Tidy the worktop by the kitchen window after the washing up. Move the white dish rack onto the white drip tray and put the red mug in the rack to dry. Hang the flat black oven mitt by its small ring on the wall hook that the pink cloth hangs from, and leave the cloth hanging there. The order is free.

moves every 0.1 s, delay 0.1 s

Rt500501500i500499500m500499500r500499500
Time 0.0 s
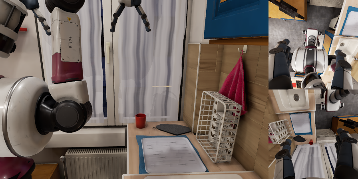C515 R496486446501600501400501496126t500425645i523574647m500574647r477574647e448469397 L393489441500600500600500504126t500576645i523426647m500426647r477426647e341469394

R503501502502502500500t500509500i500491500m500491500r500491500 L499500500
R508501506505506500500t500512500i500488500m500488500r500488500 L498500500
R515502511509512501500t500511500i500489500m500489500r500489500 L496500500
R521504516512517501500t500509499i500490499m500490499r500490499 L494500499
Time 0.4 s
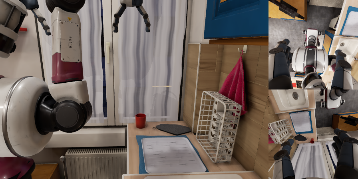C515 R499486449501600508400500505110t500435646i523562647m500562647r477562647e449469397 L392489441500600500600500504126t500576645i523426647m500426647r477426647e340469394

R527505520516521501500t500507499i500489499m500489499r500489499 L492500499
R532506523519525500500t500506500i500489500m500489500r500489500e499502506 L489500500
R534506524521528500500t500506500i500488500m500488500r500488500e490505517 L487500500
R534506526522529500500t500507500i500487500m500487500r500487500e485508525 L485500500
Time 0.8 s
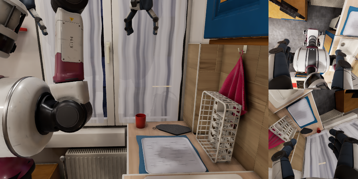C515 R512489458506595532408493538090t500442645i523550647m500550647r477550647e449470400 L388489441500600500600500504126t500576645i523426647m500426647r477426647e337469392

R535506525522529500500t500508500i500488500m500488500r500488500e486508522 L484500500e484499500
R535506523522528500500t500509500i500488500m500488500r500488500e488506516 L484500499e483500501
R535506520522528500500t500510499i500495500m500495500r500495500e489506512 L484500499e484500500
R535506519522529500500t500510500i500495500m500495500r500495500e488506512 L484500499e485501499
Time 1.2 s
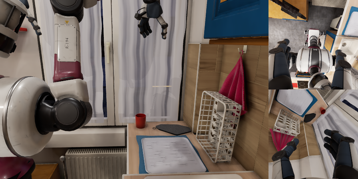C515 R527491469523581553430475567069t500450645i523537647m500537647r477537647e445472408 L381489440500600500600500504126t500576645i523426647m500426647r477426647e330468392

R534506519522529500500t500511500i500496500m500496500r500496500e488508514 L485500499e487501500
R534507518522529500500t500510500e489509517 L487500500e488501500
R535507516522529500500t500503500e489511521 L489500500e490501500
R535507514522529500500t500514498i500491499m500491499r500491499e491513524 L491500500
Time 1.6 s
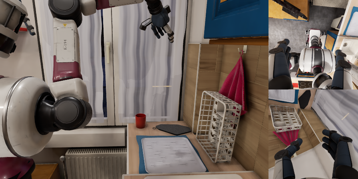C515 R542493476547563562462451579055t500460645i523533647m500533647r477533647e442476415 L375489440500600500600500504126t500576645i523426647m500426647r477426647e325469392

R535507512522529500500t500502500i500499500m500499500r500499500e493516526 L493500500
R535507511522529500500t500514498i500494499m500494499r500494499e497516525 L495500500
R535507509521529500500t500500501i500504500m500504500r500504500
R535507508521529500500t500499500
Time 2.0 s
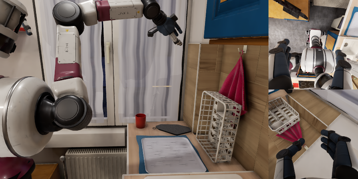C515 R557496480571546554494428569042t500469644i523529646m500529646r477529646e441483426 L373489440500600500600500504126t500576645i523426647m500426647r477426647e323469391

R535507507522529500500
R536508506522529500500
R536507505521529500500 L500500500
R536507504521529500500
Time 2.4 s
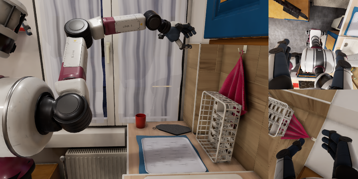C515 R573498482589533532519410540050t500465645i523533646m500533646r477533646e447498443 L373489440500600500600500504126t500576645i523426647m500426647r477426647e323469391

R533506503520526500500e533556538
R529505502518523499500e536548527
R523504501514519499500e533535516
R517503501510514500500e528522508
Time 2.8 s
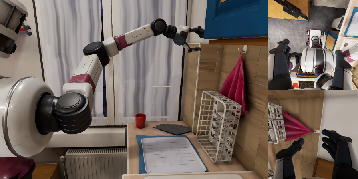C515 R585500483596528508527404509050t500465645i523533646m500533646r477533646e461517455 L373489440500600500600500504126t500576645i523426647m500426647r477426647e323469391

R510502500506508500500
R505501500
hold
hold
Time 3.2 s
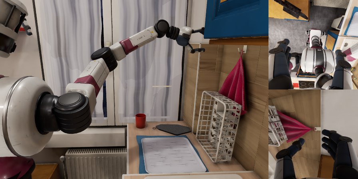C515 R588501483596528503528404501050t500465645i523533646m500533646r477533646e466520456 L373489440500600500600500504126t500576645i523426647m500426647r477426647e323469391

hold
hold
R500502500e498499499 L500503500e500504502
R499507501e496498497 L500507501e499508503
R499512501e495500497 L500511501e499513503
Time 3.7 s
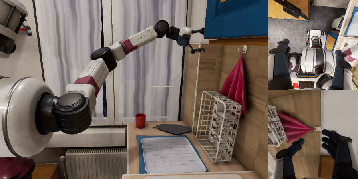C515 R588502483596528503528404502050t500465645i523533646m500533646r477533646e465520455 L373491440500600500600500504126t500576645i523426647m500426647r477426647e322470392

R500516501e496505498 L500515501e498517504
R501520501e496509499 L500520501e496521506
R500524501e495512500 L500524502e494523509
R499528502e494514502 L500528502499500500500e491525511
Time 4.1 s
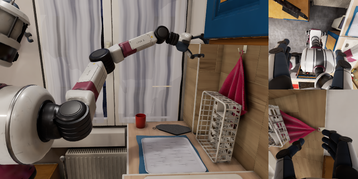C515 R588511483596528503528404502050t500465645i523533646m500533646r477533646e463523455 L373499441500600500600500504126t500576645i523426647m500426647r477426647e321479394

R499527502e495515503 L499528503e491526514
R500525502e496516504 L499528509498500500500e494526517
R501522501e497515504 L499527513497500500500e498525518
R500521502499500500500e497515505 L500529517496500500500e500525519
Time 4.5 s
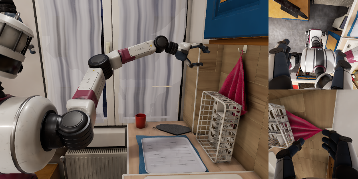C515 R588522484596528503528404502050t500465645i523533646m500533646r477533646e461530456 L373511444500600497600500504126t500576645i523426647m500426647r477426647e318489401

R500522502e496516506 L499531519495500500500e500526521
R500522502e496515507 L499532520495500499500e500526523
R500522502e496515507 L499534523495500499500e499528525
R500523501e495515508 L499537525494500500500e499530529
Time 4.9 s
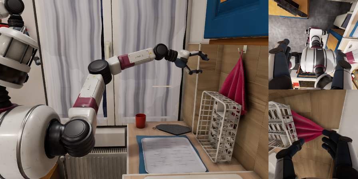C515 R588531485596528503528404503050t500465645i523533646m500533646r477533646e459537459 L373525452501600490600500504126t500576645i523426647m500426647r477426647e318501411

R500523502499500500500e496515509 L499537525494500500500e499530530
R500523502e496515509 L499539527494500500500e499530531
R500521501e496514509 L499539526494500500500e499530531
R500520501e496512508 L499539526493500500500e499531532
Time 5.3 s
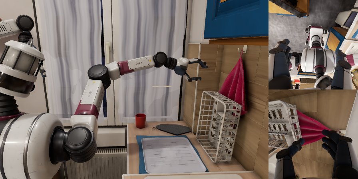C515 R588541485596528503527404503050t500465645i523533646m500533646r477533646e457543463 L372541463500598481600500504126t500576645i523426647m500426647r477426647e318513424

R499520501e496512508 L499538525493500499500e499531531
R500521500e496513509 L499541528493500499500e499533534
R500522500e496513509 L499545529493500500500e499535536
R500522500e497512508 L499547529492500500500e499536537
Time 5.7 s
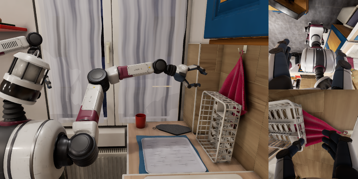C515 R588549486596528503527404503050t500465645i523533646m500533646r477533646e456548467 L372559475501596471600500504126t500576645i523426647m500426647r477426647e317527438

R500520500e497511508 L499543526492500500500e499535534
R500518499e498510506 L499542525493500500500e499534532
R500517499e498510506 L499542523493500500500e499534531
R500518499e498511506 L499543523493500499500e498536531
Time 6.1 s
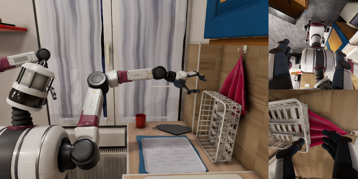C515 R588558485596528503528404503050t500465645i523533646m500533646r477533646e454552469 L371577485501592460600500504126t500576645i523426647m500426647r477426647e317542452

R500520499e498511505 L499548526491500499500e498540535
R500518497e498510504 L499544522492500500500e499538532
R500518497501501500500e498512506 L499544520493500500500e499537530
R500517495e498520513 L499542518493500500500e499536528
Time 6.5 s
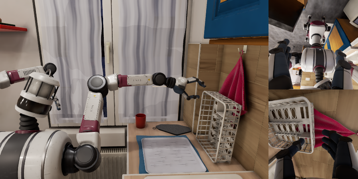C515 R588566485596528503528404503050t500465645i523533646m500533646r477533646e453557471 L371596494502587450600500504126t500576645i523426647m500426647r477426647e316558466

R500515496501500500500e499526518 L499539517493500500500e499534525
R500511498e500525518 L500528513495500500500e498529519
R501505496501500500500e501517512 L500516506e498518512
R501500495e502507505 L499506502499500500500
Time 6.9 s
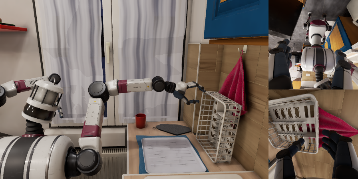C515 R588570484596528503528404502050t500465645i523533646m500533646r477533646e453566478 L371608500502583444600500504126t500576645i523426647m500426647r477426647e316570474

R500500496e499503502
R500501500500500500500
hold
R500501501 L501501500
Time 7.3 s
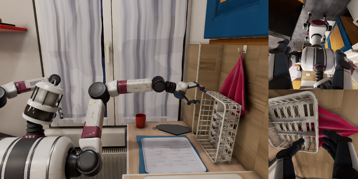C515 R588570483596528503528404501050t500465645i523533646m500533646r477533646e454566478 L371609500502582443600500504126t500576645i523426647m500426647r477426647e316570475

hold
R504502501t500505500i500496500m500496500r500496500
R512504502e513506505
R522504501500500501500i500496500m500496500r500496500e523511508
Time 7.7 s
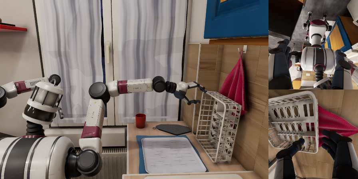C515 R590570482596528503528404501046t500467645i523531646m500531646r477531646e456567478 L371609500502582443600500504126t500576645i523426647m500426647r477426647e316570475

R530505501t500505500i500496500m500496500r500496500e531516510
R534504501t500505500i500496500m500496500r500496500e536517508
R535503501t500505500i500496500m500496500r500496500e539520507
R535502502t500505500i500496500m500496500r500496500e540522505
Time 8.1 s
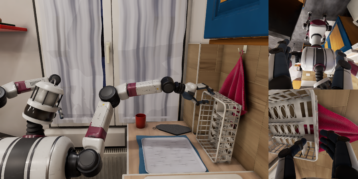C515 R603572483596529503529404501036t500472645i523526646m500526646r477526646e471574482 L371609500502582443600500504126t500576645i523426647m500426647r477426647e316570475

R536503502t500505500i500496500m500496500r500496500e542523502
R533502502t500505500i500496500m500496500r500496500e536516496
R527501501t500505500i500496500m500496500r500496500e529510493
R518501502t500505500i500496500m500496500r500496500
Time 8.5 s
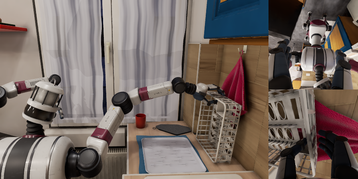C515 R617573483596529503529404501027t500478645i523522646m500522646r477522646e486582481 L371609500502582443600500504126t500576645i523426647m500426647r477426647e316571475

R509500501t500504500i500496500m500496500r500496500
Rt500504500i500496500m500496500r500496500
Rt500504500i500496500m500496500r500496500
Rt500504500i500496500m500496500r500496500
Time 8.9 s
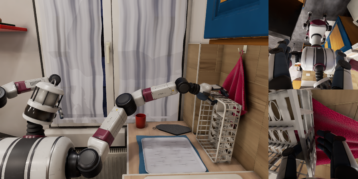C515 R619572483596529503529404501018t500482645i523518646m500518646r477518646e489582480 L371609500502582443600500504126t500576645i523426647m500426647r477426647e316571475

Rt500504500i500496500m500496500r500496500
Rt500504500i500496500m500496500r500496500
Rt500504500i500496500m500496500r500496500
Rt500504500i500496500m500496500r500496500
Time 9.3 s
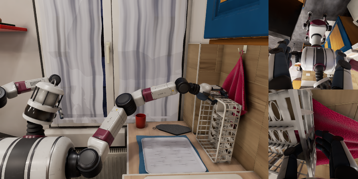C515 R619572483596528503528404501009t500486645i523513646m500513646r477513646e488582480 L371609500502582443600500504126t500576645i523426647m500426647r477426647e316571475

Rt500504500i500496500m500496500r500496500
Rt500504500i500496500m500496500r500496500
Rt500499500i500496500m500496500r500496500
Rt500499500i500495500m500495500r500495500
Rt500510496i500496498m500496498r500496498
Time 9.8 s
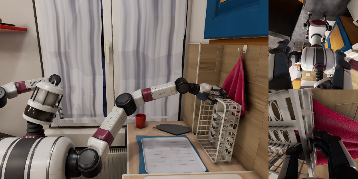C515 R619572483596528503528404501004t500488645i523510647m500510647r477509647e488582480 L371609500502582443600500504126t500576645i523426647m500426647r477426647e316571475

Rt500522488i500491495m500491495r500491495
Rt500532480i500486492m500486492r500486492
Ri500485492m500485492r500485492
R499498500i500485493m500485493r500485493
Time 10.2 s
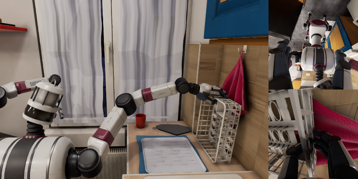C515 R619573483596528503528404501000t500491644i523508646m500508646r477508646e488582480 L371609500502582443600500504126t500576645i523426647m500426647r477426647e316571475

R497493500
R493487500
R486480500499499500500 L499500500
R478474499499499501500
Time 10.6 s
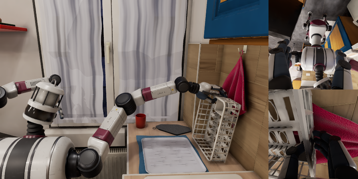C515 R617569483596528503528404501000t500491644i523508646m500508646r477508646e486580480 L371609500502582443600500504126t500576645i523426647m500426647r477426647e316571475

R469471499498498502500
R463470499497498503500
R462473500496497504500e476488501
R465480503494495506500e482494502
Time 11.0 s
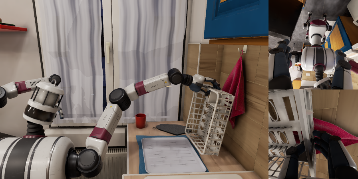C515 R604558483595531505531405505000t500491644i523508646m500508646r477508646e476573479 L371609500502582443600500504126t500576645i523426647m500426647r477426647e316571475

R470488507492493508500e486492498
R473495510490491509500e488490495
R475498511489490510500e492491494
R476500511489489511500e497494495
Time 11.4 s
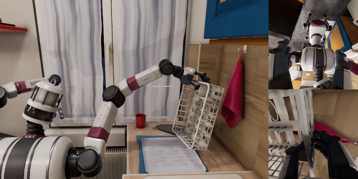C515 R592554486590542511540410520000t500491644i523509646m500508646r477508645e471570478 L371609500502582443600500504126t500576645i523426647m500426647r477426647e316571475

R477501512489489511500e500494495
R477502513488489511500e501493493
R476502513488489511500e501492492
R477502512488490512500e506493491
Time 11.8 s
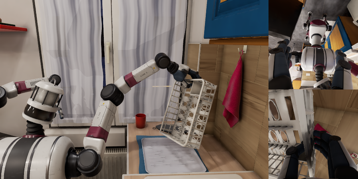C515 R581555492580558516548422541000t500491644i523509646m500508646r477508645e470567476 L371609500502582443600500504126t500576645i523426647m500426647r477426647e316571475

R477502511488490512500e510496493
R478504511488489512500t500528482i500483492e512501495
R479508512488489511500e512501497
R480511512488489511500e511501497
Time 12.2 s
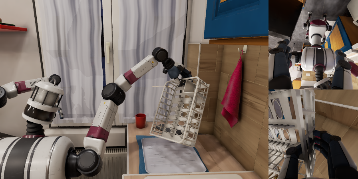C515 R572557497567572517551439561000t500491644i523509646m500508646r477507645e474567474 L371609500502582443600500504126t500576645i523426647m500426647r477426647e316570475

R482514510488489512500e511502496
R483518510488489512500e510503497
R485523510488489512500e509504498
R486527510488489511500r500488494e506504501
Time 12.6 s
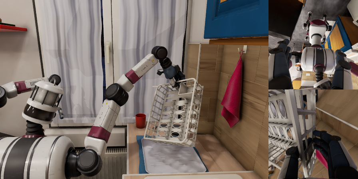C515 R564564501553584513548458577000t500490644i523509646m500508645r477507645e478568474 L371609500502582443600500504126t500576645i523426647m500426647r477426647e316570475

R488529508488489511500
R489532507488489511500
R490535508487490511500
R491538508487490511500
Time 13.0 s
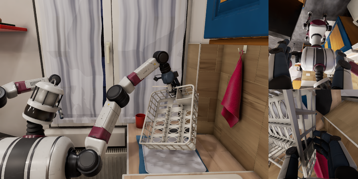C515 R559577505537593505540479589000t500490645i523509646m500508645r477507645e479572477 L371609500502582443600500504126t500576645i523426647m500426647r477426647e316570475

R491538508487489512500
R491537507488489512500
R490537507488489511500e508521512
R490538508487490511500e509523511
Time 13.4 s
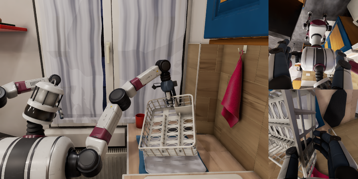C515 R555593508522597494526500596000t500490645i523509646m500508645r477507645e481579481 L371609500502582443600500504126t500576645i523426647m500426647r477426647e316570475

R491538508487490511500e510522510
R491538507487489511500
R490538508487489511500
R491535508488490510500
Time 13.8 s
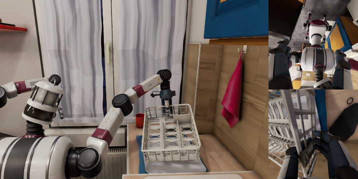C515 R550610511509597479509520598001t500490645i523509646m500508645r477508645e484588485 L371609500502582443600500504126t500576645i523426647m500426647r477426647e316570475

R493529505490492509500e510511500
R494520504493494506500e505505499
R496509503496497503500t500530481i500484493r500487495e504502498
hold
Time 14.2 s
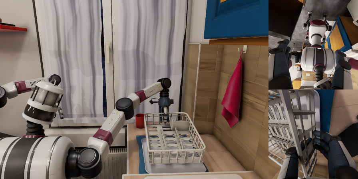C515 R548621513502595469496531595001t500490645i523508645m500508645r477508645e487591486 L371609500502582443600500504126t500576645i523426647m500426647r477426647e316570475

hold
hold
R500509500495500500500
R500519499492500500500
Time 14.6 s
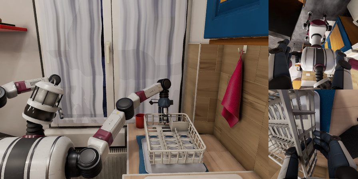C515 R548622513501595468496532595001t500490645i523508645m500508645r477508645e487592486 L371609500502582443600500504126t500576645i523426647m500426647r477426647e316570475

R500528499490500500500
R499531500490500500500
R499529499492500500500
R500524499494499500500
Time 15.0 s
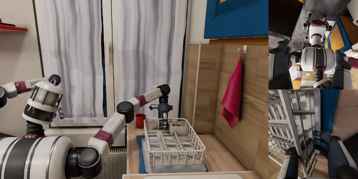C515 R548633513501590457496543590001t500490645i523508645m500508645r477508645e487600489 L371609500502582443600500504126t500576645i523426647m500426647r477426647e316570475

R499518500
R499515500t500531480i500485493m500486494
R499512499
R500509499
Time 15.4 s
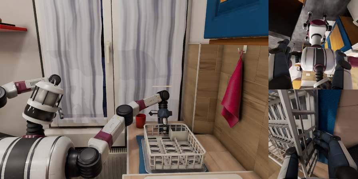C515 R548642513501589455495545589001t500490645i523508645m500508645r477508645e485603491 L371609500502582443600500504126t500576645i523426647m500426647r477426647e316570475

R499504500
R499501500
hold
hold
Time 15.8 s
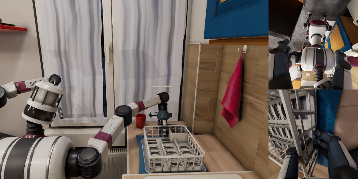C515 R547643513501589455495545589001t500490645i523508645m500508645r477508645e484604492 L371609500502582443600500504126t500576645i523426647m500426647r477426647e316570475

hold
R500501500500501500500t500517491i500492497m500493497r500493498
R500499500t500501500i500499500m500499500r500499500 L500500500
R500496500t500498500i500502500m500501500r500501500
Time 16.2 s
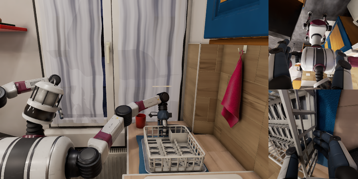C515 R548643513501590455496545589001t500489645i523508645m500508645r477508645e484603492 L371609500502582443600500504126t500576645i523426647m500426647r477426647e316570475

R500492499500500500500t500498500i500503500m500503500r500503500
R500478499505500500500t500498499i500504500m500505500r500505500
R500462499510500500500t500493499i500508500m500509500r500509500
R499454498513499501500t500483499i500517501m500517501r500517501
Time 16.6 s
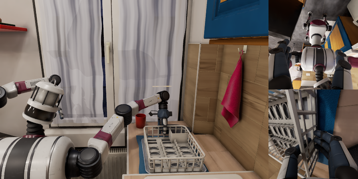C515 R548636513501592460496540591008t500486645i523511646m500511645r477511645e484597490 L371609500502582443600501504126t500576645i523426647m500426647r477426647e316570475

R499456499513498501500t500477500i500522501m500523501r500523501
R496464505511496500500t500473500i500525501m500525501r500528501
R491472511509492500500t500471500i500530500m500529500r500529500
R485483517507487500500t500472500i500530500m500529500r500529500
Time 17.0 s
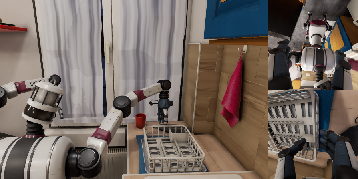C515 R546620514502597477491523597054t500463645i523535647m500535647r477536647e481585485 L371609500502582443600500504126t500576645i523426647m500426647r477426647e316570475

R482491521506484500500t500478499
R480496524505482499500t500486499
R479497525504481499500
R479498525504481500500e482499505
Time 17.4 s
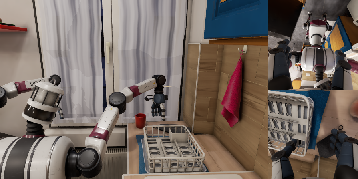C515 R539616523507599486468516594102t500440645i523560647m500560647r477560647e473582486 L371609500502582443600500504126t500576645i523426647m500426647r477426647e316570475

R479500525504481500500m500501500
R480501525504481500500
R480501525504481501500
R480502524504481501500
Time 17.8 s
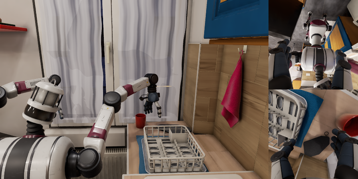C515 R530616534510599494444511582105t500438645i523560647m500561647r477561647e467582488 L371609500502582443600500504126t500576645i523426647m500426647r477426647e316570475

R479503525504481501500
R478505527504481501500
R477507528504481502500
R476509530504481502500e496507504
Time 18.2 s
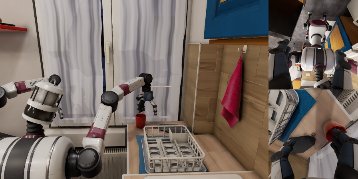C515 R521617545509600502423506564105t500438645i523561647m500561647r477561647e464582488 L371609500502582443600500504126t500576645i523426647m500426647r477426647e316570475

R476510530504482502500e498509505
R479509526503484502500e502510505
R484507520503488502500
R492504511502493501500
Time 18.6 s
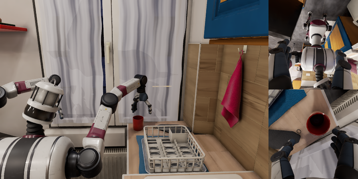C515 R512621557505600508410501543105t500438645i523561647m500561647r477561647e464586490 L371609500502582443600500504126t500576645i523426647m500426647r477426647e316570475

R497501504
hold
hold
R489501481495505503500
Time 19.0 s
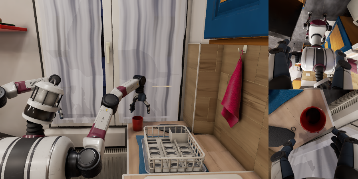C515 R510622559504599509408500539105t500438645i523561647m500561647r477561647e464586491 L371609500502582443600500504126t500576645i523426647m500426647r477426647e316570475

R480503466491509505500
R482501472493507504500
hold
hold
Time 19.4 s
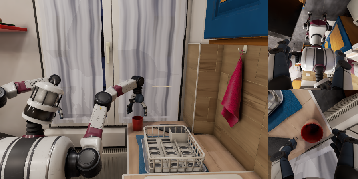C515 R504622549500600501412499547105t500438645i523561647m500561647r477561647e454583490 L370609500502582443600500504126t500576645i523426647m500426647r477426647e316570475

R500501500499500500500
hold
hold
hold
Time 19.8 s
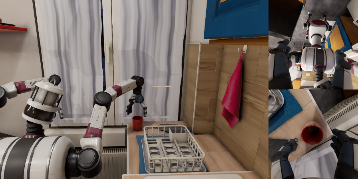C515 R504623549500600500412500547105t500438645i523561647m500561647r477561647e454583490 L371609500502582443600500504126t500576645i523426647m500426647r477426647e316570475

hold
hold
R501500500
hold
hold
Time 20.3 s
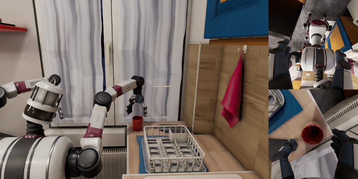C515 R505623549500600500412500547105t500438645i523561647m500561647r477561647e455583490 L371609500502582443600500504126t500576645i523426647m500426647r477426647e316570475

hold
R500503499t500509500i500492500m500492500r500492500
R499507499t500513500i500489500m500489500r500489500
R499513499i500489500m500489500r500489500
R499519499i500489500m500489500r500489500
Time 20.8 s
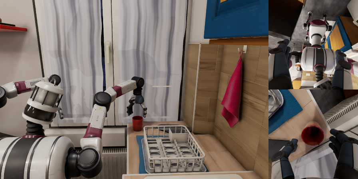C515 R504626549500600500412499547087t500447645i523551647m500552647r477551647e453583490 L371609500502582443600500504126t500576645i523426647m500426647r477426647e316570475

R500522500t500505500i500489500m500489500r500489500
R500522500t500504500i500488500m500488500r500488500
R499518500t500506500i500489500m500489500r500489500e492509504
R499514500500500499500t500508500i500495500m500495500r500495500
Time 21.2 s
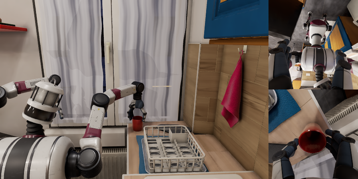C515 R504634549500600500412499547071t500451645i523539647m500540647r477539647e450586492 L371609500502582443600500504126t500576645i523426647m500426647r477426647e316570475

R500508500t500498500i500500499m500500499r500500499
Rt500506500i500498499m500497499r500498499
Rt500513499i500494499m500492499r500493499
R500500500t500520498i500491499m500489499r500490499
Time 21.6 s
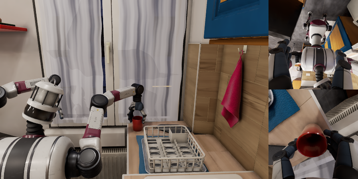C515 R504636548500600500412500547070t500453645i523536646m500540646r477538646e449588492 L371609500502582443600500504126t500576645i523426647m500426647r477426647e316570475

hold
R500500500t500521498i500491499m500485499r500487499
hold
R499500500i500492499
Ri500493499m500485498
R499500501
hold
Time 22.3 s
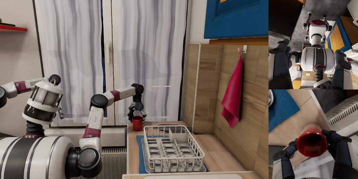C515 R504636548500600500412500547068t500454645i523532646m500539647r477536647e448587492 L371609500502582443600500504126t500576645i523426647m500426647r477426647e316570475

hold
hold
R500492500
R501482499
R505470492
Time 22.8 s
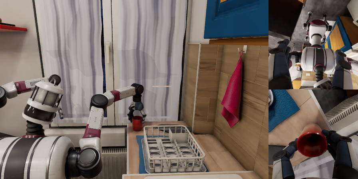C515 R504634549500600500412500547068t500454645i523532646m500539647r477537647e449586492 L371609500502582443600500504126t500576645i523426647m500426647r477426647e316570475

R509464483
R514459475e506481489
R517460469500501500500
R519464465
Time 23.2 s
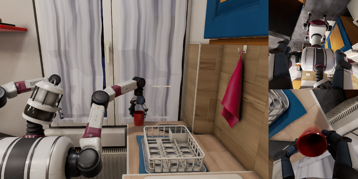C515 R509619541500600500412500547068t500454645i523532646m500539647r477536647e452578487 L371609500502582443600500504126t500576645i523426647m500426647r477426647e316570475

R521470462
R523479459499501500500e506484489
R525487457e503487489
R526493455499501500500e504489491
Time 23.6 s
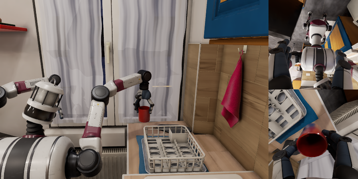C515 R518608524500600500412500548068t500454645i523532646m500539647r477536647e454571482 L371609500502582443600500504126t500576645i523426647m500426647r477426647e316570475

R527495452500501500500e505495496
R527498451e506497497
R527498453e510494494
R527498452499501499500e513494494
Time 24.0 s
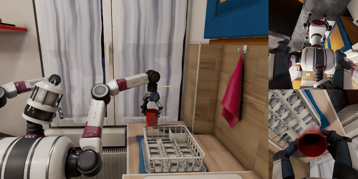C515 R529607504500600501413499549068t500454645i523532646m500539647r477536647e457568479 L371609500502582443600500504126t500576645i523426647m500426647r477426647e316570475

R527497451e516497496
R527498452499501500500e520500497
R527501453499501500500e523501497
R526507454e523503498
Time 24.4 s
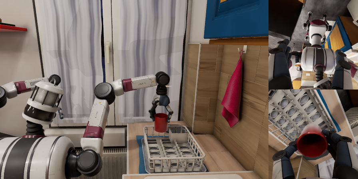C515 R540606484500600500413500550068t500454645i523532646m500539647r477536647e465567477 L371609500502582443600500504126t500576645i523426647m500426647r477426647e316571475

R525512456500501500500e522503497
R521515463e519503497
R516514472e515502497
R508508485
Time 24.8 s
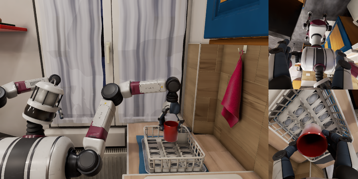C515 R550612467499600501414499551068t500454645i523532646m500539647r477536647e473568476 L371609500502582443600500504126t500576645i523426647m500426647r477426647e316570475

hold
R500500500
hold
R500499500
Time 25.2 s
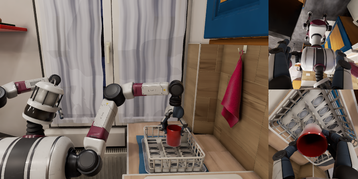C515 R551613464500600500414500551068t500454645i523532646m500539647r477536647e474568475 L371609500502582443600500504126t500576645i523426647m500426647r477426647e316570475

R500502500
R500508499
R501514499
R500519499
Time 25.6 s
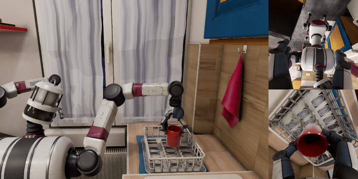C515 R552616464500600500414500551068t500454645i523532646m500539647r477536647e474569476 L371609500502582443600500504126t500576645i523426647m500426647r477426647e316570475

R500520499e499509508
R500520500
R500519500
R500519499
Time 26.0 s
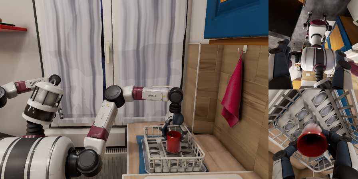C515 R552625464500600500414500551068t500454645i523532646m500539647r477536647e474572479 L371609500502582443600500504126t500576645i523426647m500426647r477426647e316570475

R500517499
R500514500
R499509500e499506505
Re500505504
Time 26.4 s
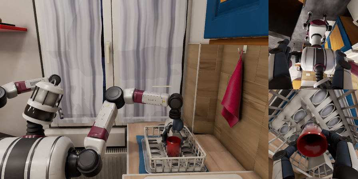C515 R552631464500600500414500551068t500454645i523532646m500539647r477536647e474573480 L371609500502582443600500504126t500576645i523426647m500426647r477426647e316570475

hold
hold
R500503500
R500504500t500516499i500495499m500489499r500491499
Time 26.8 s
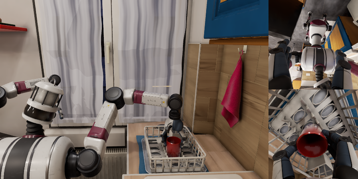C515 R552631464500600500414500551068t500454645i523532646m500539647r477536647e474574480 L371609500502582443600500504126t500576645i523426647m500426647r477426647e316570475

R500503500t500505500i500498500m500496500r500497500
R500500501t500499500i500501500m500501500r500501500
R500492501t500498500i500502500m500502500r500502500
R500482502t500497500i500504500m500504500r500504500
R499467504t500496500i500505500m500504500r500504500
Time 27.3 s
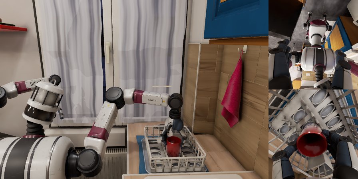C515 R552628465500600500414500551073t500451645i523534646m500541647r477538647e474572479 L371609500502582443600501504126t500576645i523426647m500426647r477426647e316570475

R499459508500502499500t500488500i500522500m500513500r500516500e499491493
R500465515501505500500t500481500i500526500m500520500r500522500
R499476522502509501500t500476500i500531500m500525500r500526500
R499488528504513501500i500521500m500519500r500523499
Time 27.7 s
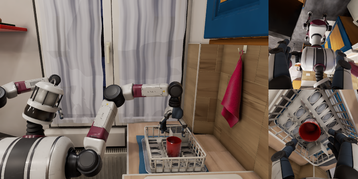C515 R551614470500600501418499557108t500434645i523559647m500560647r477559647e474570477 L371609500502582443600500504126t500576645i523426647m500426647r477426647e316571475

R498496533505517501500t500490499e500508507
R498501536505519501500t500496499i500507499m500507499e499510509
R499503537505519501500t500499500i500504500m500504500e499511509
R498502537505518501500e498510508
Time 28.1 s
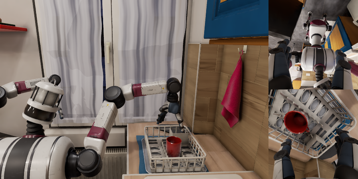C515 R551613485500600508435494576126t500425645i523573646m500573646r477574646e473573480 L371609500502582443600500504126t500576645i523426647m500426647r477426647e316570475

R498502537505518501500e498510508
R498502537505519501500e497509507
R499502536505519501500e498507505
R498503537505519500500e499508507
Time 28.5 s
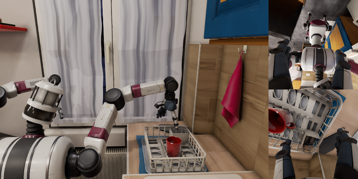C515 R550614501502599514458488590126t500424645i523574647m500574647r477574646e473577483 L371609500502582443600500504126t500576645i523426647m500426647r477426647e316570475

R498502538506519500500e499508507
R498501537506519501500e498509506
R498502536505519501500e498510506
R498503537505519501500
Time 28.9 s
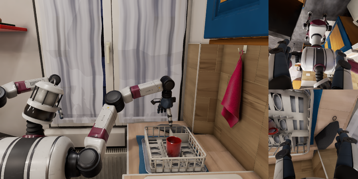C515 R549615516505598520485481597126t500424645i523574647m500574647r477574646e473581486 L371609500502582443600500504126t500576645i523426647m500426647r477426647e316570475

R498503538505519501500
R498503537506519500500
R498505536506519500500
R498511538505519501500e501516507
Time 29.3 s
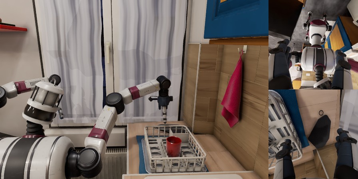C515 R548616532511596525512474596126t500424645i523574647m500574647r477574646e473584488 L371609500502582443600500504126t500576645i523426647m500426647r477426647e316570475

R498515539505519501500
R499521539505519501500
R498524539506518500500
R498528539506519500500
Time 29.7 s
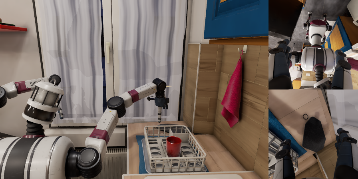C515 R548624549517595527538468587126t500424645i523574647m500574647r477574646e475592491 L371609500502582443600500504126t500576645i523426647m500426647r477426647e316570475

R498530539505518501500
R499526534504516501500
R500520526504512500500
R499511514503507500500
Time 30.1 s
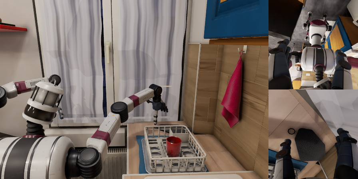C515 R547635563522593528557464574126t500424645i523574647m500574647r477574646e479600492 L371609500502582443600500504126t500576645i523426647m500426647r477426647e316570475

R500504505
hold
hold
hold
R499507500
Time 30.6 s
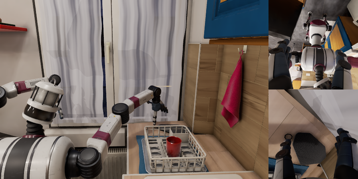C515 R547636564523593529559463572126t500424645i523574647m500574647r477574646e480601493 L371609500502582443600500504126t500576645i523426647m500426647r477426647e316570475

R499514500e491509505
R499518500e491512506
R499516500
R491509499
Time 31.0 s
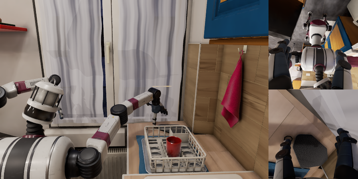C515 R547642564523593529558463572126t500424645i523574647m500574647r477574646e476604495 L371609500502582443600500504126t500576645i523426647m500426647r477426647e316570475

R482503499
R472500499
R467500499
R464500498e459502506
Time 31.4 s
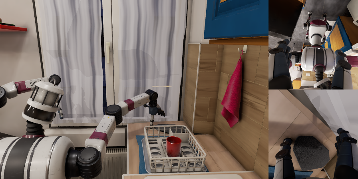C515 R538643564523593529558463572126t500424645i523574647m500574647r477574646e463604497 L371609500502582443600500504126t500576645i523426647m500426647r477426647e316570475

R464500498e462503504
R464500499e463502501
R465499499e466501499
R470500498
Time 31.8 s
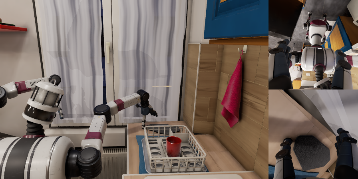C515 R523643563523593529558463572126t500424645i523574647m500574647r477574646e447605498 L371609500502582443600501504126t500576645i523426647m500426647r477426647e316570475

R477499499
R488490500
R496481499499499501500
R504486496495495502500
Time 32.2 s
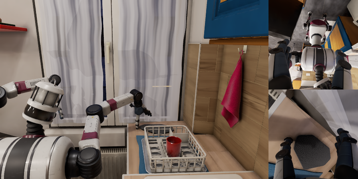C515 R515641563523593529558463572126t500424645i523574647m500574647r477574646e442603497 L371609500502582443600500504126t500576645i523426647m500426647r477426647e316570475

R508497493491490504500
R510505493489487506500
R510506492489486506500
R509506491489486506500
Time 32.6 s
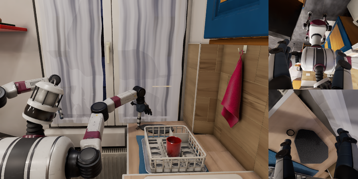C515 R518639560513597519549477584126t500424645i523574647m500574647r477574646e454600497 L371609500502582443600500504126t500576645i523426647m500426647r477426647e316570475

R509507491488486506500
R510507492488486506500
R510507492489487506500
R506504494493492504500
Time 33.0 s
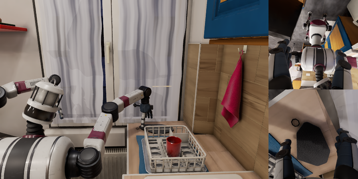C515 R522642556503600504531495595126t500424645i523574647m500574647r477574646e471601495 L371609500502582443600500504126t500576645i523426647m500426647r477426647e316570475

hold
hold
hold
hold
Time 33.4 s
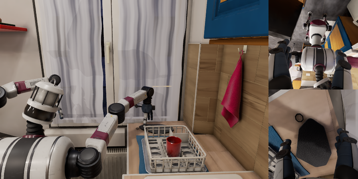C515 R523643555500600500527500596126t500424645i523574647m500574647r477574646e474601495 L371609500502582443600500504126t500576645i523426647m500426647r477426647e316570475

R499509502501502500500t500505500i500495500m500495500r500494501
R499517503501503500500
R499518502e494512505
R499513501500501500500t500503499i500496499m500497499r500496499
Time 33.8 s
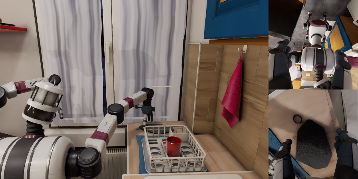C515 R522647556500600501529499596123t500429645i523569647m500569647r477569647e472604496 L371609500502582443600500504126t500576645i523426647m500426647r477426647e316570475

Rt500503500i500496500m500496500
R500502500t500503500i500496500m500496500r500497500
Rt500503500i500495500m500496500r500495500
Rt500503500m500496500r500495500
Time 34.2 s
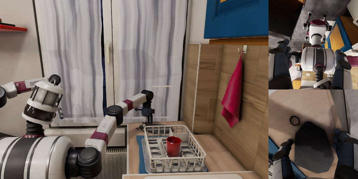C515 R522650556500600501530499595115t500432645i523565647m500565647r477565647e471605496 L371609500502582443600500504126t500576645i523426647m500426647r477426647e316570475

Rt500503500i500495500m500496500r500495500
Rt500503500i500495500m500496500r500495500
Rt500503500i500495500m500496500r500495500
Rt500499500i500495500m500496500r500500499
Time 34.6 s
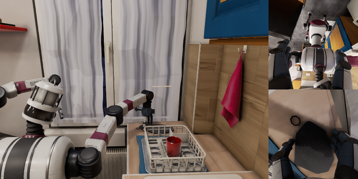C515 R522650556500600500530499595106t500435645i523557647m500559647r477559646e471605496 L371609500502582443600500504126t500576645i523426647m500426647r477426647e316570475

Ri500495500m500496500r500501500
Ri500495500m500496500
Ri500495500m500496500
Ri500495500m500496500
Ri500495500m500496500
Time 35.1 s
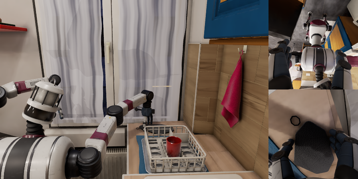C515 R522650556500600500530499595103t500433645i523551647m500554647r477560646e471605496 L371609500502582443600500504126t500576645i523426647m500426647r477426647e316570475

Ri500495500m500496500
Ri500495500m500496500
Ri500495500m500495500
Ri500495500
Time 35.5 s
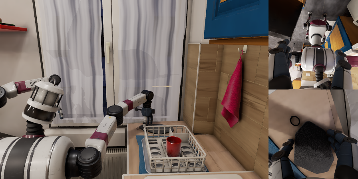C515 R522650556500600501530499595100t500433645i523546647m500551647r477560646e471605496 L371609500502582443600500504126t500576645i523426647m500426647r477426647e316570475

Ri500495500m500501500
Ri500495500m500501500
Ri500495500
Rt500504500i500499500r500499500
Rt500517501i500496500m500495500r500494501
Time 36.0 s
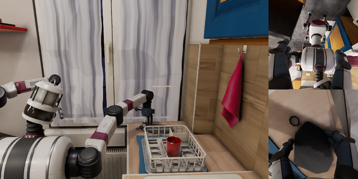C515 R522650556500600500530499595100t500433645i523541647m500551647r477560646e471605496 L371609500502582443600500504126t500576645i523426647m500426647r477426647e316570475

Rt500527501i500491499m500490500r500489501
Rt500532500i500485498m500486499r500486501
Rt500529500i500484498m500485500r500486501
Rt500530499i500481497m500482499r500484501
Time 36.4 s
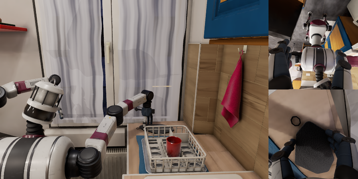C515 R522650556500600500530500595091t500440645i523541646m500549647r477556647e471605496 L371609500502582443600500504126t500576645i523426647m500426647r477426647e316570475

hold
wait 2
R500497500
R500493500
R500488499
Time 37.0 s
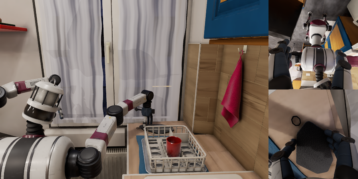C515 R522649556500600500530500595087t500442645i523539646m500546646r477554647e471605496 L371609500502582443600500504126t500576645i523426647m500426647r477426647e316570475

R499483497
R496471493500501500500
R493459488501502500500
R493452484502503500500
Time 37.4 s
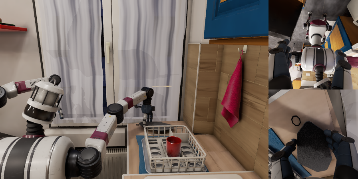C515 R521640554500600501531499595083t500444645i523538646m500545647r477552647e470598495 L371609500502582443600500504126t500576645i523426647m500426647r477426647e316570475

R494450482503505501500e488476493
R498453481505509501500
R502458480507513501500
R506461478509517501500
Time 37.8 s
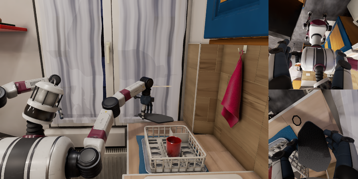C515 R520620546499600507540493591079t500447645i523537646m500544647r477551648e464587491 L371609500502582443600501504126t500576645i523426647m500426647r477426647e316570475

R511465477511521501500t500527498i500480498m500482499r500485499
R514468476513523501500
R514470476514524502500e487483491
R515470476513524502500e490486491
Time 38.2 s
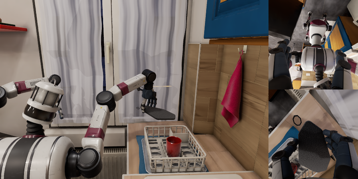C515 R524605537502597525566480572075t500448645i523534647m500540647r477547647e458578487 L371609500502582443600500504126t500576645i523426647m500426647r477426647e316571475

R518471477513525501500e493487492
R520473476513525501500e493487491
R521474475514524501500t500526497i500485497m500488498r500491499e496488492
R523477476514524501500
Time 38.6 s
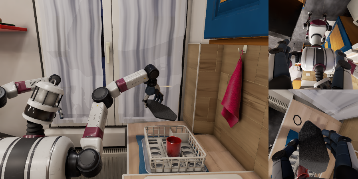C515 R532593527512590541587470539071t500449645i523532647m500538647r477545647e455573483 L371609500502582443600500504126t500576645i523426647m500426647r477426647e316570475

R525479477513524502500
R527479476513524502500e505500499
R528480475514525501500e507504503
R529483477514525501500e506503502
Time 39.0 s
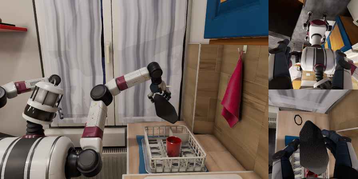C515 R543583517526581552595469500068t500452644i523532647m500538647r477544647e457572482 L371609500502582443600500504126t500576645i523426647m500426647r477426647e316570475

R529482477514525501500e508502501
R531482475514524501500e514505503
R531484476513524501500t500525496i500480496m500487498r500488499e513506503
R531486477513524501500t500519495i500485497m500486498r500486498
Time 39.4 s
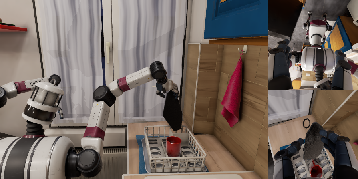C515 R556576507544570555589475461040t500470643i523520644m500528645r477537646e462573483 L371609500502582443600500504126t500576645i523426647m500426647r477426647e316570475

R530487478514524501500t500498503i500503503m500500502r500498501
R520492485509516501500t500498504i500502503m500499502r500497501
Rt500497504i500502503m500499502r500497501
Ri500497501r500496500
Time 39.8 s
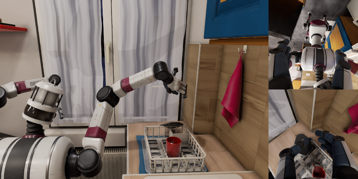C515 R567571499558563552575485435029t500476644i523517646m500523646r477530646e464573482 L371609500502582443600500504126t500576645i523426647m500426647r477426647e316570475

R500500500500500500500t500504500i500496500m500495500r500495500
Rt500504500i500495500m500495500r500495500
Rt500504500i500495500m500495500
Rt500504500i500495500m500495500r500495500
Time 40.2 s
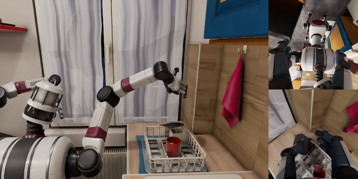C515 R567571499558563552574485435020t500479645i523512646m500517647r477524646e464572482 L371609500502582443600500504126t500576645i523426647m500426647r477426647e316570475

Rt500504500i500495500m500495500r500495500
Rt500504500i500495500m500495500
Rt500504500i500495500m500495500r500495500
Rt500504500i500497500m500495500r500495500
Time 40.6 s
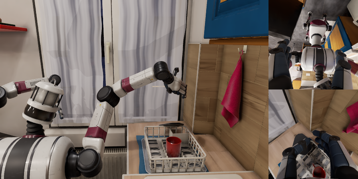C515 R567571499558563551575485435011t500483645i523507647m500511647r477519646e464572482 L371609500502582443600500504126t500576645i523426647m500426647r477426647e316570475

Rt500504500m500495500
Rt500504500m500495500r500495500
Rt500504500m500496500r500495500
Rt500502500i500502500m500500499r500497500
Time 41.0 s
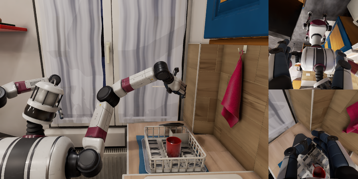C515 R567571499558563551575485435001t500487645i523504647m500506647r477514646e464572482 L371609500502582443600500504126t500576645i523426647m500426647r477426647e316570475

R500504504498499501500t500491500i500515500m500514500r500507500
R499510510496498502500t500482500i500521500m500517500r500516500
R499517517493497503500t500474500i500526500m500523500r500524500
R499522522490496503500t500471500i500528500m500525501r500527500
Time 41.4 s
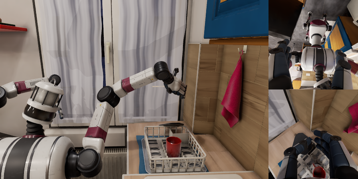C515 R566574502556566550576484437020t500479645i523518647m500517647r477521647e465574483 L371609500502582443600500504126t500576645i523426647m500426647r477426647e316570475

R499525525489496504500t500470500i500529500m500532500r500529500e510515509
R499526525489496504500t500469500i500532500m500534500r500529500
R499526525489496505500t500469499i500532499m500534499r500529499
R499525525489495505500t500475500i500525499m500526499r500523499
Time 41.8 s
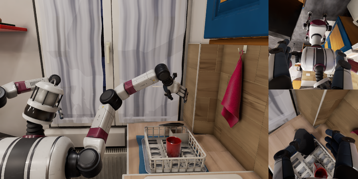C515 R566585512549577541581479445088t500447646i523553648m500552648r477554647e469580486 L371609500502582443600500504126t500576645i523426647m500426647r477426647e316570475

R499526524489495504500
R499528523489496504500i500507500m500507500r500507500
R499528522489496504500t500496499i500503500m500502500e515516505
R499528521490496504500m500501500
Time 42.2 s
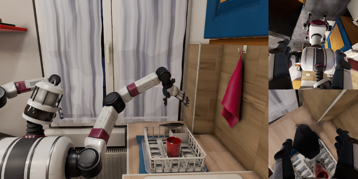C515 R565596522541586531585476454126t500427646i523573647m500574647r477574646e474585488 L371609500502582443600500504126t500576645i523426647m500426647r477426647e316570475

R499530519490496504500
R499531518491496504500
R499531516491496504500
R500532516491496504500t500499500
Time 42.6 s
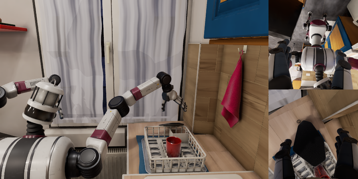C515 R565609530534592520589475462126t500425645i523574647m500574647r477574647e480591489 L371609500502582443600500504126t500576645i523426647m500426647r477426647e316570475

R499532516491496504500 L500500500
R499532516491496504500
R499529514492496503500
R500524512493497502500
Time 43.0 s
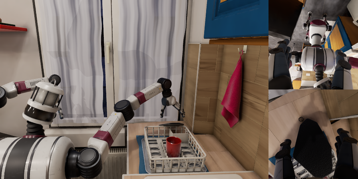C515 R564623536528596508592475471126t500424645i523574647m500574647r477574647e489596487 L371609500502582443600500504126t500576645i523426647m500426647r477426647e316570475

R500515508495498502500
R500506503
hold
hold
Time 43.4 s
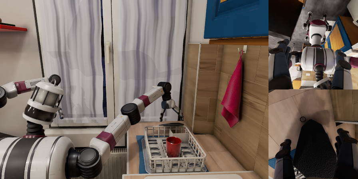C515 R564628538526596503594475475126t500424645i523574647m500574647r477574647e495598485 L371609500502582443600500504126t500576645i523426647m500426647r477426647e316570475

hold
R505509501501500501500
R509517501502501502500
R511525501502501502500
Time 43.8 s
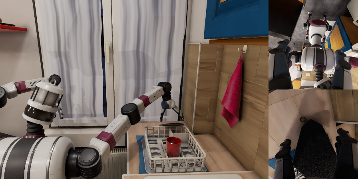C515 R565630539525597504594476474126t500424645i523574647m500574647r477574647e497599484 L371609500502582443600500504126t500576645i523426647m500426647r477426647e316570475

R510527501
R508525502
R506521501
R503512500
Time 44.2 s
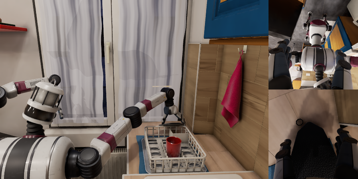C515 R569641539524597505594478473126t500424645i523574647m500574647r477574647e497605485 L371609500502582443600500504126t500576645i523426647m500426647r477426647e316570475

R501504500
hold
hold
hold
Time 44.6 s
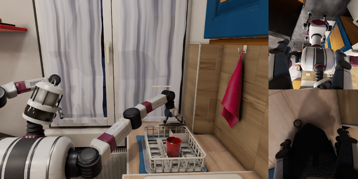C515 R570643539524597505594478473126t500424645i523574647m500574647r477574647e497605485 L371609500502582443600500504126t500576645i523426647m500426647r477426647e316570475

R500502501t500505500i500495500m500495500r500495500
R500504501
R500504500i500495500
Rt500503500i500496500m500496500r500496500
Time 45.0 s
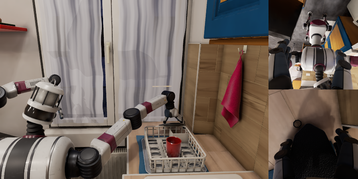C515 R570644539524597505594478473122t500429645i523569647m500569647r477569647e497606486 L371609500502582443600500504126t500576645i523426647m500426647r477426647e316570475

R500500500t500504500i500495500m500496500r500501500
Rm500496500
Rt500498500i500496500m500496500
Ri500496500m500497500
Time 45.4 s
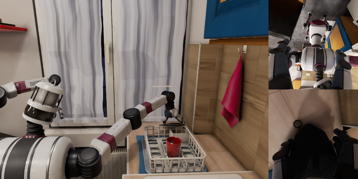C515 R570644539524597505594478473116t500428645i523561647m500562647r477571647e497606486 L371609500502582443600500504126t500576645i523426647m500426647r477426647e316570475

Ri500496500m500497500
Ri500496500m500497500
Ri500496500m500497500
Ri500496500m500497500
Ri500496500m500497500
Rt500501500i500496500m500497500
Ri500496500m500497500
Ri500496500m500496500
Ri500495500
Ri500495500m500496500
Ri500495500m500496500
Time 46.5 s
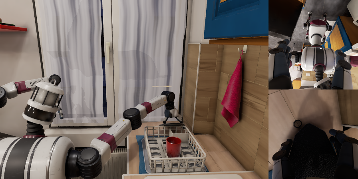C515 R570644539524597505594478473108t500428645i523551647m500555647r477571647e497606486 L371609500502582443600500504126t500576645i523426647m500426647r477426647e316570475

Ri500495500
Ri500495500m500496500
Ri500495500m500496500
Ri500495500m500496500
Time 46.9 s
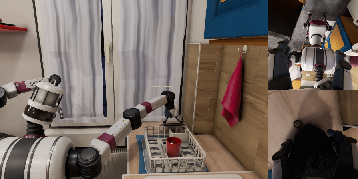C515 R570644539524597505594478473104t500428645i523545647m500550647r477571647e497606486 L371609500502582443600500504126t500576645i523426647m500426647r477426647e316570475

Ri500495500m500496500
Ri500495500m500501500
Rt500510502i500498500m500499500r500498501
Rt500521503i500494500m500494500r500493502
Rt500530503i500489499m500488500r500487503
Rt500529502i500486498m500485499r500485503
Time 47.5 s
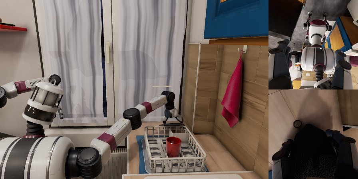C515 R570644539524597505594478473097t500434646i523543647m500549647r477569647e497606486 L371609500502582443600500504126t500576645i523426647m500426647r477426647e316570475

Rt500526501i500482498m500482499r500484503
Ri500481498m500481499
hold
Rr500490502
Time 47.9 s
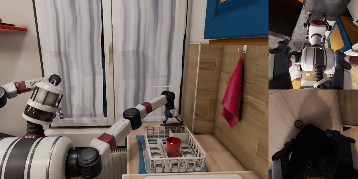C515 R570644539524597505594478473088t500441646i523541647m500547647r477563648e497606486 L371609500502582443600500504126t500576645i523426647m500426647r477426647e316570475

hold
hold
hold
Ri500484497r500496501
hold
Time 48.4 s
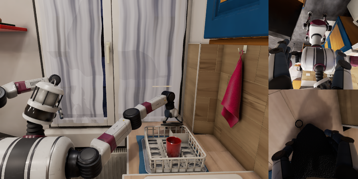C515 R570644539524597505594478473082t500445646i523539647m500544647r477558649e497606486 L371609500502582443600500504126t500576645i523426647m500426647r477426647e316570475

R500499500
R500495499
R499489498t500518501i500480497m500480498r500495500
R497481497t500523498i500477496m500478497r500491499e501493497
R495474495501501500500t500522498i500478496m500480497r500490499e495490499
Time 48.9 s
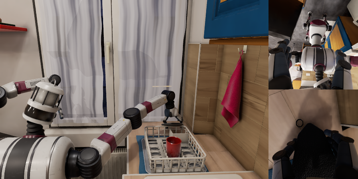C515 R569641539524597505594478473078t500447646i523538647m500543647r477555649e497604485 L371609500502582443600500504126t500576645i523426647m500426647r477426647e316570475

R493467492503502499500e483486506
R490462491504503498500e474484508
R490465491503503497500i500479496m500480497r500499500
R493472492502502498500
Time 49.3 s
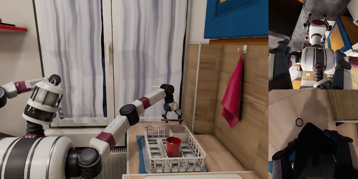C515 R566627536526596509593477470072t500451645i523536647m500541647r477547648e489598488 L371609500502582443600500504126t500576645i523426647m500426647r477426647e316570475

R496485495i500481496m500483498r500499500
R499495498500501499500
hold
R500501500
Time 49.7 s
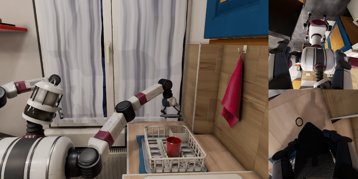C515 R565621534529595510591476467069t500452645i523534647m500539647r477546648e486596488 L371609500502582443600500504126t500576645i523426647m500426647r477426647e316570475

R500500500
R498493498500501500500t500522497i500477495m500479496r500493498
R494482494502503498500
R491470490505505496500
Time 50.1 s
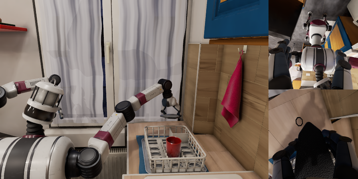C515 R564620534529595510591476466065t500454644i523532647m500537647r477543647e484594488 L371609500502582443600500504126t500576645i523426647m500426647r477426647e316570475

R489461487507507494500e473488505
R494461484509509493500t500520498i500478495m500479496r500499501e475490504
R500466482510510492500
R505470481510511491500
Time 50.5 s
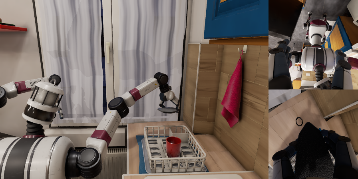C515 R562604528539590517584472454061t500457644i523530647m500536647r477540647e474589490 L371609500502582443600500504126t500576645i523426647m500426647r477426647e316570475

R508473481510512491500
R510475481511512491500t500522497i500481495m500475494r500494499
R511476481511512490500e490500503
R511475481511512490500t500522497i500481495m500473494e492503503
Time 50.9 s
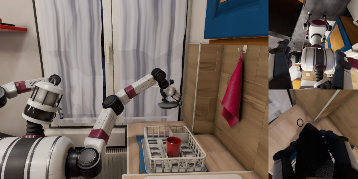C515 R565593520554581523571471436058t500459644i523524646m500535647r477538647e468588491 L371609500502582443600500504126t500576645i523426647m500426647r477426647e316570475

R511476481511512490500
R511477481511511491500
R511477480511511491500
R512478480511512490500
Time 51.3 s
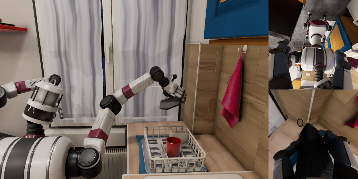C515 R570582512568569526555475421054t500461644i523522647m500533648r477537647e465587491 L371609500502582443600500504126t500576645i523426647m500426647r477426647e316570475

R512478480511512490500
R512479479511512490500e500506503
R512479478511512490500
R513479479512512491500
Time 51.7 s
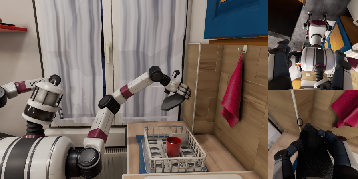C515 R576573503581554523537482409053t500462644i523522647m500532648r477537647e464589492 L371609500502582443600500504126t500576645i523426647m500426647r477426647e316570475

R513479479512512491500
R515480478511512490500
R517481478511512490500e510506501
R520481478511511490500e515507500
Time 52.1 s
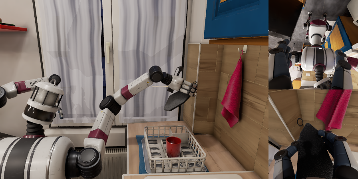C515 R582564494591538516519495402052t500463643i523521647m500532648r477536647e467590492 L371609500502582443600500504126t500576645i523426647m500426647r477426647e316570475

R523482477511511490500e517507499
R526482478511512490500e521505497
R529484478512512491500e525505495
R532484478512512491500e524500492
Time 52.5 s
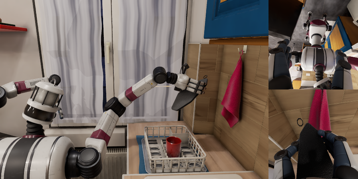C515 R592556484597524505503510400051t500463643i523521647m500532648r477536647e476592491 L371609500502582443600500504126t500576645i523426647m500426647r477426647e316570475

R534484476511512490500e524497490
R531485479510510491500
R527488483509508492500
R518492489506506494500t500517498m500476492
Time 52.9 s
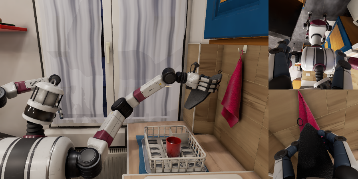C515 R606549475599512492489526404051t500463643i523521647m500532648r477536647e487591486 L371609500502582443600500504126t500576645i523426647m500426647r477426647e316571475

R508496495
hold
hold
hold
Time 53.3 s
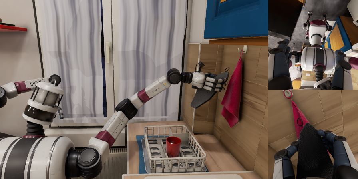C515 R609548472599508489487530405051t500463644i523521647m500532648r477536647e489592485 L371609500502582443600500504126t500576645i523426647m500426647r477426647e316571475

R500500499 L500499500
R500495497501500500500e491482495 L500494499501500500500e502492495
R500487494502500500500e483463488 L500486497e508480488
R499477491e482453481 L500476494502500500500e516467479
R499473493501500501500e488455478 L500472495e524462475
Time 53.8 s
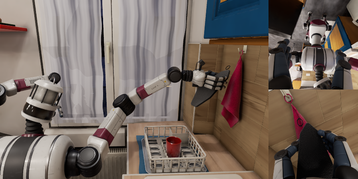C515 R609542469599508489487532406051t500463644i523521647m500532648r477536647e484579481 L371603498502583445600500504126t500576645i523426647m500426647r477426647e319563470

R500472498e493459477 L501470498501500500500e533459471
R500473499e497466479 L500464493503500500500e527459469
R500476499501500500500e498472482 L501457485507500500500e517459466
R500477500e500475483 L500451478508500501500e506460464
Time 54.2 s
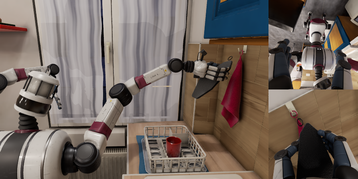C515 R609531468599509488486533406051t500463644i523521647m500532648r477536647e482564472 L371587495502586449600500504126t500576645i523426647m500426647r477426647e329545457

R500478502e501477484 L501449475509500501500e503460463
R500480502e501478484 L501449475508500500500e502461463
R500480503499500500500e501478484 L501451474508500500500e505462462
R500481506e502479484 L501453474508500501500e504463463
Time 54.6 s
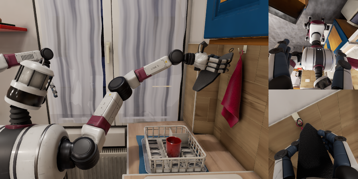C515 R609521469599509488486532406051t500463644i523521647m500532648r477536647e482554465 L371566484502591460600500504126t500576645i523426647m500426647r477426647e331529441

R500485507498499500500e502481486 L501460477507500501500e502467468
R500492507e500485490 L501473485504500500500e501475479
R499498508e500493496
R499502506499500501500e500498499 L500499501
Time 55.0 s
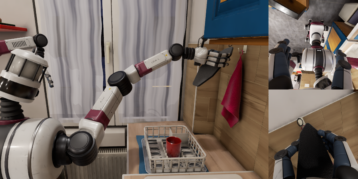C515 R609517471599508489487531406051t500463644i523521647m500532648r477536647e483549461 L372554477501594466600500504126t500576645i523426647m500426647r477426647e332518431

Re500499499
R500497499500500500500i500484494m500475491
hold
hold
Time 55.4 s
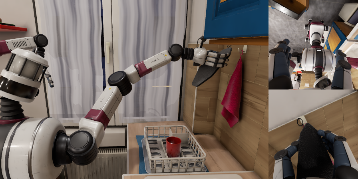C515 R609517472599508489487530406051t500463644i523521647m500532648r477536647e483549461 L372553478501594466600500504126t500576645i523426647m500426647r477426647e332519432

R504502502500502500500
R510502502500505500500
R516502499500507500500
R517503499500507500500
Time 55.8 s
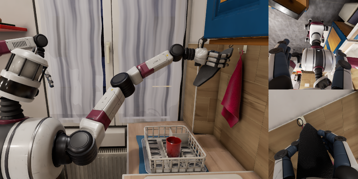C515 R612518473598508483481530406051t500463644i523521647m500531647r477536647e490552459 L372554478501594466600500504126t500576645i523426647m500426647r477426647e332519432

R512503501500505500500
R505501502
R501499500
hold
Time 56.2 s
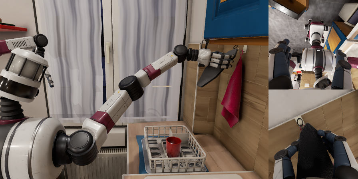C515 R615519473597508478477530407051t500463644i523521647m500531647r477536647e496553456 L372554478501594466600500504126t500576645i523426647m500426647r477426647e332519432

hold
R505502502 L500500500
R509505503
R512506501
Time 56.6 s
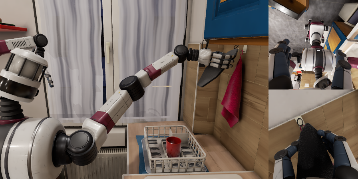C515 R617520474597508478477530407051t500463644i523521647m500531647r477536647e499554455 L371554478501594466600500504126t500576645i523426647m500426647r477426647e331519432

R510505500
R507506501
R504509501
R502510502
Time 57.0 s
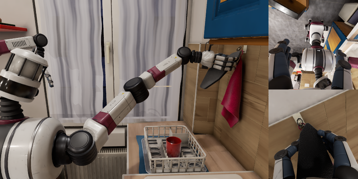C515 R621523474597508478477530407051t500463644i523521647m500531647r477536647e502556453 L372554478501594466600500504126t500576645i523426647m500426647r477426647e331519432

R501509501
R501504500
hold
R500500499
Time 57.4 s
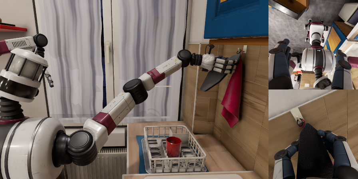C515 R621526474597508478477530407051t500463644i523521647m500531647r477536647e501557454 L372554478501594466600500504126t500576645i523426647m500426647r477426647e331519432

hold
hold
R502501500500500497500t500508499i500492497m500487496r500499500
R504502499501500494500t500501500i500499500m500499500r500499500
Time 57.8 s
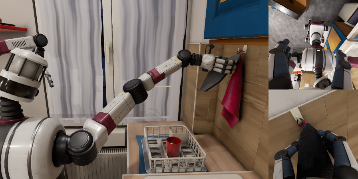C515 R621526474597507479477530407051t500463644i523521647m500532647r477536647e501558455 L371554478501594466600500504126t500576645i523426647m500426647r477426647e331518432

R505504498501500491500t500498500i500502500m500501500r500502500
R506504498500500489500t500498500i500503500m500502500r500503500
R507504497500501488500t500497500i500504500m500503500r500504500
R508504496501501487500t500493501i500513500m500509499r500508500
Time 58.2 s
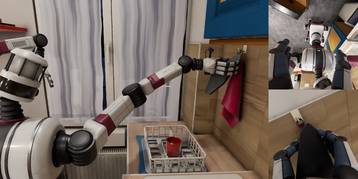C515 R624527473597492478482533408059t500459644i523523647m500536648r477539647e500566459 L371554478501594466600500504126t500576645i523426647m500426647r477426647e331519432

R507504496501500487500t500483501i500530500m500519499r500518500
R506503498500500489500t500472499i500535499m500525498r500525499
R504502499500500492500t500467498i500534499m500523499r500524499
R504502499501500494500t500476499i500528499m500523499r500521499
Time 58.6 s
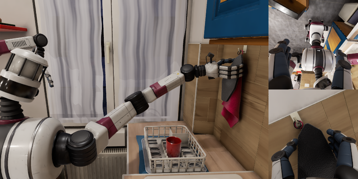C515 R626528472595478478487537408104t500436645i523556647m500558647r477562647e504575460 L372554478501594466600500504126t500576645i523426647m500426647r477426647e331519432

Rt500487500r500512500
hold
Rt500500501
hold
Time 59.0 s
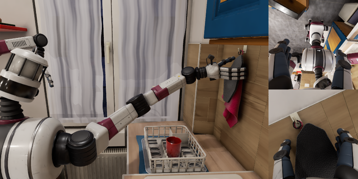C515 R627528472594475478488538408126t500424644i523574646m500574646r477574646e505577460 L371554478501594466600500504126t500576645i523426647m500426647r477426647e331518432

hold
hold
hold
hold
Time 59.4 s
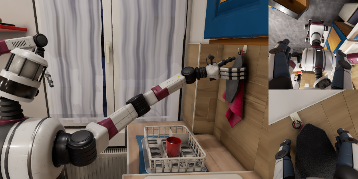C515 R627528472594475478488538408126t500424645i523574646m500574646r477574647e505577460 L372554478501594466600500504126t500576645i523426647m500426647r477426647e331519432

hold
hold
hold
hold
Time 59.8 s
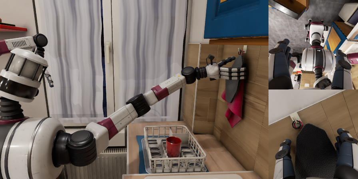C515 R627528472594475478488538408126t500424645i523574646m500574646r477574647e505577460 L372554478501594466600500504126t500576645i523426647m500426647r477426647e331519432

hold
hold
hold
hold
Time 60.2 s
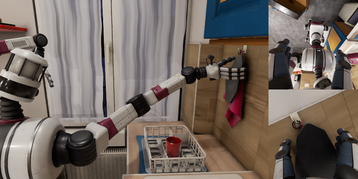C515 R627528472594475478488538408126t500424645i523574646m500574646r477574647e505577460 L372554478501594466600500504126t500576645i523426647m500426647r477426647e331519432

hold
hold
hold
hold
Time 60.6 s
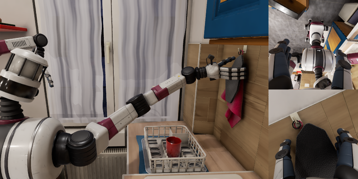C515 R627528472594475478488538408126t500424645i523574646m500574646r477574647e505577460 L372554478501594466600500504126t500576645i523426647m500426647r477426647e331519432

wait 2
R495501500
R488503501
R480504503
R475504504
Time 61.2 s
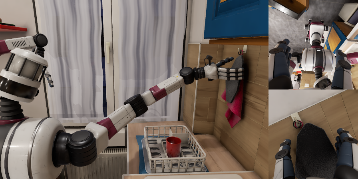C515 R622529473594475478489538408126t500424645i523574646m500574646r477574647e499579464 L372554478501594466600500504126t500576645i523426647m500426647r477426647e332519432

R468502506
R462499508
R459497509
R461497509
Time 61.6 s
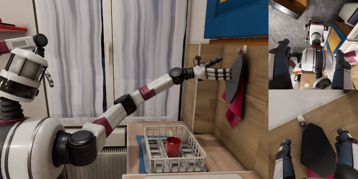C515 R607529476594475478489537408126t500424645i523574646m500574646r477574647e484580472 L371554478501594466600500504126t500576645i523426647m500426647r477426647e332518432

R467498508
R474499506
R486499503
hold
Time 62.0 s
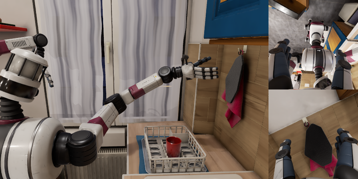C515 R596529478594475478489538408126t500424645i523574646m500574646r477574647e473581476 L371554478501594466600500504126t500576645i523426647m500426647r477426647e332519432

R500500499
hold
hold
hold
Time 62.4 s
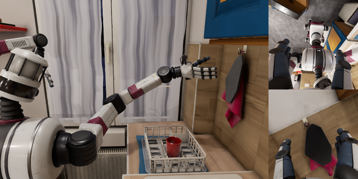C515 R596529478594475478488538408126t500424645i523574646m500574646r477574647e473581476 L371554478501594466600500504126t500576645i523426647m500426647r477426647e331518432

R501500500
hold
hold
hold
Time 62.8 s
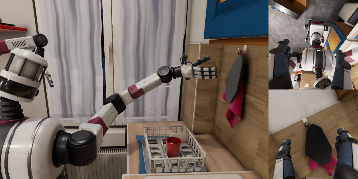C515 R596529478594475478488538408126t500424645i523574646m500574646r477574647e473581476 L372554478501594466600500504126t500576645i523426647m500426647r477426647e331518432

hold
hold
hold
hold
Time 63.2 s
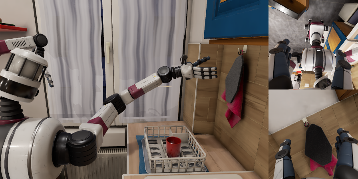C515 R596529478594475478488538408126t500424645i523574646m500574646r477574647e473581476 L372554478501594466600500504126t500576645i523426647m500426647r477426647e332518432

hold
hold
hold
hold
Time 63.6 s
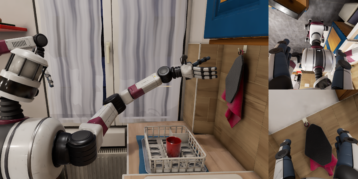C515 R596529478594475478488538408126t500424645i523574646m500574646r477574647e473581476 L372554478501594466600500504126t500576645i523426647m500426647r477426647e332518432

done
